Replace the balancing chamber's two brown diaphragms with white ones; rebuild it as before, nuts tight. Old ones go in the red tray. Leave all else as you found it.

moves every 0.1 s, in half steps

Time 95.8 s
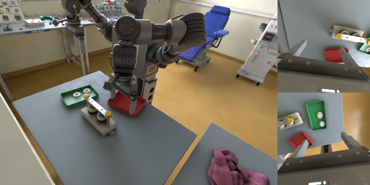C538 R420586447500600500429500570110e403519508 L493604358500600500428500570110e549530383

hold
R500496500 L500496500
R500486500e500486500 L500486500e500486500
R500472500e498472499 L500472500e500472500
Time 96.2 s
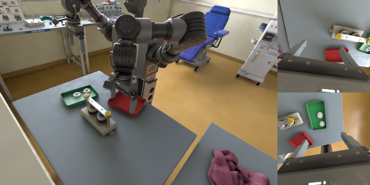C538 R419584447500600500429500570110e403518508 L492602358500600500428500570110e549529383

R502458501e500458500 L499458502e500458500
R501450503e504452501 L501448503e499452502
R501446503e506450502 L502444501e499450504
R500452500e503456499 L500452500e499454502
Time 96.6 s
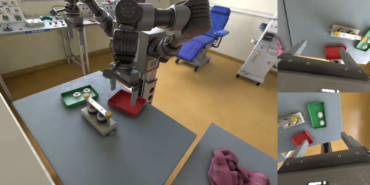C538 R420574447500600500429500570110e404509508 L493591358500600500428500570110e549519384

R500456500e500458500 L500458500e500458500
R498458499e500458500 L500460500e500458500
R500458500e500458500 L500458500e500458500
R500458500e500458500 L500458500e500458500
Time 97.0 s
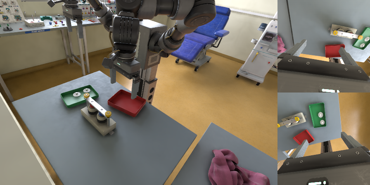C538 R420565447500600500429500570110e404500508 L492583358500600500428500570110e549511384

R502458501e500458500 L501456503e500458500
R500458500e498458499 L501458503e501458498
R500456500e500456500 L500458500e500458500
R500458500e500458500 L500460500e500458500
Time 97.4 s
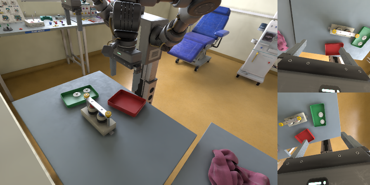C538 R420556447500600500429500570110e404491508 L493574358500600500428500570110e549502384

R500464500e497460501 L500462500e501460498
R499474502e491466499 L500472500e502466494
R499486502e493480500 L500486500
Re496496499
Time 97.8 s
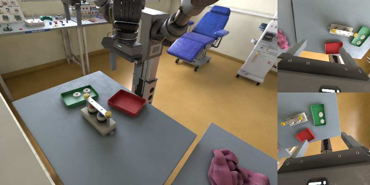C538 R420551447500600500429500570110e403484508 L493569358500600500428500570110e549495383

R500500500
hold
hold
hold
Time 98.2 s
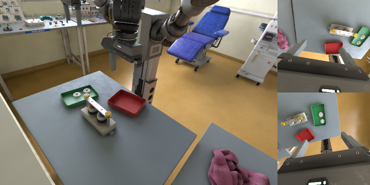C538 R420551447500600500429500570110e403484508 L493569358500600500428500570110e549495383

B500500506
B500500519
R501500498 B500500536
L507500497 B500500551
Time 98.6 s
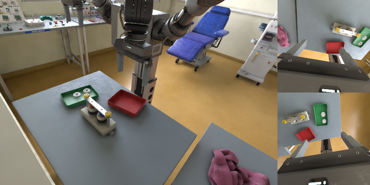C538 R424551441500600500424500565110e404484502 L503569357500600500424500565110e556495385

R508498496 B500500562
R508498496 B500500569
L504498501 B500500571
B500500570
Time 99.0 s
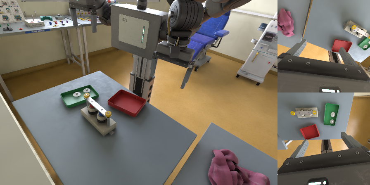C538 R442551424500600500412500548110e409484481 L537569358500600500412500548110e581495396

B500500565
B500500555
B500500544
L497500501 B500500529
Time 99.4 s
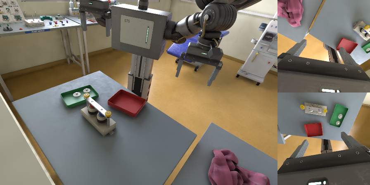C538 R457551415500600500406500534110e416484464 L560569364500600500406500534110e600495410

R496500502 L496500499 B500500513
R493500503 L493500500
hold
L494498501
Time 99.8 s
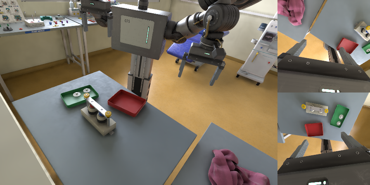C538 R457551414500600500406500533110e417484462 L561569365500600500405500533110e602495412

hold
hold
hold
hold
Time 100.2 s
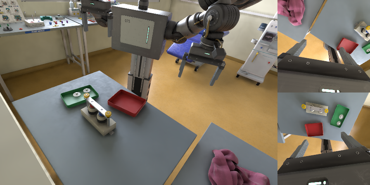C538 R458551414500600500406500533110e417484462 L562569365500600500405500533110e602495412

L497498501
hold
hold
L502500501
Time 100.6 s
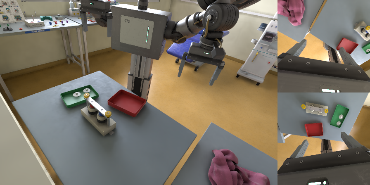C538 R457551414500600500406500533110e417484462 L561569365500600500406500533110e602495412

L509500501
L520496499497496501500
L533492501497494501500
L547490503494492501500e536496525
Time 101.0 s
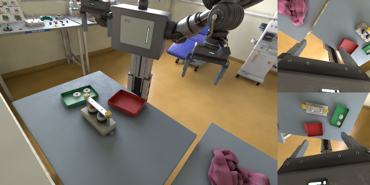C538 R457551414500600500406500533110e417484462 L566568365500600499405500530110e605495413

L560490507494490501500e548496533
L573492511493488503500e558500540
L580496514494488505500e566506545
L587502518494486505500e573514550
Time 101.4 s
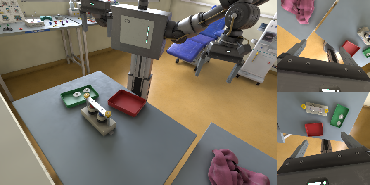C538 R457551414500600500406500533110e417485462 L581567367497600494402499522110e616495421

L588508524495486507500e578522553
L586518530494486508500e581532555
L577528536495488511500e582542557
L568540539498490513500e581556555
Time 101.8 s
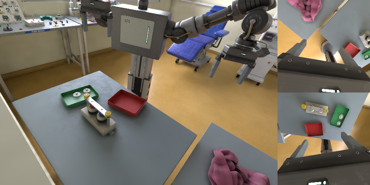C538 R457551414500600500406500533110e417484462 L598571374491599489401492513110e633502433

L554552542499492516500e577568550
L536562539499496516500e572580544
L516570537499498519500e563588536
L495574535501502520500e552596523
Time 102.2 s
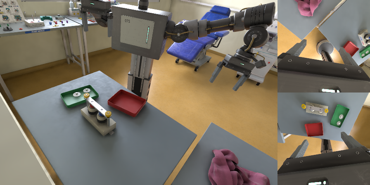C538 R457551415500600500406500533110e417484462 L604585382478597488403479510110e648519443

L474574531499506519500e540598513
L456572528499512519500
L440568524498514518500
L425562521499518516500e509594477
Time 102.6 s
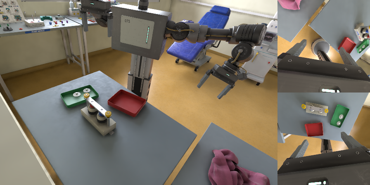C538 R457551414500600500406500533110e417485462 L594600388464593489408466519110e655540444

L415550517497522515500e493586464
L407540516495524514500e488584458
L402532515494524513500e480572452
L401522514490526510500e471560446
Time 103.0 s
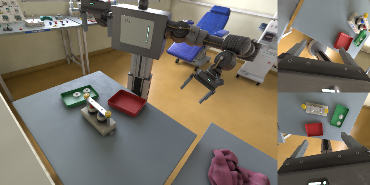C538 R457551414500600500406500533110e417484462 L574608391454588493416459536110e653557436

L405514515489528509500e467546446
L413508518490528508500e464534446
L420502518491526506500e461526447
L427500518489524505500e464520453
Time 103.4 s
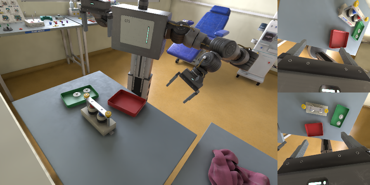C538 R457551414500600500406500533110e417484462 L556610394449586496427459554110e645565424

L437498517491520503500e465512456
L448496515492518502500e468506461
L459494513492516502500e473502469
L468496512494512501500e480498476
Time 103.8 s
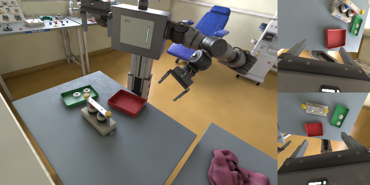C538 R457551414500600500406500533110e417484462 L546609396447585497435462566110e639567416

L477498509494508501500
L487498505497506501500
hold
hold
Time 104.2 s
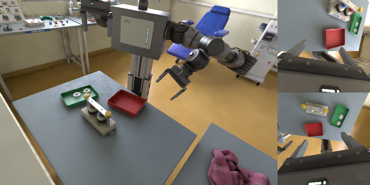C538 R457551414500600500406500533110e417485462 L544609397447585497437463569110e636567413

hold
R497512498500496500460 L489502495476538496460e491484489
R493526495500494500460e489506495 L475504490455576491460e474462470
R487542491500492500460e484518489 L458508483446594487460e453448451
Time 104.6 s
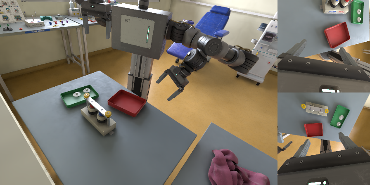C538 R457555414500600500405500530088e416485461 L541610396450587498464482592110e634563410

R484552489500492500460 L449510479446598483500e434444438
R483558486500492500461 L441510476450600480500e420434433
R483562486500492500500 L439512475453600480500e408430439
R486564485500490500500 L439512475456600479460e405436444
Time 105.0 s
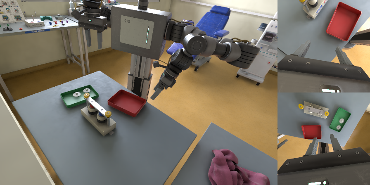C538 R453567411500600500403500524042e411492457 L528612391461592499535516592078e618550397

R485562487498492499500 L441510476459600482460e398444454
R485564487498492499500 L441510476463604480471e395450459
R485564487500492500500 L441510476468604480500e393450468
R485564487500492500500 L439512475470606480500e392460474
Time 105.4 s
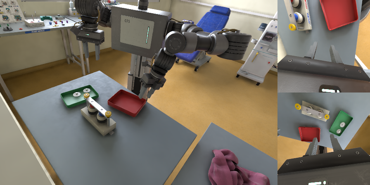C538 R450581408500600500402500518042e408499452 L516614385475597499589524538042e597539388

R485566487500492500500 L439510475474608482500e392468481
R486564485500492500500 L441512476479608481500e390464490
R486564485500492500500 L439510475481610482500e386454500
R485562487498492499500 L439508475485610483500e385462506
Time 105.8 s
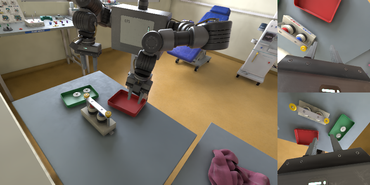C538 R447594405500600500401500513042e405507447 L504617380488599499591511460042e573531385

R484564489498490499500 L439508475488610482500e387474510
R483564486500490500500 L438510477492610483500e387480517
R486564485500492500500 L438510477496612485500
R486564485500492500500 L439510475498614492500
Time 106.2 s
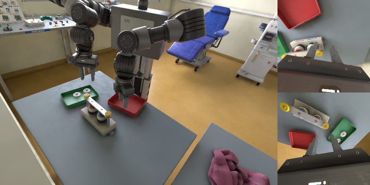C538 R444608402500600500400500506042e403516443 L491619374500600500535500406042e549527388

R487562487500492500500e496536485 L439510475498612499500
R488556489499492502500e499530487 L443512478499612502500
R491550492499492502500e498530489 L449514479499614502500
R493542493500492500500e497528491 L458514483499616502500
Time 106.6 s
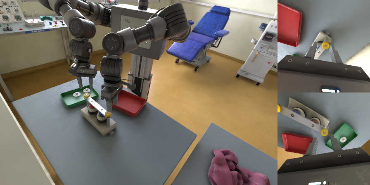C538 R442619399500600500400500500042e403523440 L479621369500600500456500410042e533526393

R493536495500492500500e498522492 L466514489499614502500e462512513
R497526498498492499500 L480516494500614500500e475514507
R498518499500492500500 L492516497500606500500e482502509
R500508500 L498508499500568500500
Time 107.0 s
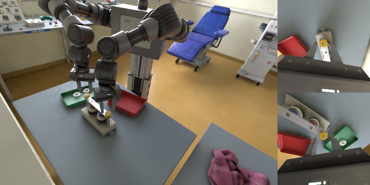C538 R441625399500600501400500494042e403527439 L475624368500600500406500466042e527527396

L502502501499526502500
hold
hold
R503512499498510499500 L499512502500508500500
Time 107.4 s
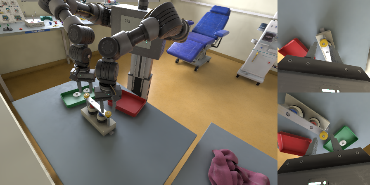C538 R441625399500600500400500495042e403528439 L476625368499600500404499471042e527527396

R502526501498520499500 L499524502501516498500
R500530500500524500500 L499530502501520498500
R498526499500524500500 L500526500500520500500
R500520500500526500500 L502520501499520502500
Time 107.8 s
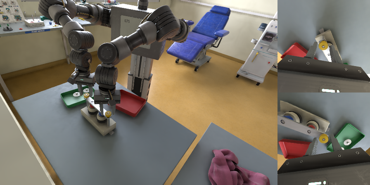C538 R441631399500600500401500512042e402532438 L475630368500600500401500485042e525529396

R502514501500524500500 L504514501500518500500
R502508501500516500500 L502508501500512500500
L499504502
R499502502
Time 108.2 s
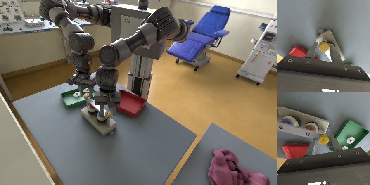C538 R441632399500600500402500522042e402535437 L476632368500600500400500492042e525530396

hold
R500500500499498502460 L500500500500500500460
R502500501499500502460 L500500500500500500460
R502500501500500500460 L502500501500500500460
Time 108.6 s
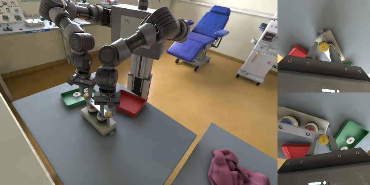C538 R441632399500600500402500521030e402535437 L476632368500600500400500492032e525530396

R500500500500500500466 L502500501500500500461
hold
hold
hold
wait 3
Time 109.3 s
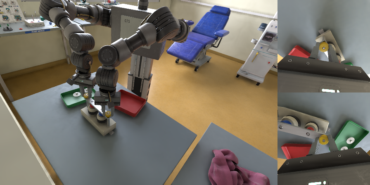C538 R441632399499600500402500521029e402535437 L476632368500600500400500492028e525530396

R500500500501454498500e507486500 L500500500500454500500
R500500500500408500500 L500500500500408500500
R500500500500384500500 L500500500500384500500
R500498500500384500500e516474499 L500500500500384500500
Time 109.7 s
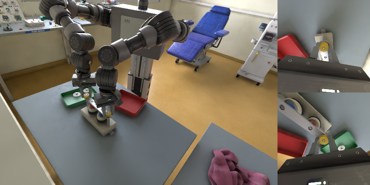C538 R441632399500600500405500470029e404532437 L476632368500600500417500444028e526534394

R500498500500384500500 L500500500502384501500
R500498500500384500500e507488500 L500500500500384500500
R500498500500384500500 L502500501500382500500
R500498500500384500500e503498499 L502500501500382500500
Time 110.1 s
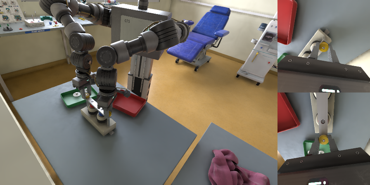C538 R441632399500600500459500409029e406528437 L476632368500600500486500401028e528540392

R500498500499386502500 L502500501500386500500
R500498500499384502500e500502500 L502500501500384500500e506514495
R500498500499384502500 L502498501500384500500
R500498500499384502500e498504499 L502498501500384500500e504502498
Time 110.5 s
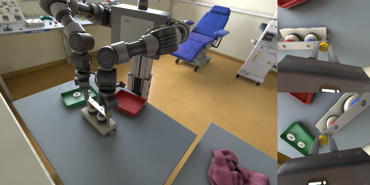C538 R441632399501600500539500408029e406528437 L476632368500600500564500423028e529543391

R500498500499384502500 L502498501500384500500e503494499
R500498500499384502500e498502499 L502498501500384500500e501492503
R500498500499384502500 L502498501500386500500e500500500
R500498500499384502500e497504501 L502498501500386500500e501500498
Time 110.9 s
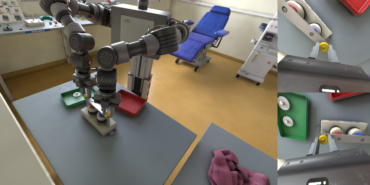C538 R441632399500600500594500467029e406528437 L476632368500600500600500495028e530543391

R500498500497386501500 L502498501500384500500e500500500
R500498500497386501500e502496501 L502498501500384500500e500500500
R500498500497384501500e499500502 L502498501500384500500e498500499
R500498500498384499500 L502498501500384500500e500498500
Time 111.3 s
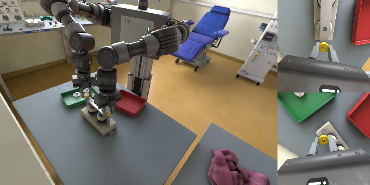C538 R441632399500600501588500547029e406528437 L476632368500600500571500570028e530543391

R500498500498382499500e497502501 L502498501500384500500e499498502
R500498500498384499500 L502498501500384500500e496496502
R500498500498386499500e494504501 L502498501500384500500e499498502
R500498500498384499500e494502501 L500498500500382500500e497502501
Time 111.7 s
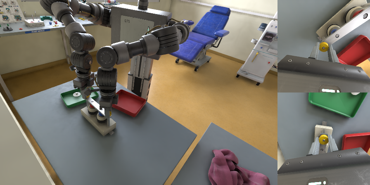C538 R441632399500600500525500597029e407528437 L476632368500600500496500600028e530543391

R500498500498384499500e494504501 L500498500500386500500e500502500
R500498500498384499500 L500498500500384500500e500502500
R500498500500384500500 L500498500500384500500e500502500
R500498500500390500500 L500498500500392500500
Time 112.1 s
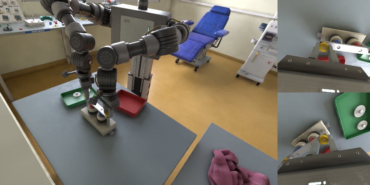C538 R441632399500600500445500584029e408526437 L476632368500600500423500564028e530543391

R500498500500430500500 L500498500500430500500
R500498500500472500500
hold
hold
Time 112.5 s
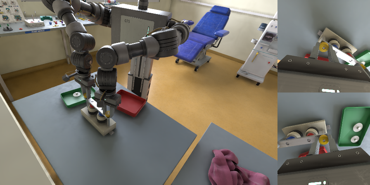C538 R441632399500600500422500562029e409524437 L476632368500600500407500538028e530545390

R500498500500502500510 L500498500500500500510
R500498500500502500508 L500498500500500500509
hold
hold
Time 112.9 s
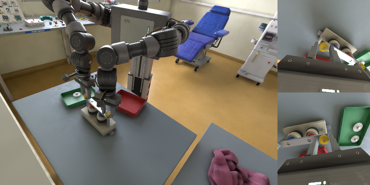C538 R441632399500600500422500563037e409524437 L476632368500600500407500538037e530545390

R500500500500506500500 L502500501500508500500
R500500500500546500500 L502502501500546500500
R500500500500588500500 L500500500500588500500e494478505
R502500501499610497500 L499500502500612500500
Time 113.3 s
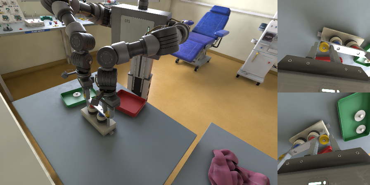C538 R441632399500600500454500589037e408526437 L476632368500600500431500572037e530543391

R499500502498616499500 L499498502500616500500
R499500502500616500500 L501500503500616500500
R500500500500616500500 L500498500500614500500e488470511
R503500499500614500500 L502500501500614500500
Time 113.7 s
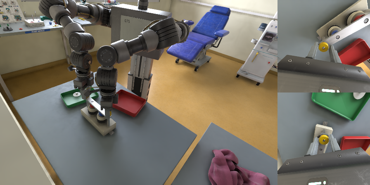C538 R441632399500600500535500594037e403532437 L476632368500600500506500600037e528538392

R502500501500614500500 L500498500500614500500
R500500500500616500500 L500500500500616500500e498492503
R500500500500616500500 L500500500500614500500e500500500
R500500500500614500500 L500500500500614500500e501504498
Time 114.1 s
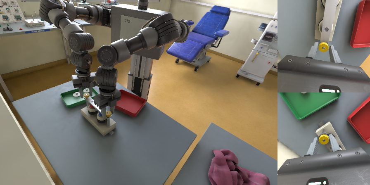C538 R441632399500600500593500537037e401537437 L476632368500600500578500563037e527535393

R502500501500614500500 L500500500500614500500e500500500
R500500500500616500500e497506501 L502500501500616500500e500500500
R500500500500616500500e500498500 L502500501500616500500e500500500
R500500500500616500500e500500500 L500500500500616500500e499498502
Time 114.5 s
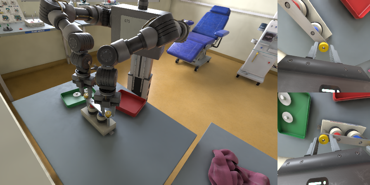C538 R441632399500600500590500457037e400539437 L476632368500600500599500484037e527535393

R502498501500616500500e500496500 L500500500500616500500e499498502
R500500500500614500500 L500500500500616500500e504504498
R500500500500616500500e502496501 L500498500500616500500e502504497
R500500500500616500500 L500500500500614500500e503500499
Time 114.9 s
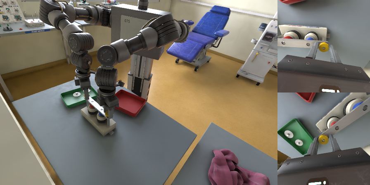C538 R441632399500600500529500404037e400539437 L476632368500600500555500417037e527535393

R500498500500614500500e500502500 L500498500500614500500e502494501
R501500503500616500500e500498500 L502500501502616501500e500498500
R499500502500616500500 L500500500502616501500e503498499
R500500500500616500500e502496501 L500500500500616500500e500500500
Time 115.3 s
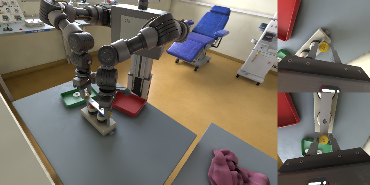C538 R441632399500600500448500414037e400539437 L476632368500600500475500403037e527535393

R500500500501616498500e500498500 L500500500500616500500e502498501
R502498501500614500500e502494501 L499498502500614500500e500498500
R500500500500616500500e500500500 L500500500500616500500
R500500500500616500500 L500500500500616500500
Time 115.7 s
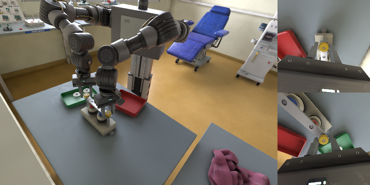C538 R441632399500600500402500480037e400539437 L476632368500600500412500453037e526534394

R500500500500608500500 L500498500500608500500
R499500502500568500500e494510501 L499498502500568500500
R500500500500528500500 L500500500500528500500
hold
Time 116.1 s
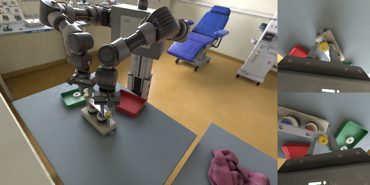C538 R441632399500600500402500522037e399541437 L476632368500600500400500493037e525530396

R503500499500500500463 L502500501500500500463
hold
hold
hold
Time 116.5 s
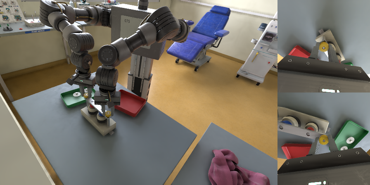C538 R441632399500600500402500521029e400541437 L476632368500600500400500493028e525530396

R499498502498492499500 L500500500500492500500
R500498500500454500500 L500500500500454500500
R500498500500410500500 L500500500500410500500
R500498500500388500500e503476502 L500500500500388500500
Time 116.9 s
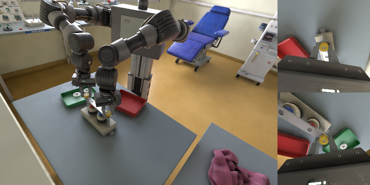C538 R441632399500600500402500479029e400540437 L476632368500600500412500452028e526532395

R499498502500386500500 L500500500500386500500
R499498502500386500500e509472501 L502500501500386500500
R499498502500384500500 L502500501500384500500
R499498502500384500500 L502498501500384500500
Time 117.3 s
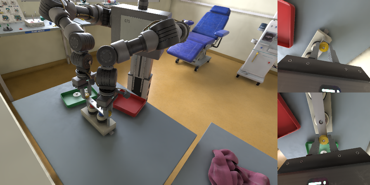C538 R441632399500600500449500414029e402535437 L476632368500600500476500403028e528538392

R499498502500384500500e512474501 L502498501500384500500
R499498502500384500500 L502498501500384500500
R497498501500384500500 L502498501500384500500e502514497
R497498501500384500500 L502498501500384500500e504502498
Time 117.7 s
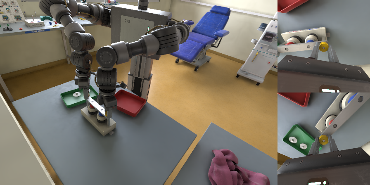C538 R441632399500600500529500404029e404530437 L476632368500600500556500417028e529543391

R498498499500386500500 L502498501500386500500e500500500
R498498499500384500500e506492499 L502498501500384500500e502500501
R498498499499384502500e497504501 L501498503500384500500e500496500
R498498499499384502500 L501498503500384500500e503494499
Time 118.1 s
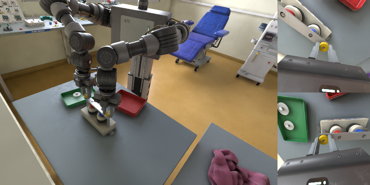C538 R441632399500600500590500457029e406528437 L476632368500600500599500485028e529543391

R498498499499384502500e500502500 L501498503500384500500e500500500
R498498499499386502500 L501498503500386500500e500500500
R499498497499384502500e498504499 L501498503500384500500e500498500
R499498497499384502500 L501498503500386500500e500500500
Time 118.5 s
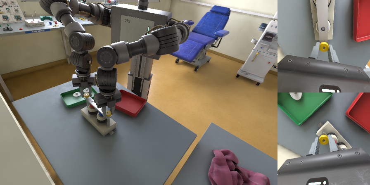C538 R441632399500600500593500538029e406528437 L476632368500600500578500563028e529543391

R501498498499384502500e503498499 L501498503500384500500e500500500
R501498498499386502500e499502502 L499498502500386500500e498496499
R501498498497386501500 L499498502500386500500e499494502
R501498498498384499500e500500500 L499498502500384500500e499498502
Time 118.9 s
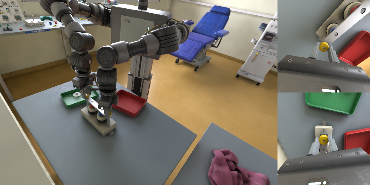C538 R441632399500600500535500594029e406527437 L476632368500600500506500600028e530543391

R501498498498382499500e497500501 L499498502500384500500e500500500
R501498498498384499500e496504499 L500498500500384500500e502500501
R503498499498386499500 L500498500500386500500e500500500
R502498501498384499500 L500498500500386500500
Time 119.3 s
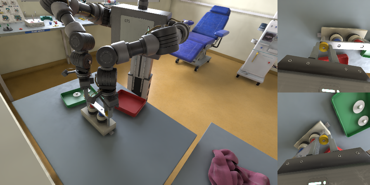C538 R441632399500600500454500589029e407527437 L476632368500600500431500572028e530543391

R502498501498390499500 L500498500500390500500e500502500
R502498501498430499500 L500498500500430500500
L500498500500472500500
hold
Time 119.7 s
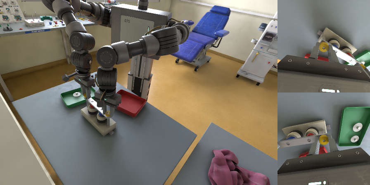C538 R441632399500600500422500563029e409524437 L476632368500600500407500537028e530543391

hold
R502498501498500499510 L500498500500502500510
R502498501498500499508 L500498500500502500509
hold
hold
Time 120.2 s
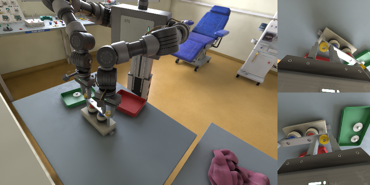C538 R441631399500600500422500563037e409524437 L476631368500600500407500538037e530543391

R498500499500508500500 L502500501500508500500
R498500499500546500500 L500500500500546500500
R500500500500588500500 L500500500500588500500e494480505
R502500501500610500500 L499500502500610500500
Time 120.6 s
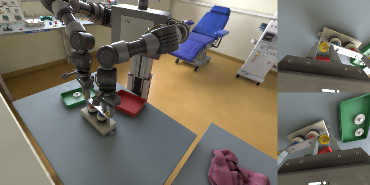C538 R441632399500600500445500584037e407526437 L476631368500600500424500565037e529541391

R499500502500614500500 L501500503500614500500e494470508
R499500502500616500500 L500500500500614500500
R500500500498616499500 L501500498500616500500
R500500500498614499500 L500500500500616500500
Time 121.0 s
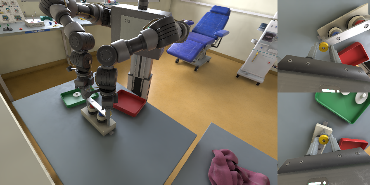C538 R441632399500600500525500597037e403531437 L476632368500600500496500600037e527536393

R500500500500616500500 L500498500500616500500e498490503
R500500500500616500500 L502498501500614500500
R503500499500616500500 L502500501500616500500e500500500
R503500499500616500500 L502500501500616500500e501504498
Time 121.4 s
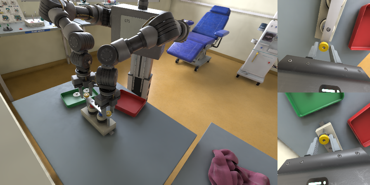C538 R441632399500600500589500546037e401537437 L476631368500600500572500570037e527534394

R500500500500614500500 L500500500500614500500e501504498
R500500500500616500500e497506501 L500500500500616500500e501502498
R499500502500616500500e500498500 L500500500500616500500e500502500
R502500501500616500500e500498500 L500500500500616500500e500500500
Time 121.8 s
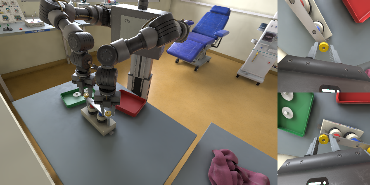C538 R441632399500600500594500467037e400539437 L476631368500600500600500495037e527535393

R500500500500616500500e500498500 L500500500500616500500e502498501
R500500500500616500500 L500500500502616501500e503500499
R500500500500616500500e500496500 L500500500502616501500e504496501
R500500500500616500500e500496500 L500498500500616500500e502496501
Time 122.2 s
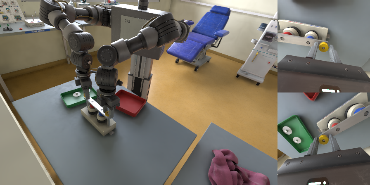C538 R441632399500600500539500408037e400539437 L476632368500600501564500423037e527534394

R500498500500616500500e499500502 L499498502500616500500e500500500
R502498501500616500500e499500502 L501500503500616500500e501502498
R500500500500616500500 L500500500500616500500e500500500
R500500500500614500500e500496500 L500500500500614500500e502496501
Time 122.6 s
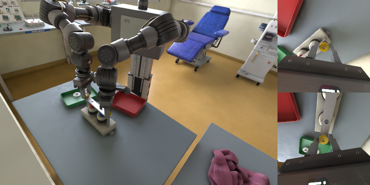C538 R441631399500600500468500405037e400539437 L476631369500600500496500400037e527534394

R500500500500616500500e499498502 L500500500500614500500e500498500
R502498501500616500500e500494500 L500500500500616500500e503502499
R502500501500616500500e500500500 L500500500500616500500
R500500500500616500500 L500500500500616500500
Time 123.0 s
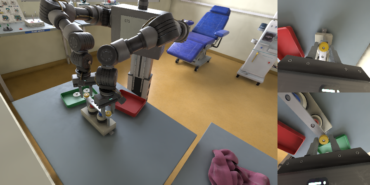C538 R441632399500600500404500470037e400539437 L476632368500600500417500444037e527534394

R500500500498606499500e491512503 L500498500500608500500
R499500502498568499500 L499498502500570500500
R499500502500528500500
L502500501502504501500
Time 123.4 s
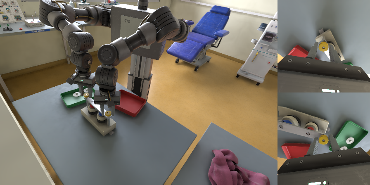C538 R441632399500600500402500521037e399541438 L475631368500600500400500492037e525530396

R503500499500500500463 L503500499502500501463
hold
L500500500
hold
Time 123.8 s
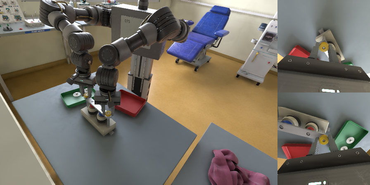C538 R441632399500600500402500521029e399541437 L476631368500600500400500492029e525530395

hold
hold
R500498500501492498500 L502500501498492499500
R500498500500454500500 L500498500498454499500
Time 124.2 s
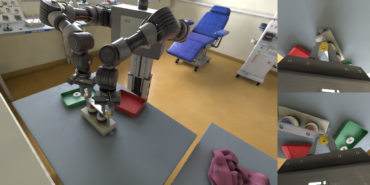C538 R441632399500600500402500519028e400540437 L476631368499600500400499491028e526530395

R500498500500412500500 L500498500499412497500
R500496500500388500500 L500498500499388497500
R500496500500384500500e510472500 L502496501501384498500
R500494500500386500500 L502496501501386498500
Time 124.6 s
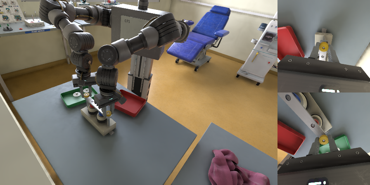C538 R441632399500600500413500451028e401537437 L476631368499600500431500428028e528535393

R500494500500384500500 L502494501501384498500
R500494500500384500500e512474501 L502494501501384498500
R500494500500384500500 L502494501501384498500
R500494500500384500500 L502494501501384498500
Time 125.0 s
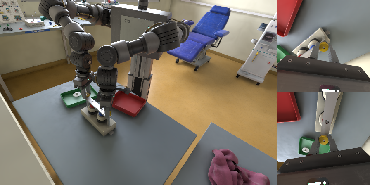C538 R441632399500600500478500402028e403532438 L476631368499600499507499400028e530541391

R500494500499386502500e517470500 L502494501503386499500e498508499
R500494500499386502500 L502494501503386499500e496496502
R500494500499384502500e512480501 L502494501503384499500e496494502
R500494500499382502500 L501494503503382499500e499496502
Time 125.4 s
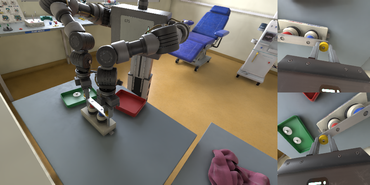C538 R441632399500600500556500417028e406528437 L476631368500600499578499437028e530542391

R500494500499382502500e499496502 L501494503502384501500e500498500
R500494500499384502500 L501494503502384501500e500498500
R500494500499384502500e502496501 L501494503502384501500e501500498
R500494500497384501500e499500502 L501494503502384501500e503498499
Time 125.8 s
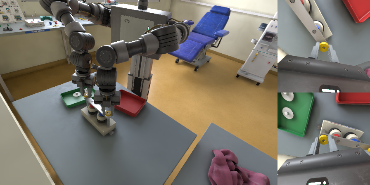C538 R441632399500600501599500487028e406527437 L476631368501600499599499516028e529542391

R500494500497386501500 L502494501501386503500e503494499
R500494500497384501500e499498502 L501494503501384503500e505498496
R500494500497384501500e497500501 L502494501501384503500e504500498
R500494500498384499500e494502501 L500494500499384502500e506498499
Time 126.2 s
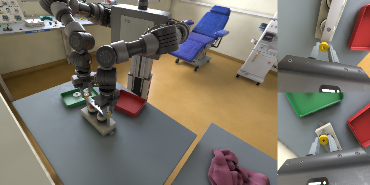C538 R441632399500600501576500564028e406527437 L476631368501600500555499584028e529542391

R500494500498384499500e499498502 L500494500499386502500e503498499
R500494500498384499500e496500502 L500494500499384502500e503498499
R500494500498384499500 L500494500500384500500e503494499
R500494500498384499500e497498501 L500494500500384500500e502492501
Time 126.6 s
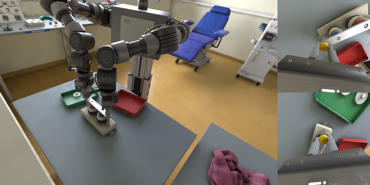C538 R441631399500600500504500600028e407527437 L476631368500600501475499597028e529542391

R500494500498384499500 L500494500498384499500e503498499
R500494500498384499500 L500494500498384499500e503498499
R500494500498392499500 L500494500498392499500
R500494500500432500500 L500494500498432499500
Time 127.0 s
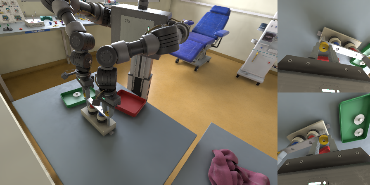C538 R441631399500600500431500572028e409524437 L476631368500600500413500549028e530543391

R500494500500472500500 L500494500498472499500
hold
L500494500500500500500
hold
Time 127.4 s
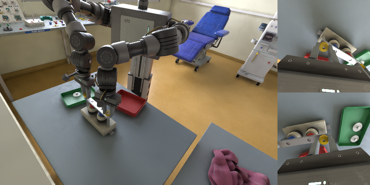C538 R441631399500600500422500563028e409524437 L476631368500600500407500537028e530544390

hold
R502500501500500500500 L502498501500500500500
hold
hold
hold
L500500500500500500500
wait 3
R502500501500500500510 L502500501500500500510
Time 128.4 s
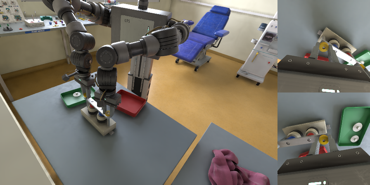C538 R441631399500600500422500563028e409524437 L476631368500600500407500537028e530544391

R500498500500500500509 L502498501500500500509
R500496500 L500496500500502500500
hold
hold
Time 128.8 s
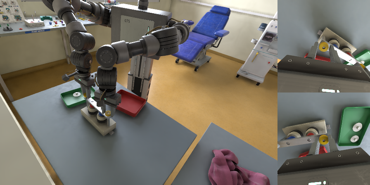C538 R441631399500600500422500562028e409524437 L476631368500600500407500538037e530544391

hold
hold
R502498501500530500500 L502500501500528500500
R500500500498574499500 L502502501500574500500
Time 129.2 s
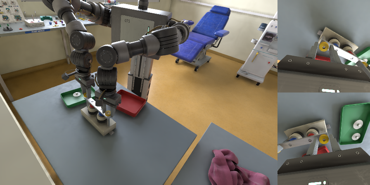C538 R441631399500600500432500573037e409524437 L476631368500600500414500550037e530543391

R500502500498604499500 L500502500500606500500
R499502502500614500500 L499500502500614500500e495472507
R499502502500614500500 L499500502500614500500
R500500500500616500500 L500498500499616502500
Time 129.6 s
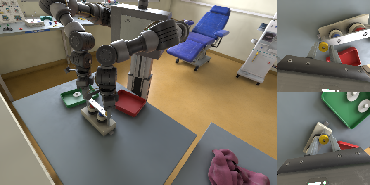C538 R441631399500600500506500600037e405529437 L476631369500600500478500598037e528539392

R500500500500616500500 L500500500499616502500e493470510
R500500500500616500500 L501498498500614500500
R502500501500616500500e489520502 L502500501500616500500e495490504
R500498500500614500500 L499500502500614500500e501504498
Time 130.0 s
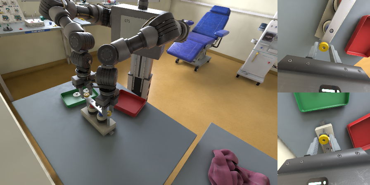C538 R441631399500600500578500563037e402534437 L476631369500600500557500582037e527534394

R500500500500616500500 L500500500500616500500e501504498
R500500500500616500500 L501500498500616500500e500500500
R500500500500616500500 L502500501500616500500e500500500
R500500500500616500500e497506501 L500500500500616500500e500500500
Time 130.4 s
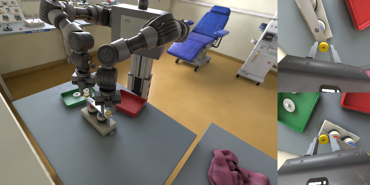C538 R441631399500600500599500485037e400538437 L476631368500600500599500513037e527534393

R500500500500616500500e500500500 L500498500500614500500e499496502
R502500501500616500500 L500498500500616500500e500500500
R502500501500616500500e499500502 L502500501499616502500e504498498
R500500500500614500500 L500500500500614500500e503500499
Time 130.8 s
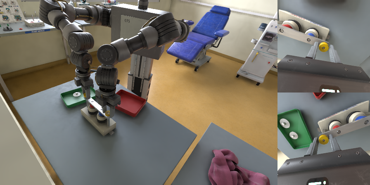C538 R441631399500600500555500417037e400539437 L476631368500600500577500436037e527534393

R500498500500616500500e502490501 L500500500500616500500
R500500500500616500500 L500500500500616500500e500500500
R500498500500614500500e500496500 L502498501500614500500e504502498
R500500500500614500500e500498500 L500500500500614500500e504504498
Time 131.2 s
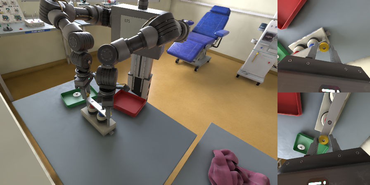C538 R441631399500600500476500403037e400539437 L476631368500600500505500400037e527534394

R500500500500586500500 L500500500500588500500e501504498
R502500501500544500500 L500500500500544500500
hold
R499500502500500500463 L500500500500500500463
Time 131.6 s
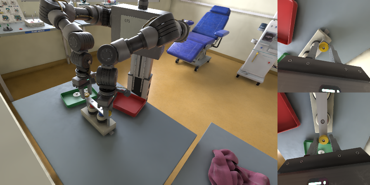C538 R441631399500600500448500414037e400539437 L476631368500600500475500403037e527534393

hold
hold
hold
hold
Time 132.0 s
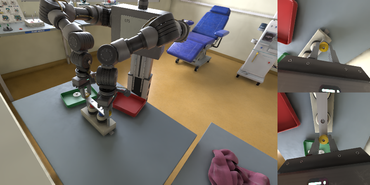C538 R441631399500600500449500414029e400539438 L476631368500600500475500403028e527534393

R500498500500470500500 L501498503500470500500
R500498500500426500500 L501498503500426500500
R500496500500396500500e510476500 L499496502502396501500
R500496500500384500500 L500496500502384501500
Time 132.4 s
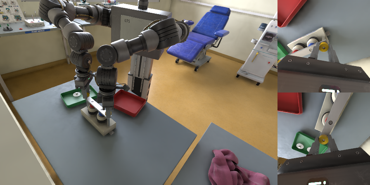C538 R441631399500600500500500400029e401536438 L476631368500600500529500404028e528537392

R500496500500384500500 L500496500500384500500
R500494500500384500500e518470498 L502496501500384500500
R500496500499386502500 L501498503500386500500e502512497
R502498501499386502500 L500498500500386500500e500500500
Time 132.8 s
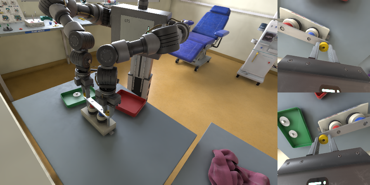C538 R441631399500600500567500425029e404531438 L476630368500600500585500448028e530542391

R502498501500384500500 L500500500500384500500e496496502
R500498500500384500500 L499500502500384500500e500500500
R500500500500384500500e504492501 L499500502500384500500e499498502
R500500500500384500500 L500500500501384498500
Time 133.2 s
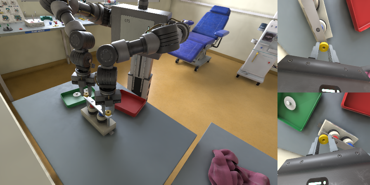C538 R441631399500600500600500510029e406526438 L476630368500600500592500538028e530541391

R500500500500384500500e496504499 L502498501501384498500e501502503
R500498500500384500500 L500498500500384500500e499492502
R501500503500384500500e500500500 L500498500500386500500e502492501
R501498503500384500500e500500500 L500500500500384500500e501502498
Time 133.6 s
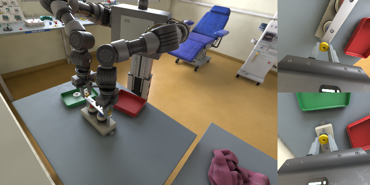C538 R441630399500600500560500580029e406526438 L476630368500600500535500594028e529541391

R500500500500386500500e497504501 L502500501500384500500e501502498
R500500500500386500500e500502500 L500500500500384500500e500498500
R500500500500384500500e498502499 L500500500500386500500e501502503
R500498500500384500500e500500500 L500498500500384500500e500500500
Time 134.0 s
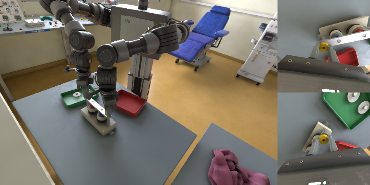C538 R441630399500600500481500598029e406526438 L476630368500600500454500589028e529541391

R500500500500384500500 L502500501500384500500e501504498
R500500500499386502500 L500500500500386500500e500500500
R500498500499414502500 L500500500500414500500
R500498500500456500500 L500500500500456500500
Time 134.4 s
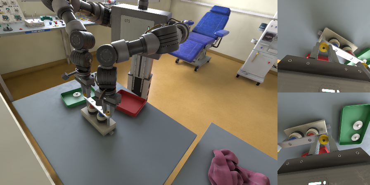C538 R441630399500600500423500564029e408524438 L476630368500600500408500539028e529542391

hold
hold
R500498500 L499496502
R500486500 L501486503
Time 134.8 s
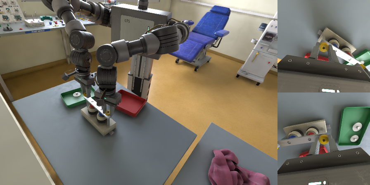C538 R441630399500600500422500562029e408523438 L476630368500600500407500537028e530542391

R498472499500502500500 L503474499500504500500
R490462493500510500500 L513466492500514500500
R477464487499516502500 L526468484500526500500
R455496474500518500500 L550490466500532500500
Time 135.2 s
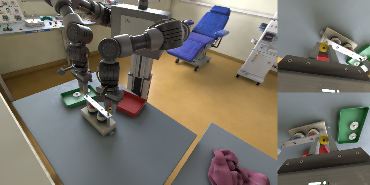C538 R438623397500600500427500568029e407520440 L479624366500600500413500549028e532538390

R437532461500520500500 L569522453500534500500
R428562453500520500500 L574552449502534501500
R428576453500520500500 L566574453502534501500e542534481
R430586457499520502500 L551590465500534500500e523546487
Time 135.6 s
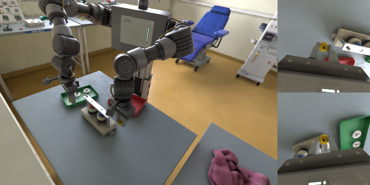C538 R424636388500600501438500578029e404530437 L494635356500600501427499569028e543542386

R436590463499520502500 L536598476498534499500e508554491
R444594472499518502500 L521602488498534499500e493562495
R457592475497518501500 L512596493498532499500
R475578483497516501500 L505576496499528502500
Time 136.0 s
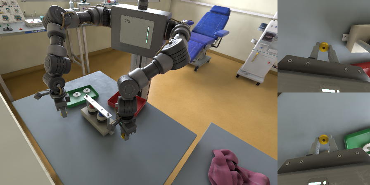C538 R413655381500600500449500586029e405547434 L498656354501600500446500584028e542554386

R490556493499514502500 L501550498499524502500e494540501
R499532497500508500500 L502526501e500530500
R502516501 L502514504500504500500e499516502
hold
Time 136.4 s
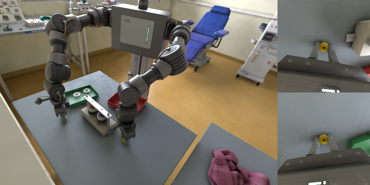C538 R412662381500600500453500588029e407555433 L498661354500600500453500588028e541560386

hold
R500502500
hold
R501502498500500500513 L500502500500500500514
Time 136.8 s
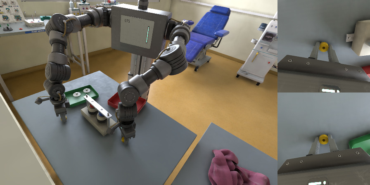C538 R412662381500600500453500588029e407555433 L498661354500600500453500588028e541560386

hold
hold
hold
R499494502 L498494499500502500500
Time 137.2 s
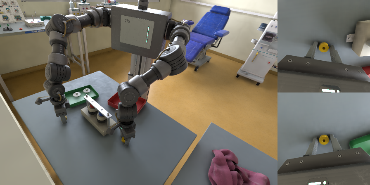C538 R412662381500600500453500588042e407556433 L498662354500600500453500588042e541560386

R501472506500502500500 L500472500500506500500
R504448512500504500500 L499448502500512500500
R508430537500506500500 L497430505500524500500
R512422564500506500481 L492422509500532500500
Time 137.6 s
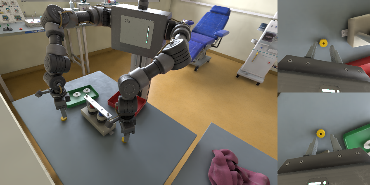C538 R413651386500600500456500590042e403547435 L498651354500600500465500594042e543553385

R514420582500508500500 L484418513500538500500
R517426589500508500500 L476422520500538500500
R518432590500508500500e440450556 L467430526500538500500
R518434587501508498500e445458555 L461436532500538500500
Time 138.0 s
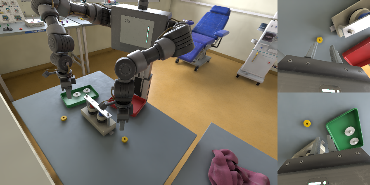C538 R417636404500600499461501592023e390532445 L492635358500600500491500600042e542541387

R515438581501508498500e455460552 L452448538500538500500
R513444572503508499500 L443458544500538500500
R512458557503508499500 L440470549501538498500e450470527
R508472537502506501500 L437474549500538500500e446472529
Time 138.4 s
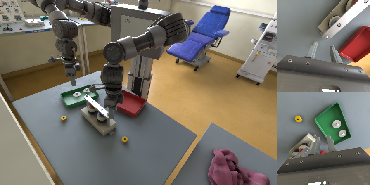C538 R419625417500600499466501594023e382525455 L480627368500600500519500598042e534533391

R505486518500504500500 L436480548500538500500
R501496506 L436486548500538500500
L436492548500538500500
L436502551500538500500
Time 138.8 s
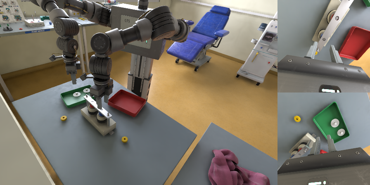C538 R419624418500600499467501594023e381523456 L466624377500600500545500589042e522530397

L445520545500538500500
L455538537500536500500e458534519
L474544521502528501500
L490540508502518501500
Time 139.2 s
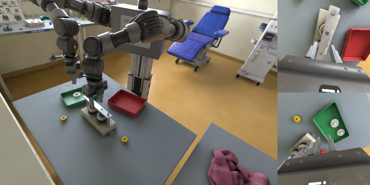C538 R419624419500600499467501594023e381523456 L458632384500600500565499576042e513535401

L501528498
L501516498499502502500
Le503512495
hold
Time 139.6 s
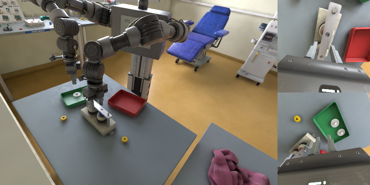C538 R419624419500600499467501594023e381523456 L458635383500600500566500575042e513538401

hold
L502500501500500500460
L502500501500500500460
L500500500500500500460
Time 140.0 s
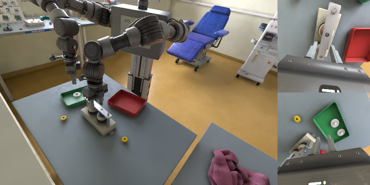C538 R419624418500600499467501594023e381523456 L458635384500600500566500575035e513539400

hold
L500500500500500500472
hold
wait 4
L502488501
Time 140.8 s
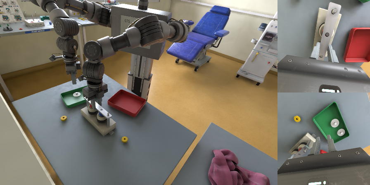C538 R419624419500600499467501594023e381523456 L458635384500600500566500575026e513539401

L502472501
L503448499
L509436497
L533442487
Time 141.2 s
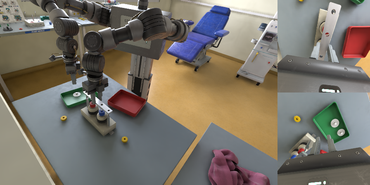C538 R419624419500600499467501594023e381523456 L460624383500600500566500575026e515532401

L559464477
L581492466
L594514458e579492459
L600530457e579500462
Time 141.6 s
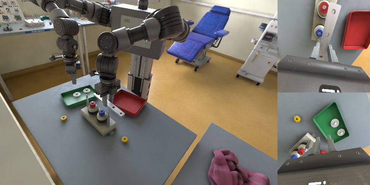C538 R419624418500600499467501594023e381523456 L477623376500600500566500575026e530528394

L599534459
L596536462
L594536462
L591546463
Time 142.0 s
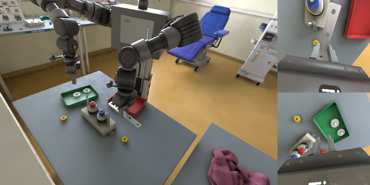C538 R419624419500600499467501594023e381523456 L497631368500600500566500575026e547531387

L585556464e567546476
L576572470e556562478
L561584474e548572482
L541592482e531578487
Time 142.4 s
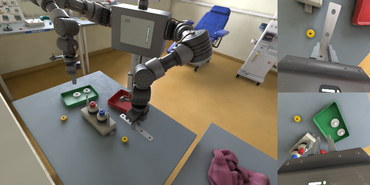C538 R419624418500600499467501594023e381523456 L512647362500600500566500575026e559542383

L527592489
L512570496
L503548499
L499526502
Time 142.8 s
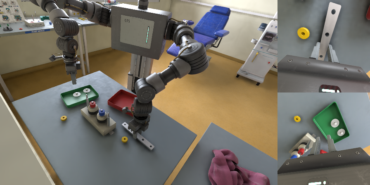C538 R419624418500600499467501594023e381523456 L514661361500600500566500575026e560555382

L500514500
hold
hold
hold
L500500500500500500515
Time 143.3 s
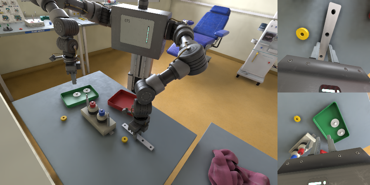C538 R419624419500600499467501594023e381523456 L514662361500600500566500575026e560556383

hold
hold
hold
L499496502
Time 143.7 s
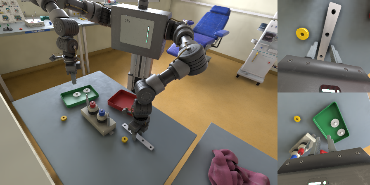C538 R419624418500600499467501594023e381523456 L514662361500600500566500575041e560556383

L499474502
L499446502500500500532
L493418503
L488400507
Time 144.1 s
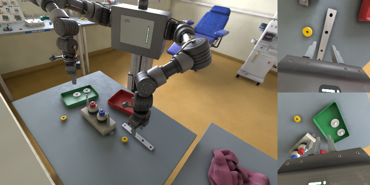C538 R419624418500600499467500594023e381523456 L513649362500600500566500575055e562549382

L478394511e494424508
L464400517
L445414528
L430430535
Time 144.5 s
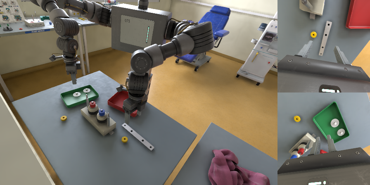C538 R419624419500600499467500594023e381523456 L504630366500600500566500575073e559535384

L416454542
L406474545
L401488546
L400494547e405500529
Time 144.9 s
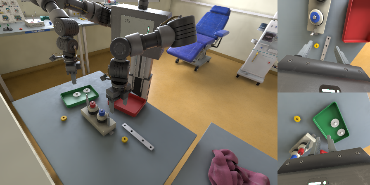C538 R419624418500600499467500594023e381523456 L485624375500600500566500575073e543532388

L401496549e406500535
L401498549
L401506549
L405518546
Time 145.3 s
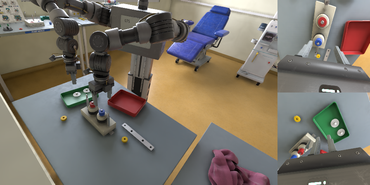C538 R419624419500600499467501594023e381523456 L464625385500600500566500575073e523534396

L417544540
L431566533
L458586519
L479590510
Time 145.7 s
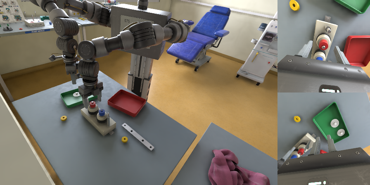C538 R419624419500600499467501594023e381523456 L451639390500600500566499575073e508545404

L496572502
L500548500
L501528498
L502516501
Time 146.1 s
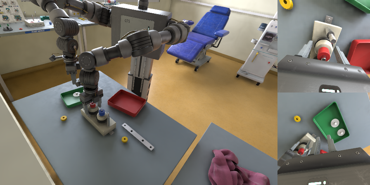C538 R419624418500600499467501594023e381523456 L451649390500600500566500575073e506554405

hold
hold
hold
L500500500500500500460
L500500500500500500460
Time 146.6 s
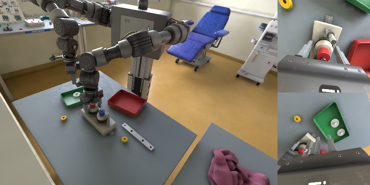C538 R419624418500600499467501594023e381523456 L451649390500600500566500575073e506554405

L500500500500500500460
L500500500500500500460
L500500500500500500490
L502500501500500500490
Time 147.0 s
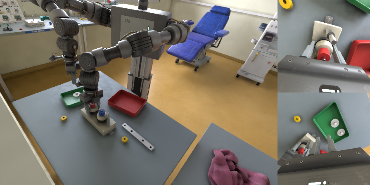C538 R419624419500600499467501594023e381523456 L451649390500600500566500575057e506554405

L502500501500500500490
hold
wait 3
L500488500
L500474500
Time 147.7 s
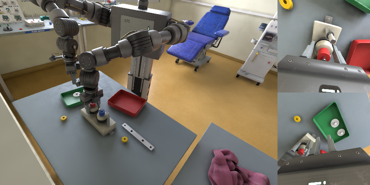C538 R419624418500600499467501594023e381523456 L451648390500600500566500575057e506554405

L502458501e506460495
L509452508e512456493
L525460527
L546478546
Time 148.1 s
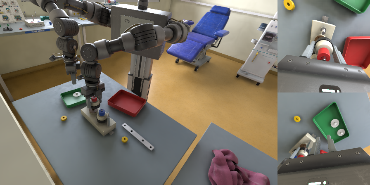C538 R419624419500600499467501594023e381523456 L454640394500600500566500575057e509546402

L569494548
R505498496 L584504536
R519492484 L589512508
R537484467 L590516479
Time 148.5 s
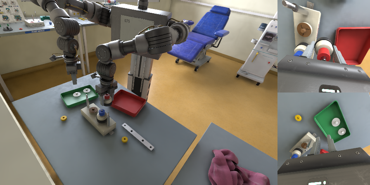C538 R421623417500600499467501594023e383523455 L471641399500600500566501575057e524544393

R557478449 L585520457e573504465
R570472437 L583520446e572504469
R576472431 L578520442e569504474
R576478431 L577518444
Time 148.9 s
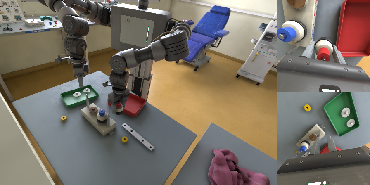C538 R436618404500600500467500594023e396520446 L488645388500600500566500575057e539545387

R574500434 L571516449
R568526440 L562514455
R553558451500500500500 L547512464
R535582466 L531508475
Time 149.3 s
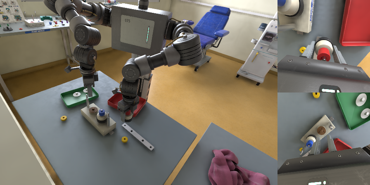C538 R449625392500600500467499594023e412526435 L500648380500600500566500575057e552547384

R518588481 L515504489
R507580493
R501560498
R500540500
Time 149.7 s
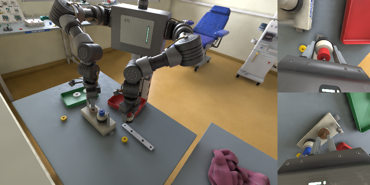C538 R451640390500600500467500594023e416538431 L501649379500600500566500575057e553547383

R500518500 L502498501
R502506501
hold
hold
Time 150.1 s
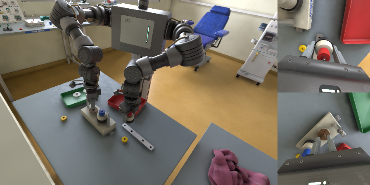C538 R451642390500600500467500594023e416540430 L501649379500600500566500575057e554547383

hold
hold
R500512500
R500524500
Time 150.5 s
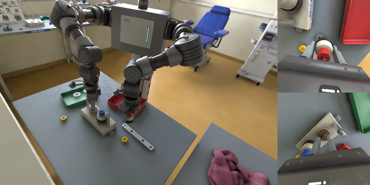C538 R451644390500600500467500594023e416540430 L501648379500600500566500575057e554547383

R500526500
R500518500
R499512502
R499508502
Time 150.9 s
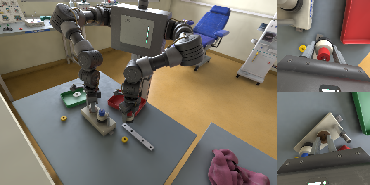C538 R451647390500600500467500594023e417544430 L501649379500600500566500575057e554547383

hold
hold
R500500500500500500487
hold
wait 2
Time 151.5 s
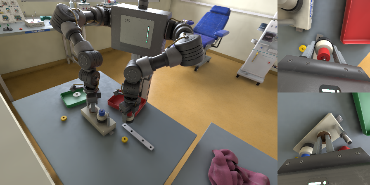C538 R451648390500600500467500594012e417544430 L501649379500600500566500575057e554547383

hold
hold
R502486501500500500497
R505474503
R521466519
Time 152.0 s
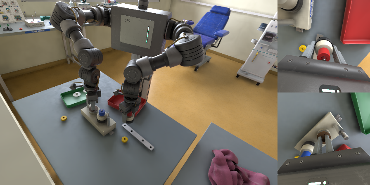C538 R452644391500600500467500594012e417542430 L501649379500600500566500575057e554547383

R541470540
R562484557
R578502570
R584516575
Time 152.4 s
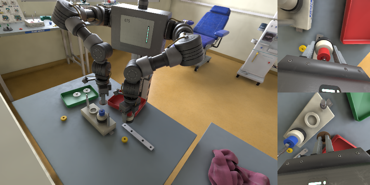C538 R465642403500600500467500594012e419540430 L501648379500600500566500575057e554547383

R584522575e543514486
R583528577e552520485
R580530574e559526485
R577540572
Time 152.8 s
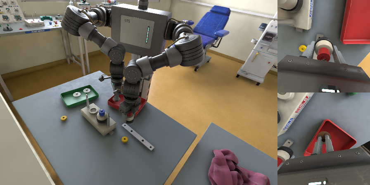C538 R481648419500600500467500594012e430544427 L501648379500600500566500575057e554547383

R567548561
R543548539
R519542518
R504528505
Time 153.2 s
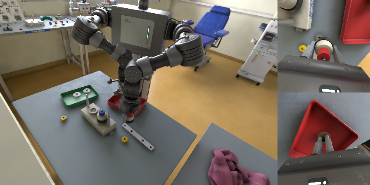C538 R489658426500600500467500594012e439553425 L501648379500600500566500575057e554547383

R499518502
hold
hold
hold
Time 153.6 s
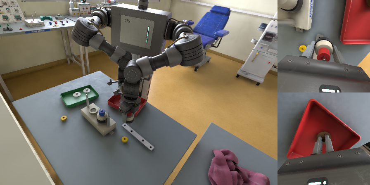C538 R489659426500600500467500594012e439555425 L501648379500600500566500575057e554547383

R500500500500500500511
hold
hold
hold
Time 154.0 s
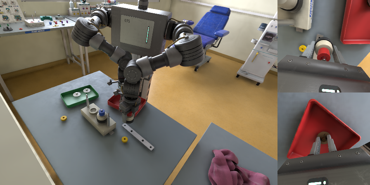C538 R489659426500600500467500594023e439555425 L501649379500600500566500575057e554547383

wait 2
R497488501
R494468501
R476454503
R445456506
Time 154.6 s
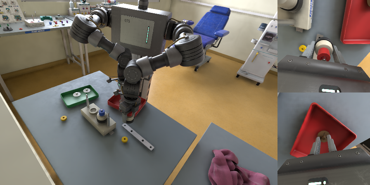C538 R487653427500600500467500594023e437550425 L501649379500600500566500575057e554547383

R416468510
R400482511
R390492512
R390498512e399486535
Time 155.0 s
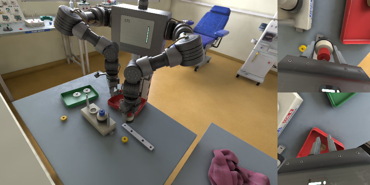C538 R468649428500600500467500594023e417545429 L501649379500600500566500575057e554547383

R392502513e402486540
R392502513
R392502513
R392502513
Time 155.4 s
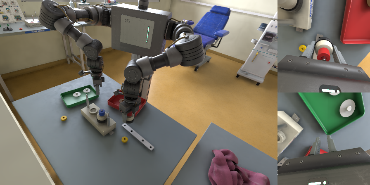C538 R445649430500600500467500594023e397543439 L501649379500600500566500575057e554547383

R392502513e405504568
R390502512e402518579
R397506512e417512574
R410508511e436508565
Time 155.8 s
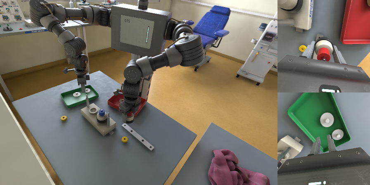C538 R423650432500600500467500594023e377545453 L501648379500600500566500575057e554547383

R429512507e451522554
R456518504e468534536
R480518501e487524515
R493510500 Le500494500
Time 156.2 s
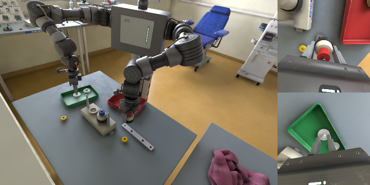C538 R412653433500600500467500594023e370550461 L501649379500600500566500575057e554547383

hold
hold
hold
hold
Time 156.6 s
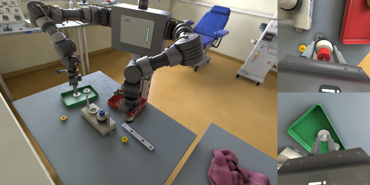C538 R412653433500600500467500594023e370550461 L501649379500600500566500575057e553547383

R502516501
R503530502
R503530502
R502518501
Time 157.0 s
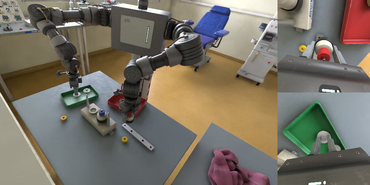C538 R412658433500600500467500594023e370553460 L501649379500600500566500575057e553547383

hold
hold
hold
R500500500500500500487
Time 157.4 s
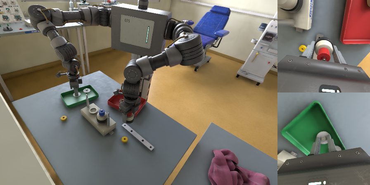C538 R412659434500600500467500594023e370554460 L501648379500600500566500575057e553547383

hold
hold
R500500500500500500497
hold
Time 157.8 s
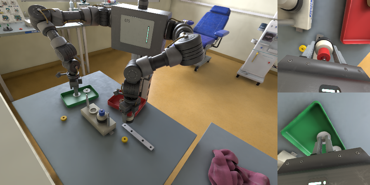C538 R412659434500600500467500594012e370554460 L501649379500600500566500575057e553547383

hold
hold
hold
R501488498
R506474495
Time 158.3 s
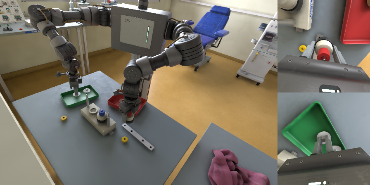C538 R412657433500600500467500594012e370553460 L501649379500600500566500575057e553547383

R519456479 L500498500
R531446465
R544434450
R551430443
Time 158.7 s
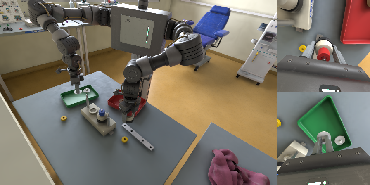C538 R419646425500600500467500594012e375546456 L501648379500600500566500575057e553547384

R555428438
R554430440
R555430438
R554430440
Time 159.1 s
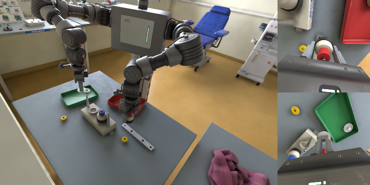C538 R431631413500600500467500594012e386536447 L501648379500600500566500575057e553547384

R555430438
R555434438
R556442436e568464469
R555460438e570474468
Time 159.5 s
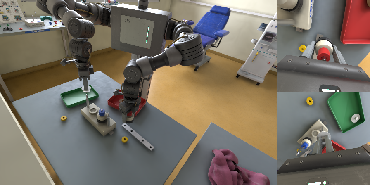C538 R442618400500600500467500594012e399528440 L501648379500600500566500575057e553547384

R547498445e564500466
R541538455
R526576469
R514594480
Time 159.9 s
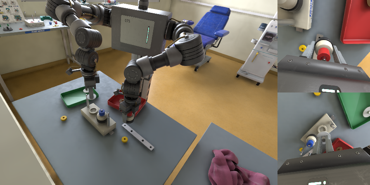C538 R450627391500600501467499594012e411532434 L501648379500600500566500575057e553547384

R507594490498500499500
R503582495
R503560499
R502542501
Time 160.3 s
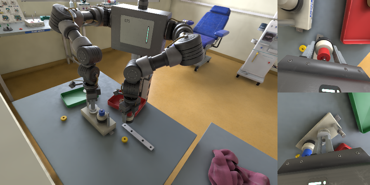C538 R451643390500600500467500594012e414545431 L501648379500600500566500575057e553547384

R500520500
hold
hold
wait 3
R499502502
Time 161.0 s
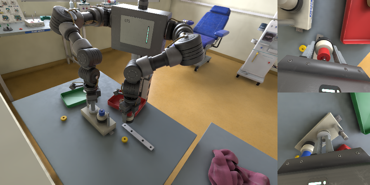C538 R451645390500600500467500594012e414546430 L501648379500600500566500575057e553547384

R499504502
R499508502
R500510500
R502512501
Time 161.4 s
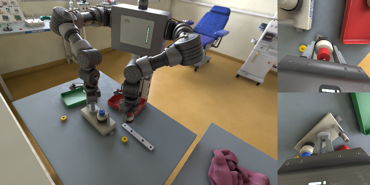C538 R451646390500600500467500594012e414548430 L501648379500600500566500575057e553547384

R502512501
hold
R500504500
hold
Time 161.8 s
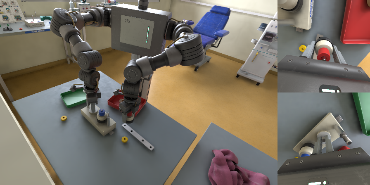C538 R451648390500600500467500594012e414549430 L501648379500600500566500575057e553547384

hold
R499500502500500500511
hold
hold
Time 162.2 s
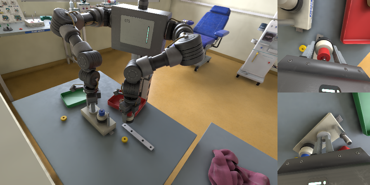C538 R451648390500600500467500594015e414549430 L501648379500600500566500575057e553547384

hold
hold
R500482500
R500456500
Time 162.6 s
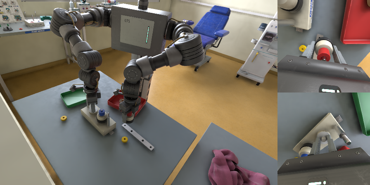C538 R451647391500600500467500594023e414548430 L501648379500600500566500575057e553547384

R498424503
R493402507
R483398518 L494496505
R471408528 L484494513
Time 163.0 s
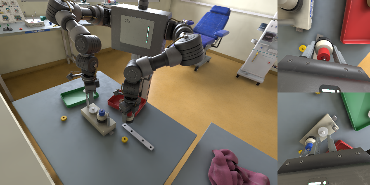C538 R449629392500600499467501594023e410535433 L501648379500600500566500575057e553547384

R453440543 L465490527
R436476558 L446486540
R424502569 L431482552
R417510574 L420480557
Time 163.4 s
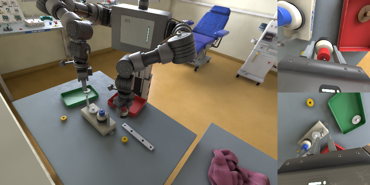C538 R437621403500600499467501594023e396529442 L491646387500600500566500575057e544546385

R421514572 L419480558e420488528
R429512568 L419478561
R444510554e450496548 L416478552
R461506536e466498535 L411480538
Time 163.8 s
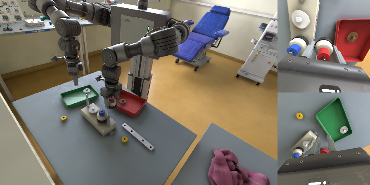C538 R422624416500600499467501594023e381530454 L473642398500600500566500575057e527544391

R478504521 L409484508
L413490474
L424502455
L442514450
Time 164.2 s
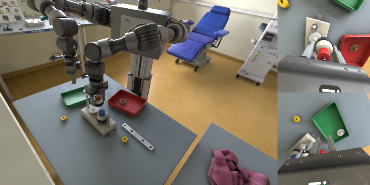C538 R419624419500600500467500594023e378530457 L455640395500600501566499575057e511546401

L467524463
L488530482
L498526496
hold
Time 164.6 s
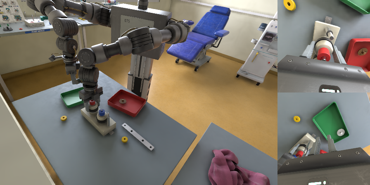C538 R419624419500600500467500594023e378530456 L451645390500600500566500575057e506551405

hold
hold
L502500501
L502502501
L503504499
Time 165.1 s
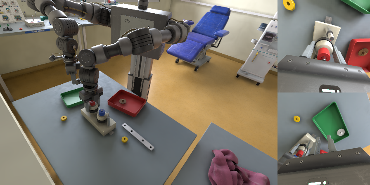C538 R419624419500600500467500594023e378530456 L451646390500600500566500575057e506551405

L503506499
L500510500
L500512500
L500512500
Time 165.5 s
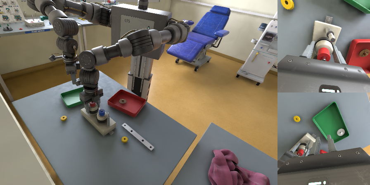C538 R419624419500600500467500594023e378530456 L451648390500600500566500575057e506553405

L500510500
L502508501
hold
hold
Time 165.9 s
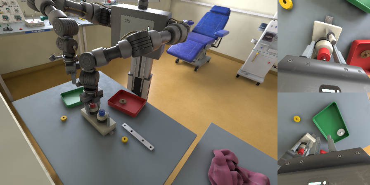C538 R419624419500600500467500594023e378530456 L451649390500600500566500575057e506554405

hold
L500502500500500500515
hold
hold
hold
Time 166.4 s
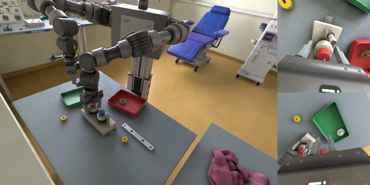C538 R419624419500600500467500594023e378530456 L451650390500600500566500575072e506554405

L500498500
L500478500
L503454499
L510440492
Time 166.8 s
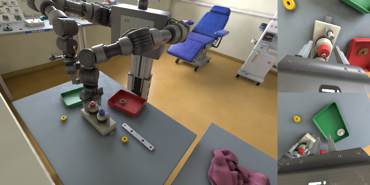C538 R419624419500600500467500594023e378530456 L451644390500600500566500575072e506551404

L520438482
L538442466e539448476
L554448450
L556458451
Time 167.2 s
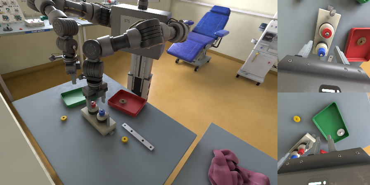C538 R419624419500600500467500594023e378530456 L460632382500600500566500575072e514541399

L544474460
L531510473
L519546484
L510572492
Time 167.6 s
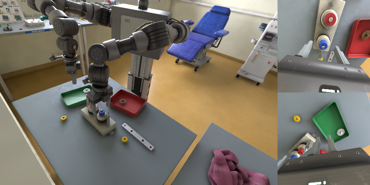C538 R419624419500600500467500594023e378530456 L466636377500600500566500575072e520542396

L503580495
L501566498
L502544501
L502524501
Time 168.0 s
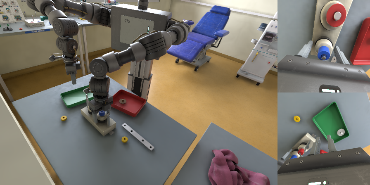C538 R419624419500600500467500594023e378530456 L466648377500600500566500575072e519551395

L499512502
L500506500
hold
hold
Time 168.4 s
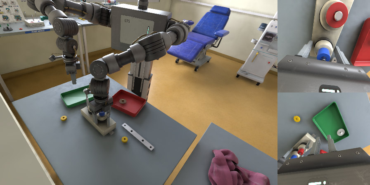C538 R419624419500600500467500594023e378530456 L466650377500600500566500575072e519553396

L500498500500500500460
L500498500500500500460
L500498500500500500460
L500500500500500500460
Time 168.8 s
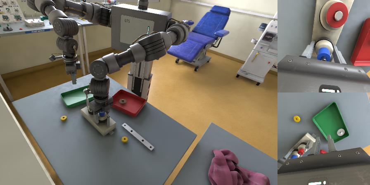C538 R419624419500600500467500594023e378530456 L466649377500600500566500575057e519553396

L500500500500500500490
L500500500500500500490
L500500500500500500490
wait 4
L502488501
L502476501
L503460502
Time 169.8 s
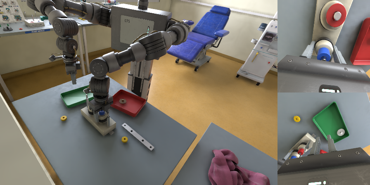C538 R419624419500600500467500594023e378530456 L466647377500600500566500575057e519551395

L508452510
L525460527e532460485
R504500498 L544478545e550468476
R519500484 L564494549e561482471
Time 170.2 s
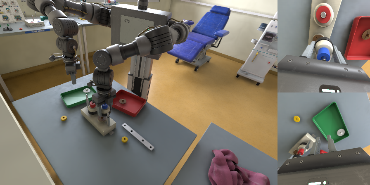C538 R419624419500600500467500594023e378530456 L471640382500600500566500575057e526544392

R538500466 L573502538
R558502448 L573512504
R571504435 L564516466
R577504429 L551518436
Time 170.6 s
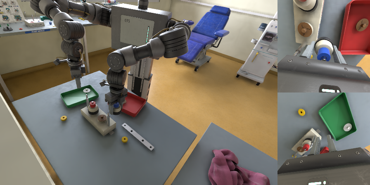C538 R430625409500600500467500594023e389531447 L485642384500600500566500575057e539544387

R577504429 L543520420
R576502431 L537520414
R576502431 L537518414
R576506431 L535516420
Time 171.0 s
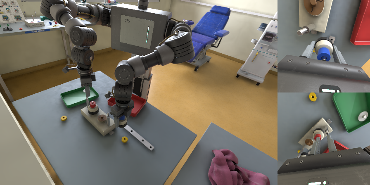C538 R446625394500600500467500594023e407533435 L493646367500600501566500575057e545547385

R576512431 L533516428
R572526433 L523512445
R563540439 L515508464
R548554455 L507502483
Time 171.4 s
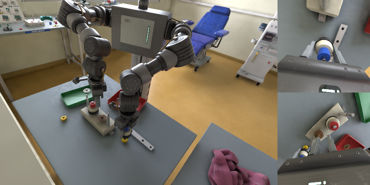C538 R462631381500600501467500594023e428539428 L499649355500600501566500575057e545550385

R530560474
R512552489
R503538495
R498520499
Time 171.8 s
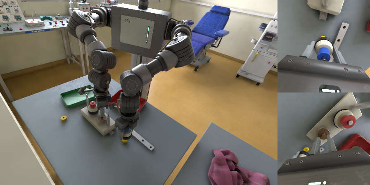C538 R466641377500600500467500594023e436548426 L499649354500600500566500575057e545550385

hold
hold
L500498500
hold
hold
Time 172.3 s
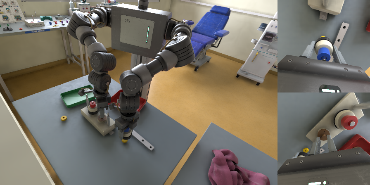C538 R466642377500600500467500594023e435548426 L499649354500600500566500575057e545550385

R500512500
R502524501
R502526501
R500518500
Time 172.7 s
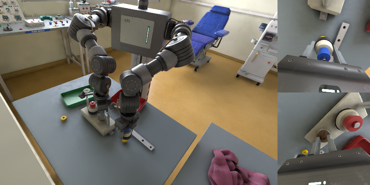C538 R466646377500600500467500594023e436551425 L499649354500600500566500575057e545550385

R498512499
R499508502
hold
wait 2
R500500500500500500487
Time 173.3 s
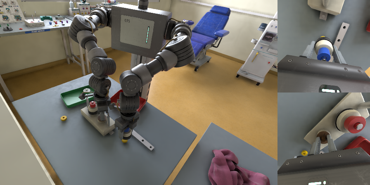C538 R466648377500600500467500594023e436552425 L499649354500600500566500575057e545550385

hold
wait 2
R500498500500500500497
hold
hold
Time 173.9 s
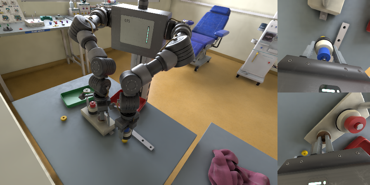C538 R466647377500600500467500594012e436552425 L499649354500600500566500575057e545550385

R501500503
hold
hold
hold
R500488500
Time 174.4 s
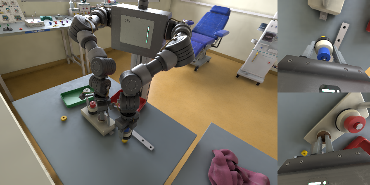C538 R466648377500600500467500594012e436552425 L499649354500600500566500575057e545550385

R502476501
R509464511
R522462525
R543478547
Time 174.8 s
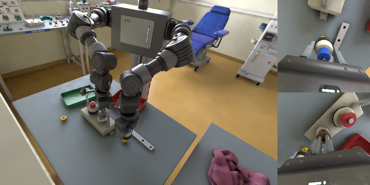C538 R468641379500600500467500594012e435547426 L499649354500600500566500575057e545550385

R561500566
R568516574
R572524576
R572526576
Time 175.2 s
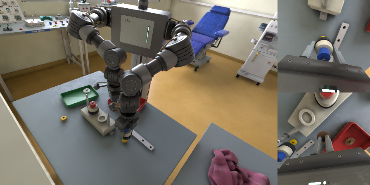C538 R479643392500600500467500594012e435548426 L499649354500600500566500575057e545550385

R571526577
R571526577
R571528577
R565534571
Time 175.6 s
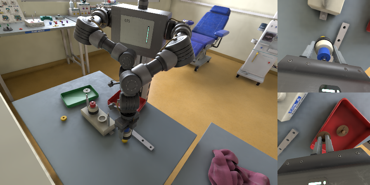C538 R495649410500600500467500594012e443553425 L499649354500600500566500575057e545550385

R556540560
R534540538
R516534516
R502524504
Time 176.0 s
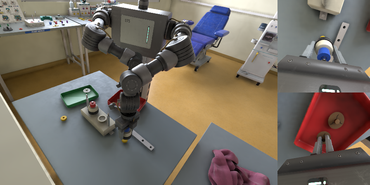C538 R503657419500600500467500594012e450560425 L500649354500600500566500575057e545550385

R499514502
hold
hold
hold
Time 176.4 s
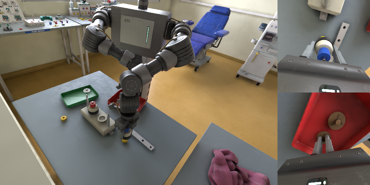C538 R503659419500600500467500594012e450562425 L499649354500600500566500575057e545550385

R500500500500500500511
hold
hold
hold
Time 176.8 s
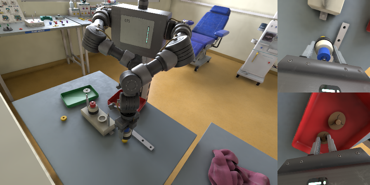C538 R503659419500600500467500594023e450562425 L499649354500600500566500575057e545550385

R499488502500502500500
R495466504500504500500
R474452509500506500500
R442454521500510500500
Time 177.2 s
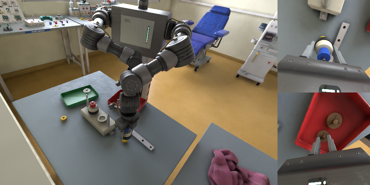C538 R501653420500600500469500595023e447558425 L500649354500600500566500575057e545550385

R412468532500514500500
R396484538500514500500
R390494541500514500500
R390498541502514501500e395490522
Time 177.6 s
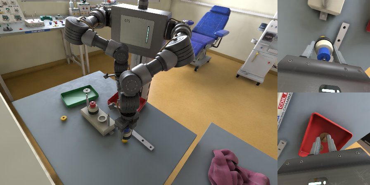C538 R481649427500600499479501598023e426554427 L499649354500600500566500575057e545550385

R392502540502514501500e398492529
R392502540502512501500e395496537
R392502540500512500500e396498545
R390502541500514500500e395498554
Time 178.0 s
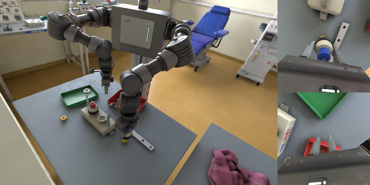C538 R459649434500600500488500599023e404553434 L499649354500600500566500575057e545550385

R390502541500514500500e397496562 Le497492501
R392504540502514501500
R399504537502514501500
R407508536500514500500
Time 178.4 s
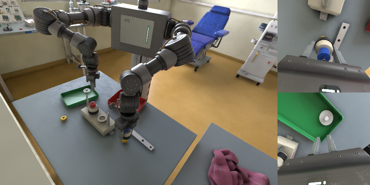C538 R436650442500600500498500600023e382553448 L499649354500600500566500575057e545549385

R429514526500512500500
R453520519502510501500
R475518507502508501500
hold
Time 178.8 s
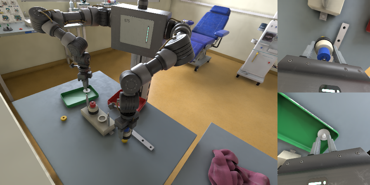C538 R425653446500600500506500600023e372556458 L499649354500600500566500575057e545549385

hold
hold
hold
R501516503
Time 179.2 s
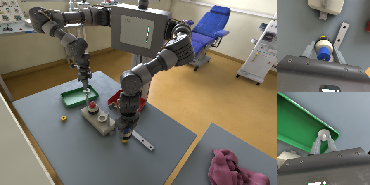C538 R425653446500600500507500600023e372556458 L499649354500600500566500575057e545549385

R501530503
R501530503
R502518501
R502508501
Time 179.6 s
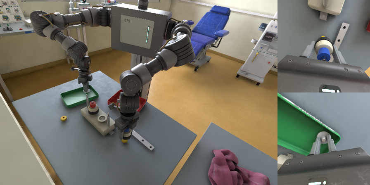C538 R425658446500600500507500600023e373560458 L499649354500600500566500575057e545549385

hold
hold
R500500500500500500487
hold
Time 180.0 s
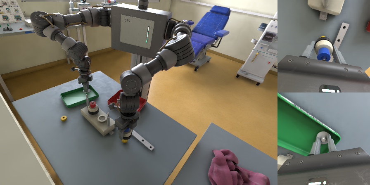C538 R425659446500600500506500600023e373561458 L499649354500600500566500575057e545549385

hold
hold
R500498500499500502497
hold
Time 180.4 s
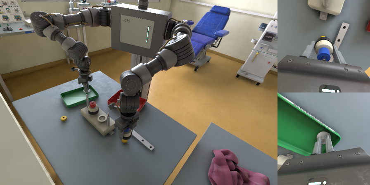C538 R425659446500600500507500600012e373561458 L499649354500600500566500575057e545549385

hold
hold
R500488500500498500500
R500474500500496500500
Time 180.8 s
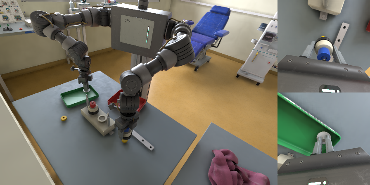C538 R425657446499600500505500600012e373560458 L499649354500600500566500575057e545549385

R503450495498492499500e499452497
R510430485501490498500
R521418466500490500500
R532420449500490500500
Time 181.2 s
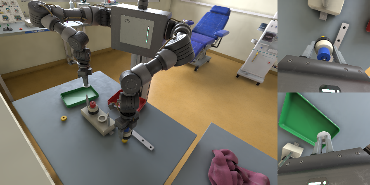C538 R428643441500600499499501600012e375548456 L499649354500600500566500575057e545549385

R541432433500490500500
R544446421502490501500
R548458412502490501500
R551468411500490500500
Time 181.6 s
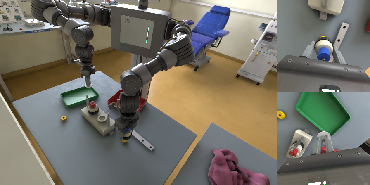C538 R437632425500600500491500600012e385539447 L499649354500600500566500575057e545549385

R553470408498490499500
R552470410498490499500
R551472411500490500500e574476459
R552472410500490500500
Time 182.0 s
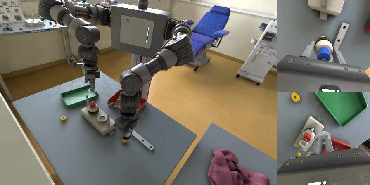C538 R449626406500600501484499599012e400534438 L499649354500600500566500575057e545549385

R552472410498490499500
R551476411498490499500
R551492411499490502500
R549512415499490502500
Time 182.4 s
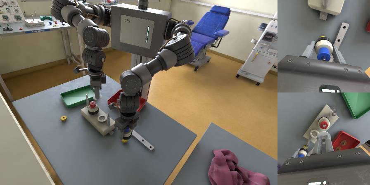C538 R460623388500600501477499597012e418532431 L499649354500600500566500575057e545549385

R543544427497490501500
R531572444498490499500
R515584467498490499500
R506580485497490501500
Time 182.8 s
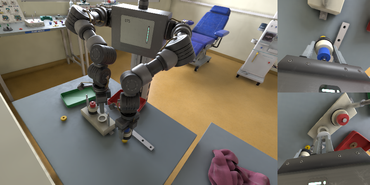C538 R466637377500600500470500595012e434543426 L500649354500600500566500575057e545549385

R501564496497492501500
R500544500
R499520502500498500500
hold
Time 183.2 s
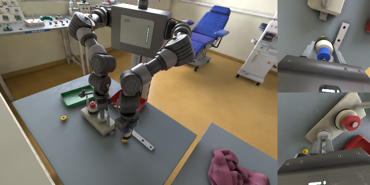C538 R466644377500600500467500594012e436549425 L499649354500600500566500575057e545549385

R500500500
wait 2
R499500502
R499502502
R502504501
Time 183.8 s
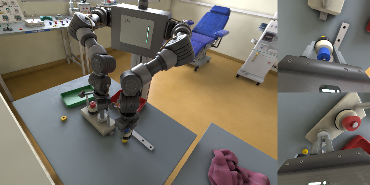C538 R466645377500600500467500594012e436550425 L499649354500600500566500575057e545549385

R500508500
R500510500
R500510500
R502510501
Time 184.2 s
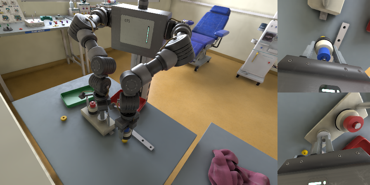C538 R466647377500600500467500594012e437551425 L499649354500600500566500575057e545549385

R501508503
hold
hold
R500500500500500500511
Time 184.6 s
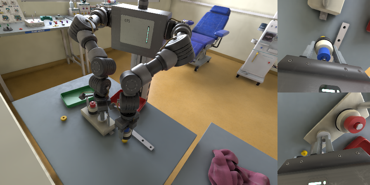C538 R466648377500600500467500594012e437552425 L499649354500600500566500575057e545549385

hold
hold
hold
hold
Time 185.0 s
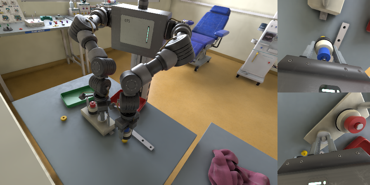C538 R466648377500600500467500594023e437552425 L499649354500600500566500575057e545549385

R499482502
R499454502500498500500
R487424501
R469408503500496500519
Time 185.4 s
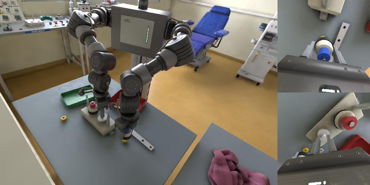C538 R465639377500600500466500594023e435546426 L499649354500600500566500575057e545549385

R442422506500494500500 L496498509
R414454509500494500500 L491494520
R393490511500494500500 L481490538
R388518511500494500500 L472484558
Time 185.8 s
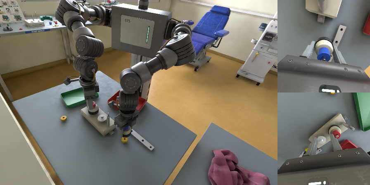C538 R452628378500600499463500593042e421536430 L498648357500600500566500575057e545548385

R388534511500494500500 L466482578
R390540512 L463478589
R396546511500496500500 L461478592
R401556510500494500500 L458478593
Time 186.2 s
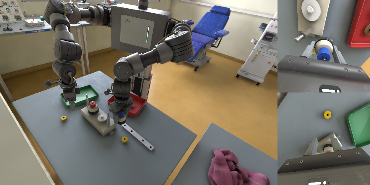C538 R426637380500600500459500591042e407540434 L490644375500600500566500575057e543545386

R418570507500494500500 L451480578e458484515
R437578503500494500500 L443482555
R464570502500494500500 L434486515
R484552501499494502500 L427490476
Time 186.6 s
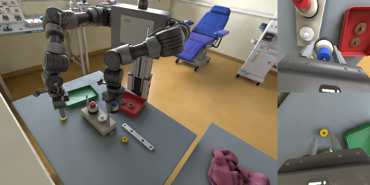C538 R413652381501600500455500589042e403551435 L478640387500600500566500575057e533543389

R497532501 L431500452
R500512500 L446512451
R500502500500500500500 L466524465
L485532483
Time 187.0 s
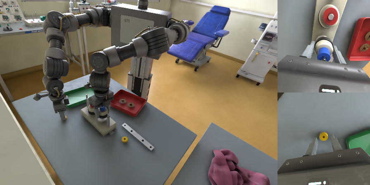C538 R412656381500600500453500588042e403554434 L466642378500600501566499575057e520547395

L499526494
hold
hold
hold
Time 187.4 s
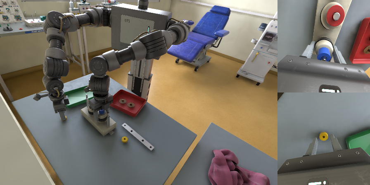C538 R412656381500600500453500588042e403554434 L466646377500600500566500575057e519550395

hold
hold
hold
L502502501
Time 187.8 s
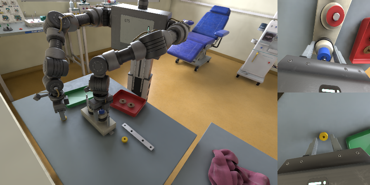C538 R412656381500600500453500588042e403554434 L466646377500600500566500575057e519550395

L502504501
L500508500
L500510500
L499510502
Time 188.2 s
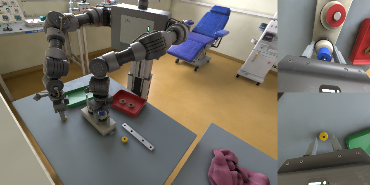C538 R412656381500600500453500588042e403554434 L466648377500600500566500575057e519551395

L500510500
L500510500
L502508501
L500504500
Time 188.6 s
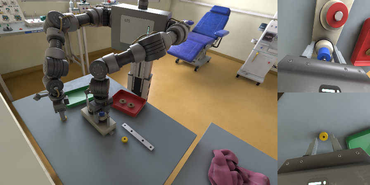C538 R412656381500600500453500588042e403554434 L466649377500600500566500575057e519553396

hold
L500502500
hold
L500502500500500500515
hold
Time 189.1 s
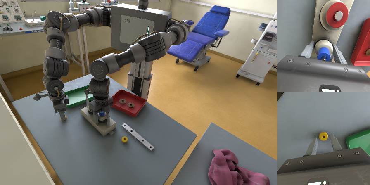C538 R412656381500600500453500588042e403554434 L466650377500600500566500575069e519553396

hold
hold
L500484500
L502458501
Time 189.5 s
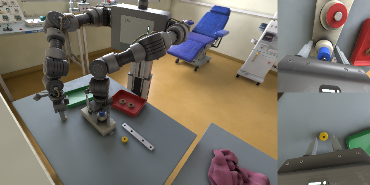C538 R412656381500600500453500588042e403554434 L466648377500600500566500575072e519552396

L503428499
L508404498e516424499
L523400494e531418494
L545410487e549434485
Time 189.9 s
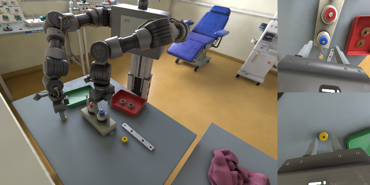C538 R412656381500600500453500588042e403554434 L469629376500600500566500575072e523539395

L568440479501500498468e569452477
L589480469
L601514465
L603534464500500500500
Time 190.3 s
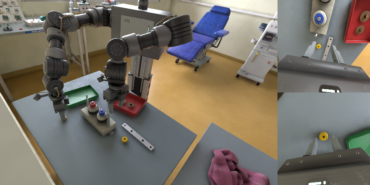C538 R412656381500600500453500588042e403554434 L488626370500600500566500575043e539533389

L599546466
L594554470
L587564472
L577578476
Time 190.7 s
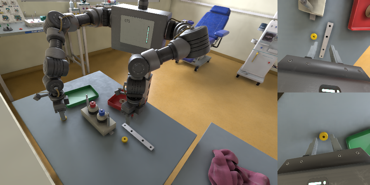C538 R412656381500600500453500588042e403554434 L507638364500600500566500575040e556539384

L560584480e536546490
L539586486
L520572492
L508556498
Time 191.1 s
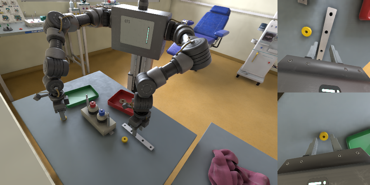C538 R412656381500600500453500588042e403554434 L514654361500600500566500575040e561550383

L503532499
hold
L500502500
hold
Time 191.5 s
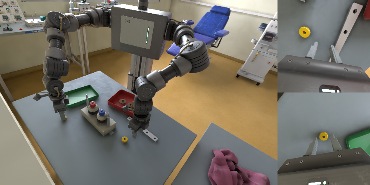C538 R412656381500600500453500588042e403554434 L514657362500600500566500575040e561553382

hold
L508494520
L519490540
L527490553
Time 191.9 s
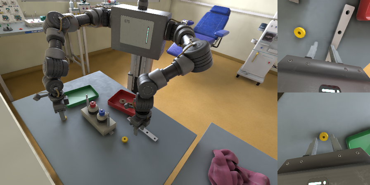C538 R412656381500600500453500588042e403554434 L517656367500600500566500575040e564552382

L530492555
L522502542
L512510525
L504510512
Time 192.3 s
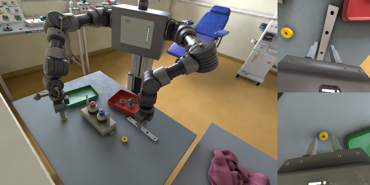C538 R412656381500600500453500588042e403554434 L521657374500600500566500575040e570552382

hold
hold
hold
L500514500
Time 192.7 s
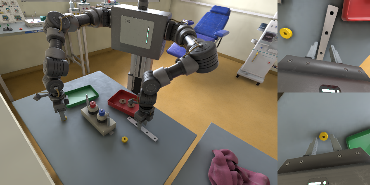C538 R412656381500600500453500588042e403554434 L521657375500600500566500575040e570552382

L500528500
L500526500e491512499
L498514499
L500506500
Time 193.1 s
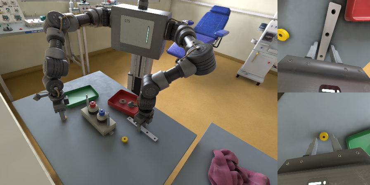C538 R412656381500600500453500588042e403554434 L520662374500600500566500575040e568554382

hold
hold
L500498500500500500460
hold
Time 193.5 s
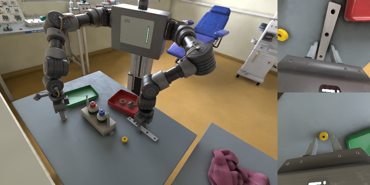C538 R412656381500600500453500588042e403554434 L521662375500600500566500575039e568555382

hold
hold
L500500500
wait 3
L500488500
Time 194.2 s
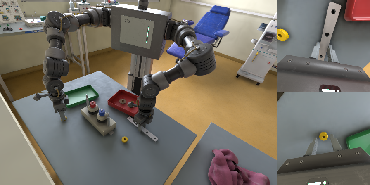C538 R412656381500600500453500588042e403554434 L521662374500600500566500575026e568555382

L497472501
L483450503
L468432507
L444426510
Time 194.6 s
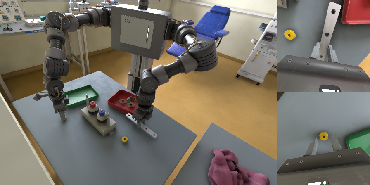C538 R412656381500600500453500588042e403554434 L517653375500600500566500575026e567549382

L425428514
L412438515e427460511
L405444515e419464515
L402448515e416468520
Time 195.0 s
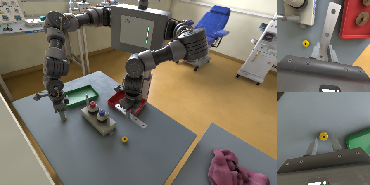C538 R412656381500600500453500588042e403554434 L500640377500600500566500575026e553541384

L404450516
L404450516
L403450518
L400454519
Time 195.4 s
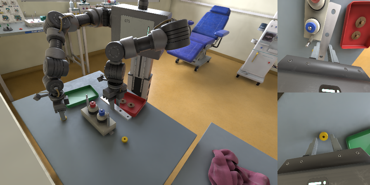C538 R412656381500600500453500588042e403554434 L480629380500600500566500575026e535535390

L401462517
L411476514
L426492512
L456512508
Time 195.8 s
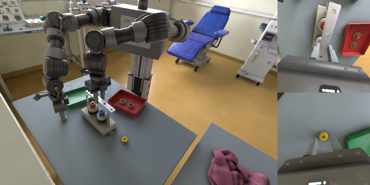C538 R412656381500600500453500588042e403554434 L461624383501600500566499575026e518535399

L482522502
L498518499
hold
hold
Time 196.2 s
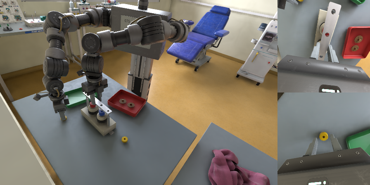C538 R412656381500600500453500588042e403554434 L459627383500600500566500575026e515538400

hold
hold
hold
L500500500
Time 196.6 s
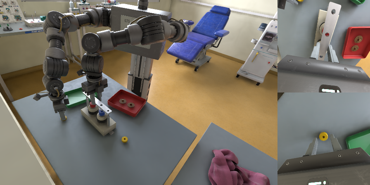C538 R412656381500600500453500588042e403554434 L458627384500600500566500575026e515538400

L500502500
L502506501
L502510501
L500510500
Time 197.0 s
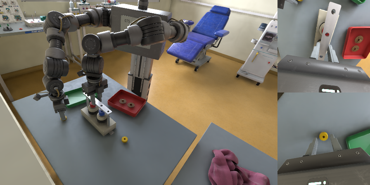C538 R412656381500600500453500588042e403554434 L459628384500600500566500575026e515539400

L500510500
L500512500
L499512502
L499512502
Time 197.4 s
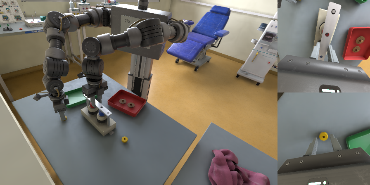C538 R412656381500600500453500588042e403554434 L458631384500600500566500575026e514540400

L502510501e500500500
L502510501
L500510500
L500512500
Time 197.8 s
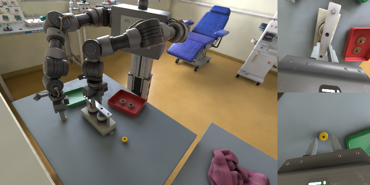C538 R412656381500600500453500588042e403554434 L458633384500600500566500575026e514541400

L500510500
L500508500
hold
L502502501
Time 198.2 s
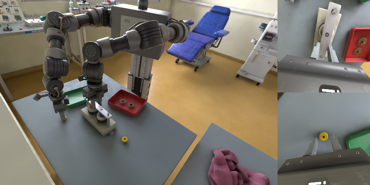C538 R412656381500600500453500588042e403554434 L458635384500600500566500575026e514542400

hold
hold
L500500500
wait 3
L500500500500500500515
hold
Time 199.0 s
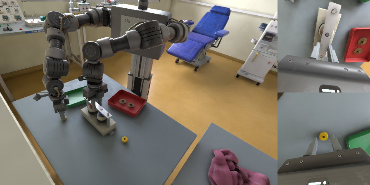C538 R412656381500600500453500588042e403554434 L458635384500600500566500575026e514543400

hold
hold
L500492500500498500500
L503472499500492500500
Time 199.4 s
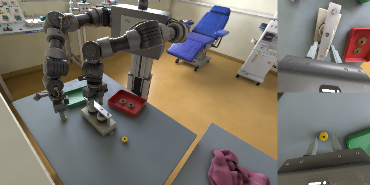C538 R412656381500600500453500588042e403554434 L458634384500600500565500576041e514542400

L508452496500484500500
L521444483500474500500
L538450473500466500500
L552472460500464500500
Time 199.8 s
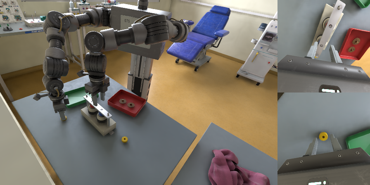C538 R412656381500600500453500588042e403554434 L464623380500600500549500587041e519536397

L561494454502464501500
L562512453500464500500
L562522453500462500500
L559526456500464500500
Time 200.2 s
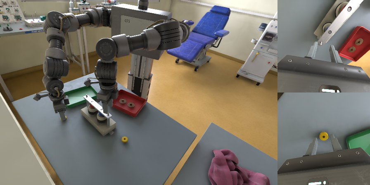C538 R412656381500600500453500588042e403554434 L477626370500600500524500597041e530538391

L559528456500464500500
L559532456500464500500e542520481
L558536455500462500500
L554542460500462500500
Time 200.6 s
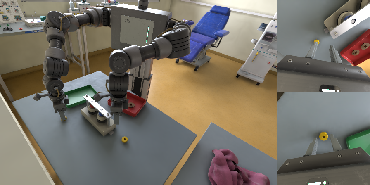C538 R412656381500600500453500588042e403554434 L489633361500600500498500600041e540543387

L547550464500464500500
L540558469500464500500
L534564475500464500500
L524568483498464499500
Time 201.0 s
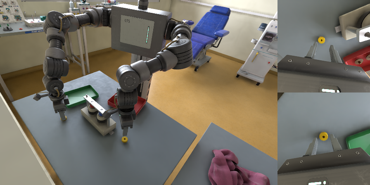C538 R412656381500600500453500588042e403554434 L497646355500600500472500596041e546552385

L515566489498464499500
L506552495500470500500
L501534498500478500500
L500516500
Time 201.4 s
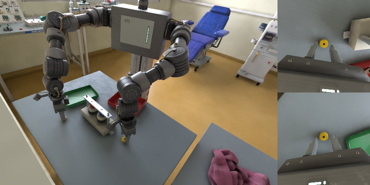C538 R412656381500600500453500588042e403554434 L498655354500600500454500589041e545561385

hold
L499500502500500500500
hold
hold
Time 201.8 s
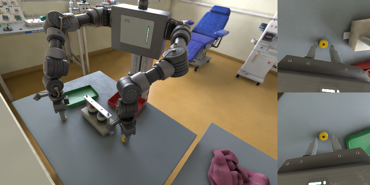C538 R412656381500600500453500588042e403554434 L498656354500600500453500588041e545562385

R500512500 L500512500
R500526500 L502524501
R500528500 L501528503
R500520500 L500520500
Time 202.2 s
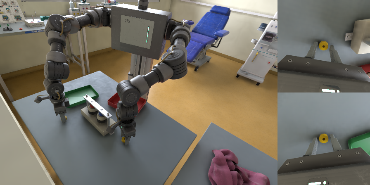C538 R412660381500600500453500588042e404557434 L498660354500600500453500588041e544565386

R500512500 L500512500
R500508500 L500508500
hold
hold
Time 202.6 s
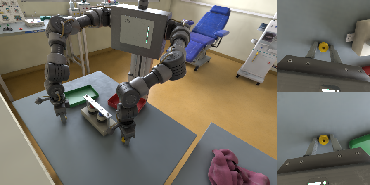C538 R412662381500600500453500588042e405558434 L498662354500600500453500588041e543566386

hold
R500498500500500500460 L500498500500500500460
R500498500500500500460
R499500502500500500460
R501500503500500500460
hold
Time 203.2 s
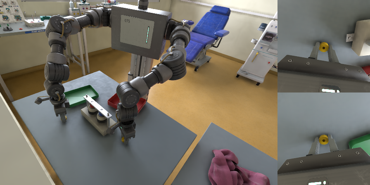C538 R412661381500600500453500588029e405558434 L498662354500600500453500588028e543566386

R500500500
hold
hold
hold
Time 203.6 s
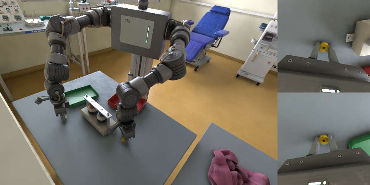C538 R412661381500600500453500588029e405558434 L498662354500600500453500588028e543566386

R502488501500496500500 L500488500500494500500
R502470501500492500500 L500472500500488500500
R505444503500488500500 L499448502500482500500e512466493
R513422509500484500500 L497428505500476500500e512450493
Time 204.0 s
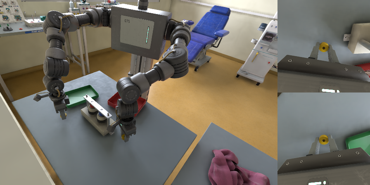C538 R413654381500600500448500585029e403553434 L498654354500600500445500583028e545563385

R528406516500482500500 L493406507500472500500e509432494
R541402526500482500500 L484396513500470500500e500418500
R556412536502482501500 L471404521500472500500e485418507
R567416541501482498500 L455410530500472500500e471424514
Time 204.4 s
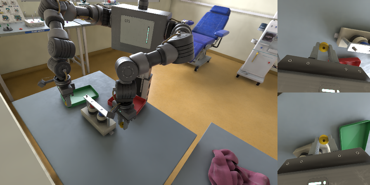C538 R422634387499600499437500577029e401537437 L493634357500600500429500570028e545547385

R575430546501482498500 L438430540500472500500e454436522
R578440549501482498500 L428446548501472498500e443454526
R572460544502482501500 L429466546501472498500e443474526
R563480539502482501500 L440484539500472500500
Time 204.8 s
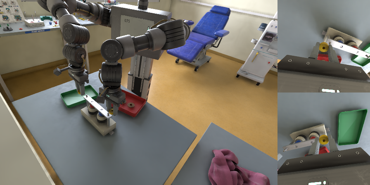C538 R437624397500600499427500568029e402525440 L479624366501600500416501554028e534537390

R542506524503486499500 L463504523500476500500
R520522509501490498500 L484520509502484501500
R506520502501494498500 L496518502502492501500
hold
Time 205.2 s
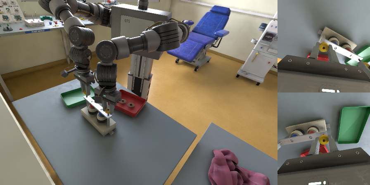C538 R441626399500600500423500563029e404526439 L476627368500600501411500545028e530540391

hold
R501500503
hold
hold
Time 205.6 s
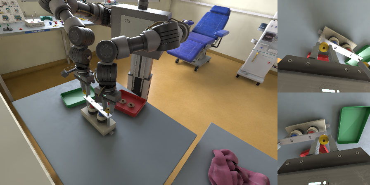C538 R441626399500600500423500564029e404527439 L476626369500600500411500545028e530540391

R501500498500498500500 L499502497500490500500
R499502497 L499502497500476500500
R500502500499496502500 L500502500499466502500
R500502500499494502500 L499502502499462502500
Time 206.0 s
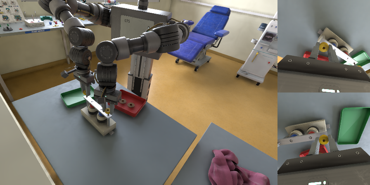C538 R441627399500600500421500562029e404527438 L476627368500600500404500529028e530541391

R500502500 L501504503500470500500
R500506500 L502508501500484500500
R500512500 L500512500500494500500
R500512500 L500512500
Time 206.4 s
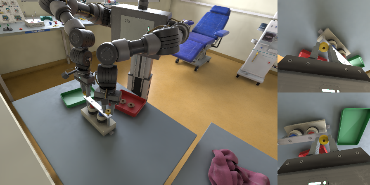C538 R441628399500600500421500561029e405527438 L476628368500600500402500518028e531543390

R500512500 L500512500
R500512500 L500512500500498500500
R500512500 L500512500
R500510500 L500510500
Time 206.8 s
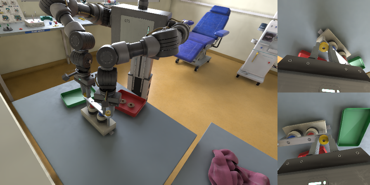C538 R441631399500600500421500561029e405529437 L476631368500600500401500516028e530545390

hold
R500500500 L500500500
hold
hold
hold
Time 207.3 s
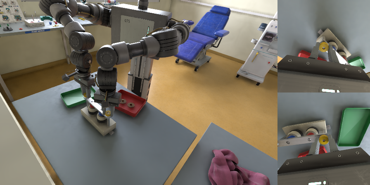C538 R441631399500600500421500561029e404530437 L476631368500600500401500516028e530545390

hold
hold
R500500500500546500500 L500500500500546500500
R500500500500592500500 L500500500500592500500
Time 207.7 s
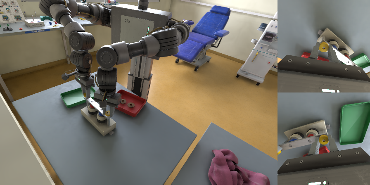C538 R441631399500600500435500576029e404530437 L476631368500600500407500537028e530545390

R500500500500614500500 L500500500500614500500
R500500500500616500500 L500500500500616500500e495472507
R500500500498616499500 L500500500500616500500
R500500500498616499500 L500500500500616500500
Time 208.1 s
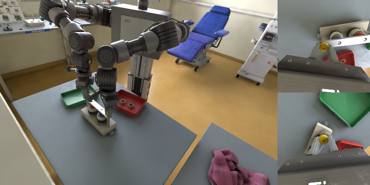C538 R441631399500600500512500599029e401536437 L476631368500600500464500593028e529540392

R500500500500614500500 L500500500500614500500e493470510
R500500500498616499500e492516502 L500500500499616502500
R500500500498616499500e499498502 L500500500499616502500e497482505
R500500500498618499500 L500500500500616500500e499496502
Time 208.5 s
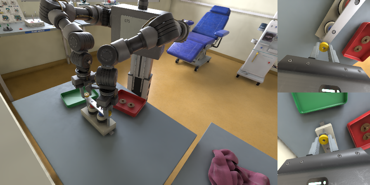C538 R441631399500600500581500558029e400538437 L476631368500600500545500589028e527534394

R500500500498616499500e499496502 L500500500499616502500e501502498
R500500500498616499500 L500500500499614502500e501500498
R500500500498616499500e497504501 L500500500500616500500e500500500
R500500500498616499500e500498500 L500500500500616500500e503500499
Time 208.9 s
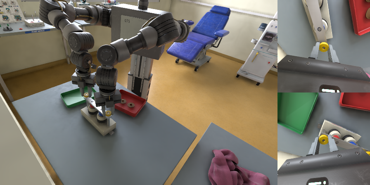C538 R441631399500600500598500479029e400539437 L476632368500600500596500528028e527534394

R500500500498616499500 L500500500499616502500e505504496
R500500500498616499500e500498500 L500500500500616500500e504504498
R500500500498616499500 L500500500500616500500e503498499
R500500500498616499500e503496499 L500500500500616500500e500498500
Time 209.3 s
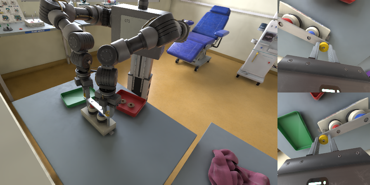C538 R441631399500600500550500414029e400539437 L476632368500600500585500447028e527535393

R500500500498616499500e503496499 L500500500500614500500e500500500
R500500500498616499500 L500500500500616500500e503500499
R500500500498616499500e500502500 L502500501500616500500e500498500
R500500500500614500500 L500500500500614500500e500498500
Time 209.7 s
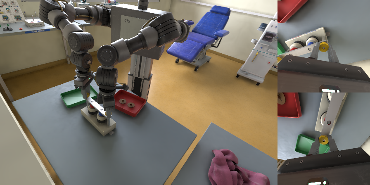C538 R441631399500600500470500405029e400539437 L476632368500600500519500402028e527534393

R500500500500614500500e501498498 L500500500500614500500e499500502
R500500500498616499500e500498500 L500500500500618500500e500502500
R500500500498618499500e500500500 L500500500500618500500e500500500
R500500500500616500500e500498500 L500500500500616500500e499498502
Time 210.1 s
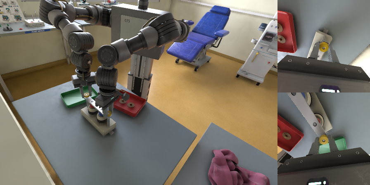C538 R441631399500600500409500458029e400539437 L476632368500600500440500420028e527534393

R500500500500616500500 L500500500500616500500
R500500500500608500500e494512501 L500500500500608500500
R500500500500570500500 L500500500500570500500
R500500500500528500500
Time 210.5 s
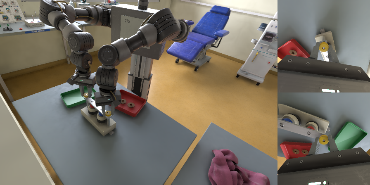C538 R441632399500600500402500518029e400540437 L476632368500600500405500470028e526531395

L500500500500504500500
hold
R500500500500500500510 L500500500500502500510
R500500500500500500508 L500500500500500500509
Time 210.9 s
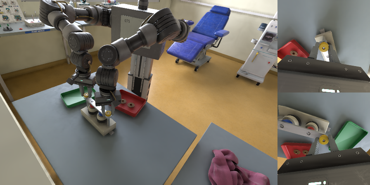C538 R441632399500600500402500519037e400540437 L476632368500600500404500471037e526531395

hold
L500500500500500500500
R500500500500492500500 L502500501500494500500
R502500501500454500500 L502498501500454500500
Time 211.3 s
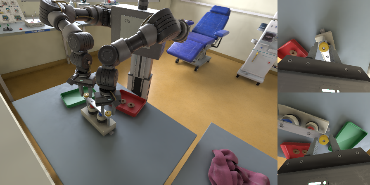C538 R441632399500600500401500514037e400540437 L476632368500600500406500466037e526531395

R502498501500412500500 L500498500500412500500
R502498501500388500500e507476500 L500500500500388500500
R500500500500384500500 L500500500500384500500
R500500500500384500500 L502500501500386500500
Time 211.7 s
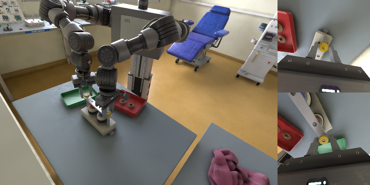C538 R441632399500600500420500440037e401536437 L476631368500600500457500409037e528536393

R500500500500384500500e512472501 L500500500500384500500
R500498500499384502500 L500500500500384500500
R500498500499386502500 L500500500500386500500
R501500503500384500500 L502500501500384500500e502514497
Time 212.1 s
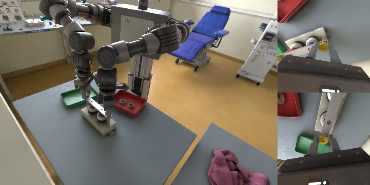C538 R441631399500600500490500400037e404531437 L476632368500600500538500408037e529542391

R499500502500384500500 L500500500500384500500e497504501
R500500500500384500500 L499498502500384500500e500502500
R500498500500384500500e508488498 L499500502500384500500e502502501
R500498500500384500500 L502500501500384500500e500500500
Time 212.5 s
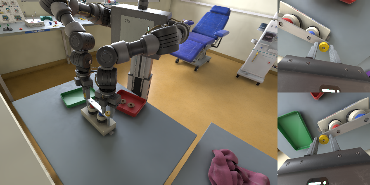C538 R441631399500600500567500426037e406528437 L476632368500600500594500467037e530543391

R500500500500384500500e497502501 L500500500500384500500e500502500
R500500500500386500500 L500500500500386500500e500500500
R500500500500384500500e496506499 L500500500500384500500e499498502
R500498500499384502500 L500498500500384500500e500500500
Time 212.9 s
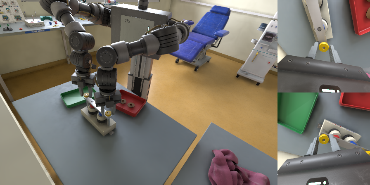C538 R441631399500600500600500499037e406527437 L476632368500600500589500546037e530543391

R502502501500384500500e496506499 L500498500500384500500e501500503
R500500500500384500500 L502500501500384500500e503498499
R500500500500386500500e497502501 L500500500500386500500e500500500
R500498500500384500500 L500500500502384501500e500500500
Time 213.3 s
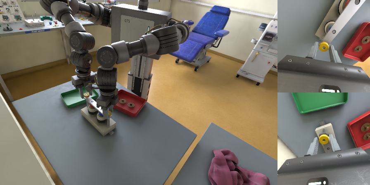C538 R441631399500600500568500574037e406527437 L476631368500600500525500597037e530543391

R502500501500384500500e497504501 L499500502502384501500e500500500
R500500500500384500500 L502500501500386500500e500500500
R500500500500386500500e496506499 L502500501500386500500e500500500
R500498500500384500500 L500500500500384500500e500500500
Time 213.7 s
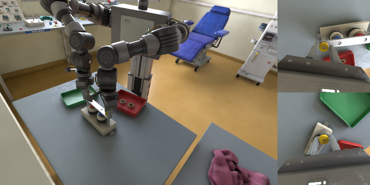C538 R441631399500600500491500600037e406527437 L476632368500600500445500584037e530543391

R500500500500386500500e504492501 L500500500500384500500
R500500500500386500500 L500500500500384500500e502518497
R501500503500392500500 L500500500500392500500
R502498501500430500500 L500500500500432500500
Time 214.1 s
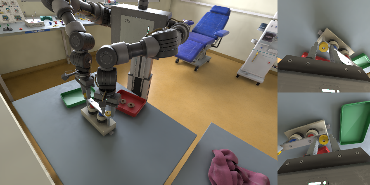C538 R441631399500600500424500565037e408524437 L476632368500600500402500521037e530545390

R500500500500472500500 L502500501500474500500
hold
R500500500500500500463 L499500502500500500463
hold
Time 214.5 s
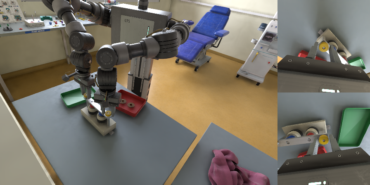C538 R441632399500600500420500560037e409524437 L476632368500600500401500516034e530546390

hold
hold
hold
hold
R502500501500508500500 L500500500500508500500
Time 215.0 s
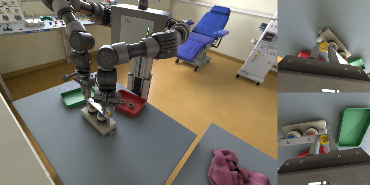C538 R441632399500600500420500560029e409524437 L476632368500600500401500516028e530546390

R502500501500546500500 L500500500500546500500
R502500501500588500500 L500500500500588500500e501476503
R502500501500612500500 L500500500500610500500
R502500501500616500500 L500500500500614500500
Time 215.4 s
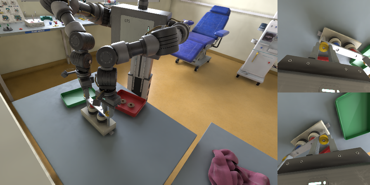C538 R441632399500600500461500592029e406527437 L476632368500600500423500563028e529543391

R502500501500616500500 L500500500500616500500
R502500501500618500500 L500500500500616500500e490466510
R500500500500618500500 L500500500500616500500
R500500500500616500500 L500500500500616500500
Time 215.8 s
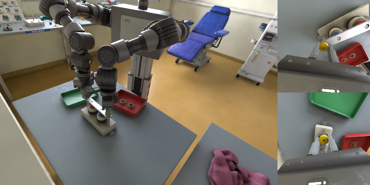C538 R441632399500600500542500591029e403532437 L476632368500600500495500600028e528537392

R501500498500616500500 L500500500500614500500e494488505
R501500498500618500500 L500500500500616500500e498492503
R501500498500616500500 L500500500500616500500e499496502
R501500498498616499500 L500500500500616500500e499496502
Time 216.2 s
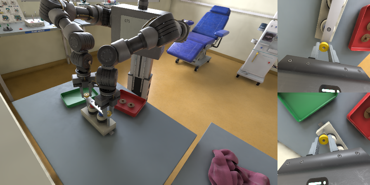C538 R441632399500600500595500530029e401537437 L476632368500600500570500571028e527535393

R500500500498616499500e494512501 L500500500500614500500e500502500
R500500500498616499500e500498500 L500500500500616500500e500502500
R500500500498616499500 L502500501500616500500e500500500
R500500500498616499500e500498500 L502500501500616500500e500498500
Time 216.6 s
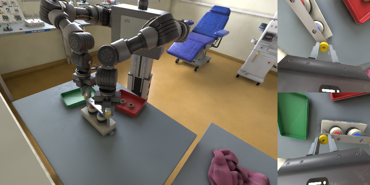C538 R441632399500600500587500450029e400539437 L476632368500600500600500497028e527534393

R498500499498616499500 L502500501500616500500e503498499
R498500499498616499500e497504501 L502500501500616500500e501504498
R498500499498616499500e499498502 L502500501500616500500e501504498
R498500499498616499500 L502500501500616500500e500500500
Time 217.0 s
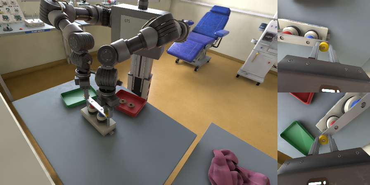C538 R441632399500600500521500402029e400539437 L476632368500600500564500423028e527535393

R498500499500614500500e500496500 L502500501500614500500e499498502
R498500499500614500500 L502500501500614500500e503498499
R500500500499616502500e499496502 L502500501500616500500e501502498
R499500502499616502500e499496502 L502500501500616500500e501502498
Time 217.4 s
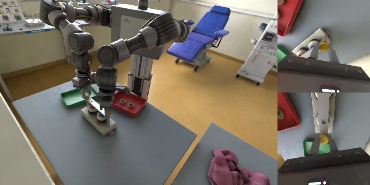C538 R441632399500600500443500418029e400539437 L476632368500600500488500401028e527535394

R499500502500618500500 L502500501500616500500e500498500
R499500502500616500500e500500500 L502500501500616500500e500500500
R499500502500616500500e500500500 L500500500500616500500
R499500502500608500500 L500500500500608500500
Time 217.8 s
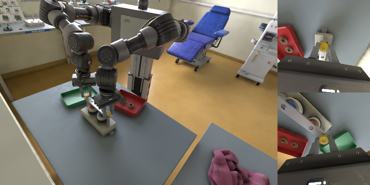C538 R441632399500600500401500488029e400539437 L476632368500600500418500443028e526534394

R499500502500570500500 L500500500500570500500
hold
hold
hold
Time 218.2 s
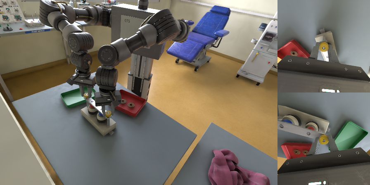C538 R441632399500600500402500519029e399541437 L476632368500600500405500470028e525532395

R500500500500500500510 L500500500500500500510
R500500500500500500508 L500500500500500500509
hold
hold
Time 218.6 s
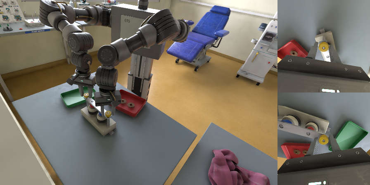C538 R441632399500600500402500519037e399541437 L476632368500600500404500470037e525532395

R502500501
hold
R502500501500474500500 L502498501500476500500
R500500500500430500500e508484498 L502498501500432500500
R500498500499398502500 L500500500500398500500
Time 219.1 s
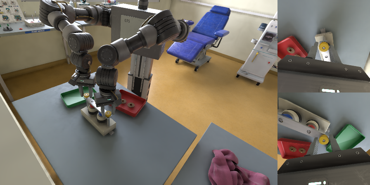C538 R441632399500600500400500497037e400540437 L476632368500600500413500451037e526533394

R500498500499386502500 L500500500500386500500
R500500500500386500500e510474500 L500500500500384500500
R500500500500386500500 L500500500500384500500
R502498501500384500500 L500500500500386500500
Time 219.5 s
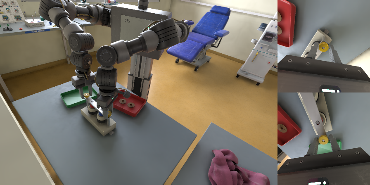C538 R441632399500600500427500432037e402534437 L476632368500600500468500405037e528539392

R500500500500384500500 L500500500500386500500
R500500500500384500500e516474499 L502500501500384500500e508518496
R500500500500386500500 L500500500500386500500e504506498
R502498501499384502500 L500498500498386499500e500502500
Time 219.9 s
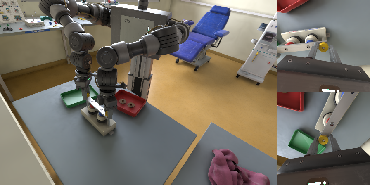C538 R441632399500600500511500401037e405530437 L476632368500600500556500417037e530543391

R502498501499384502500e507488500 L499498502500384500500e499500502
R500498500500386500500 L499500502500384500500e500500500
R497500501500384500500e497504501 L500500500500382500500e500500500
R498500499500384500500 L500500500500384500500e500498500
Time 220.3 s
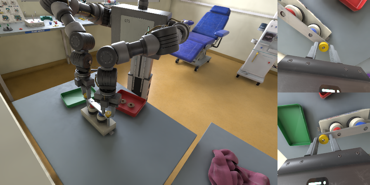C538 R441632399500600500581500441037e406527437 L476632368500600500599500486037e530543391

R500502500500384500500e500502500 L500500500500384500500e500498500
R500498500500384500500e500500500 L500500500500384500500e497500501
R502500501500384500500e497504501 L502500501500384500500e497500501
R500498500500386500500e498502499 L501498503500386500500e502500501
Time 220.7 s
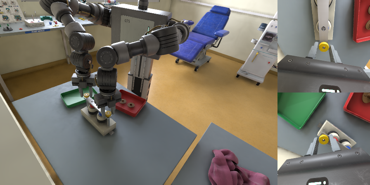C538 R441632399500600500598500521037e406528437 L476632368500600500577500564037e530543391

R500500500500386500500e500502500 L499500502500386500500e498502499
R500500500500384500500e500500500 L500500500500384500500e499500502
R500500500500384500500e500500500 L500500500500384500500e500500500
R500500500500384500500e497500501 L500498500502386501500e500500500
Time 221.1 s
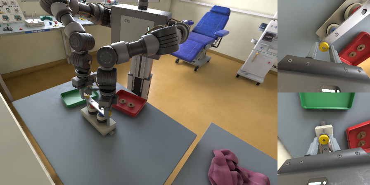C538 R441632399500600500551500586037e406528437 L476632368500600499504501600037e530543391

R500500500500384500500 L500500500502386501500e500500500
R500500500500386500500e500500500 L502500501500384500500e499496502
R502498501500386500500 L502500501500384500500
R501500503500384500500 L500498500500384500500e502516497
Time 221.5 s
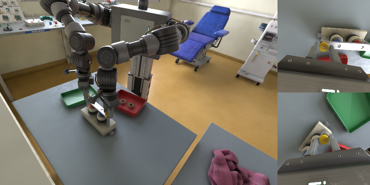C538 R441632399500600500471500596037e406527437 L476632368500600500429500570037e530543391

R500500500500384500500 L500500500500386500500
R502500501500410500500 L500500500500410500500
R500498500500452500500 L502502501500452500500
hold
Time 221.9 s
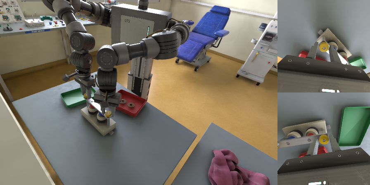C538 R441632399500600500421500561037e409524437 L476632368500600500401500516037e530547390

R500500500
R502500501500502500463 L500500500500502500463
hold
hold
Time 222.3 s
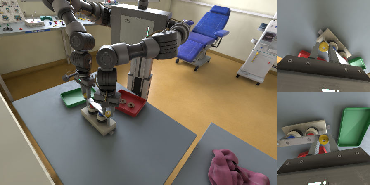C538 R441632399500600500421500561029e409524437 L476632368500600500401500517029e530547390

R500500500
R500500500500524500500 L500498500500524500500e498478503
R500500500500568500500 L500500500500568500500
R500500500500602500500 L500500500500602500500e495466507
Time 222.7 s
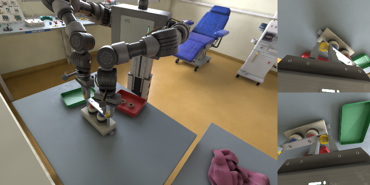C538 R441632399500600500435500576028e408525437 L476632368500600500407500537028e530544391

R500500500500616500500 L500500500500614500500
R500500500500616500500 L500500500500616500500
R500500500500616500500 L500500500500616500500
R500500500500614500500 L500500500500614500500
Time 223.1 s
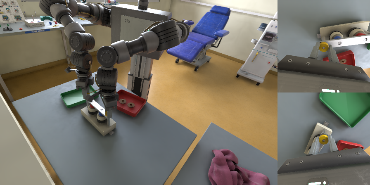C538 R441632399500600500512500599028e404530437 L476632368500600500464500593028e529539392

R500500500500616500500 L500500500500616500500
R500500500500616500500 L500500500500616500500
R500500500500614500500e490518500 L500500500500614500500e494488505
R500500500500616500500 L500500500500616500500e499496502
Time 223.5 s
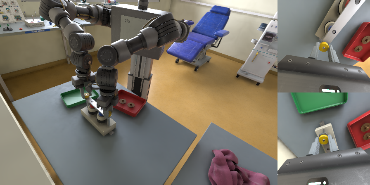C538 R441632399500600500582500558028e402535437 L476632368500600500545500589028e527535393

R500500500500616500500 L500500500500616500500e500502500
R500500500500616500500 L499500502500614500500e501506498
R500500500500614500500e494512501 L499500502500614500500e501502498
R500500500500614500500e500502500 L501500503500616500500e500498500
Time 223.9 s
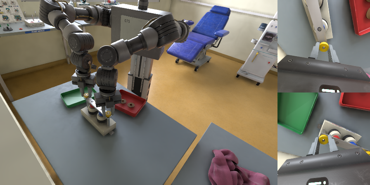C538 R441632399500600500598500479028e400539437 L476632368500600500596500527028e527535393

R500500500500616500500 L501500503500616500500e500500500
R500500500500616500500e502496501 L501500503500616500500e500498500
R500500500500616500500 L501500503500614500500e500500500
R500500500500616500500e503494499 L502500501500614500500e500500500
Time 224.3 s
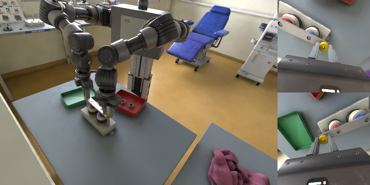C538 R441632399500600500550500414028e400539437 L476632368500600500585500447028e527535393

R500500500500616500500e500498500 L502500501500616500500e503500499
R500500500500614500500e500498500 L502500501500616500500e500500500
R500500500500616500500e500498500 L502500501500616500500e500498500
R500500500500614500500 L502500501500614500500e503498499
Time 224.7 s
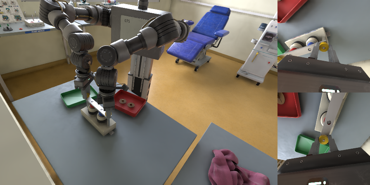C538 R441632399500600500469500405028e400539437 L476632368500600500518500402028e527535394

R500500500500614500500e500500500 L502500501500614500500e504502498
R500500500500616500500e500500500 L502500501500616500500e504502498
R500500500500616500500e500498500 L502500501500616500500e503500499
R500500500500616500500e500498500 L502500501500616500500e502496501
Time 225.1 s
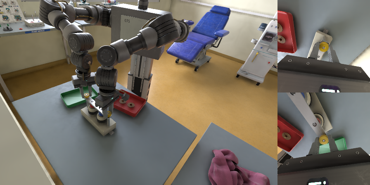C538 R441632399500600500409500458028e400539437 L476632368500600500440500420028e527535393

R500500500500616500500 L500500500500616500500
R500500500500590500500 L500500500500590500500
R500500500500546500500 L500500500500546500500
hold
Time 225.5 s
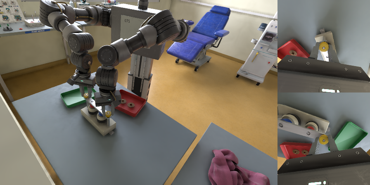C538 R441632399500600500402500518028e399541437 L476632368500600500405500470028e526532395

hold
R500500500500500500510 L500500500500500500510
R500500500500500500508 L500500500500500500508
hold
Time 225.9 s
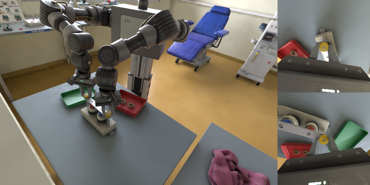C538 R441632399500600500402500519036e399541437 L476632368500600500404500470028e526532395

hold
R500500500500492500500e503494499 L500500500500492500500
R502500501500454500500e504482501 L502498501500454500500
R502500501500412500500 L502498501500412500500
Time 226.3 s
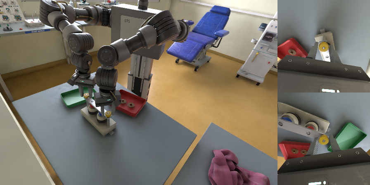C538 R441632399500600500400500506036e400540437 L476632368500600500409500458036e526533394

R502498501500390500500 L501500498500390500500
R500500500500384500500 L501500498500384500500
R498500499500386500500e510476500 L500500500500386500500
R500500500500384500500 L500500500500386500500
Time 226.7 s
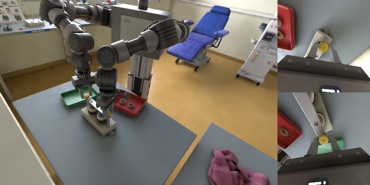C538 R441632399500600500427500432036e401536437 L476632368500600500468500405036e528539392

R502498501499384502500 L500500500500386500500
R502500501500384500500e512474501 L502500501500384500500
R500500500500386500500 L502500501500384500500e505512496
R500498500500386500500 L500500500500384500500e500500500
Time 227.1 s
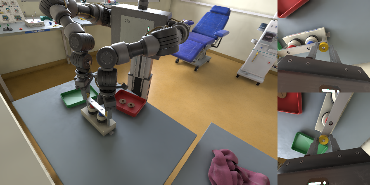C538 R441632399500600500501500400036e404530437 L476632368500600500548500412036e530544391

R499498502500384500500 L499498502500386500500e496494502
R499500502500386500500e504492501 L499498502500386500500e497498501
R500500500499386502500e500500500 L499500502500386500500e499500502
R500500500500384500500e497506501 L500500500500384500500e498498499
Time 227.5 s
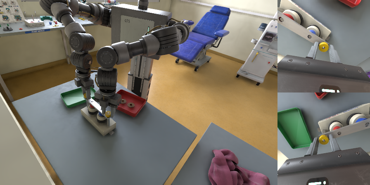C538 R441632399500600500574500433036e406528437 L476632368500600500597500476036e530543391

R500500500500384500500 L500500500500384500500
R500500500500384500500e497502501 L500500500500384500500e500502500
R500498500499384502500 L502500501500384500500e496496502
R500498500500384500500e497504501 L500498500500384500500e496494502
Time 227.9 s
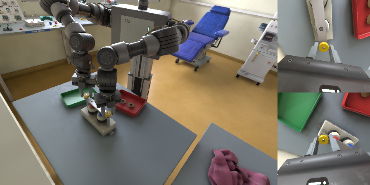C538 R441632399500600500600500510036e406528437 L476632368500600500583500555036e530543391

R500500500500384500500 L500498500500384500500e500500500
R500502500500386500500e497504501 L500500500500386500500e498498499
R500500500500386500500 L500500500500386500500e500500500
R502500501500386500500e497504501 L502500501500386500500e500502500
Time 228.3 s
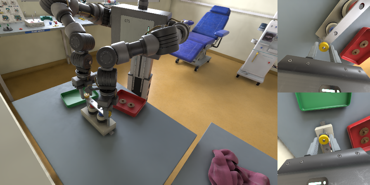C538 R441632399500600500560500580036e406528437 L476632368500600499515501599036e529543391

R500498500500384500500 L502500501502384501500e497502501
R500500500500384500500e496506499 L500500500502384501500e500500500
R500498500500386500500 L500498500500386500500e500500500
R499502502500386500500 L500500500500386500500
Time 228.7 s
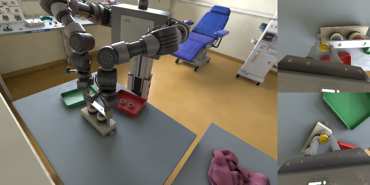C538 R441632399500600500482500598036e406528437 L476632368500600500438500578036e530543391

R500500500500382500500 L500500500500382500500e501510498
R502500501500390500500 L502500501500390500500
R502498501500430500500 L502500501500430500500e500500500
R500498500500474500500
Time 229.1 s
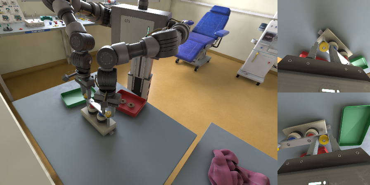C538 R441632399500600500422500562036e409524437 L476632368500600500402500518036e530545390

R500500500 L500498500500496500500
R499500502500500500464 L499500502500500500464
hold
R500500500
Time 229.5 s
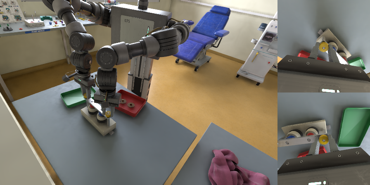C538 R441632399500600500420500560029e409524437 L476632368500600500401500516029e530545390

hold
R500500500500508500500 L500500500500508500500
R500500500500546500500 L500500500500546500500
R500500500500590500500 L500500500500588500500
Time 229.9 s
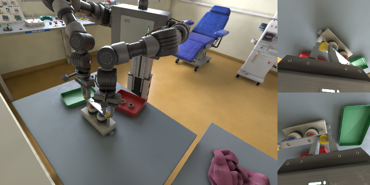C538 R441632399500600500429500570028e409524437 L476632368500600500404500529029e530544391

R500500500500612500500 L500500500500610500500
R500500500500616500500 L500500500500616500500
R500500500500616500500 L502500501500618500500e492470509
R500500500500616500500 L502500501500616500500
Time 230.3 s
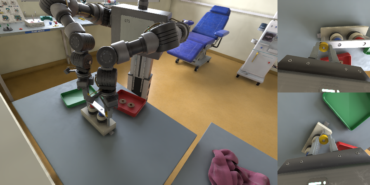C538 R441632399500600500502500600028e405530437 L476632368500600500455500589029e528539392

R500500500500614500500 L502500501500614500500
R500500500500616500500 L502500501500616500500
R500500500500616500500 L502500501500616500500e495492504
R500500500500614500500 L502500501500612500500
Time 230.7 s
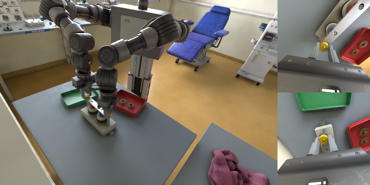C538 R441632399500600500574500567028e402535437 L476632368500600500534500594029e527535393

R500500500500482500500 L500500500500482500500e502496501
hold
hold
hold
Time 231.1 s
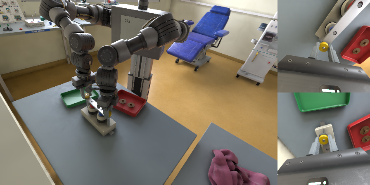C538 R441632399500600500570500571028e402535437 L476632368500600500529500596029e527535393

hold
R500500500500520500500 L500500500500520500500e501504498
R500500500500542500500 L500500500500542500500
R500500500500538500500 L500500500500538500500e500500500
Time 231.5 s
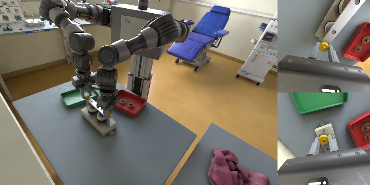C538 R441632399500600500578500563028e402536437 L476632368500600500540500592029e527535393

hold
hold
hold
R500500500498504499514 L500500500500504500513
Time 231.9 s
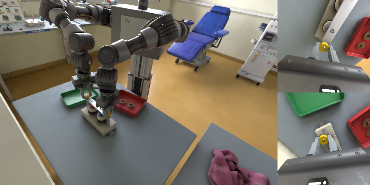C538 R441632399500600500582500557028e402536437 L476632368500600500546500589029e527535393

hold
hold
hold
hold
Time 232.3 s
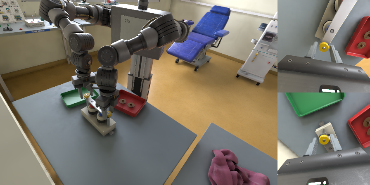C538 R441632399500600499583500556042e401536437 L476632368500600500547500588042e527535393

hold
R502488501 L502488501
R502468501 L502468501
R497446505 L507446497
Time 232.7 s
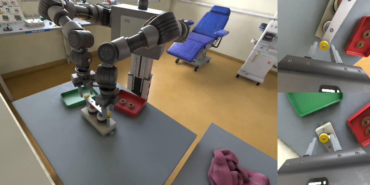C538 R441628399500600499583500556042e401534438 L476628368500600500547500588042e528533393

R485428514 L515426489
R479424520500500500518 L521424483498500499518
R478432521 L521432483
R480448518 L519448484
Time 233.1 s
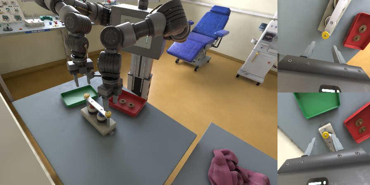C538 R437614403500600499583500556055e396525444 L480613365500600499547501588060e532524395

R487464513 L513462487
R494478505 L508480491
L503490495
R499498502
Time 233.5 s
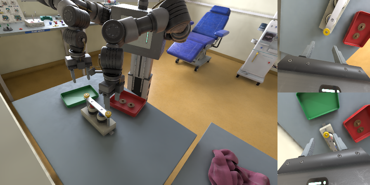C538 R436610404500600499583500556060e395521446 L481609363500600500547500588060e533520395

L500500500
hold
R500500500
hold
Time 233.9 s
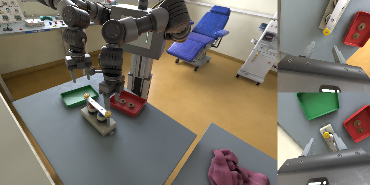C538 R435610404500600499583500556060e395521446 L481609363500600499547500588060e533520395

hold
hold
hold
hold
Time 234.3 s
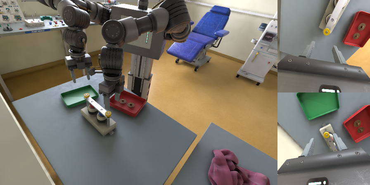C538 R435610404500600499583500556060e395521446 L481610363500600500547500588060e533520395

done
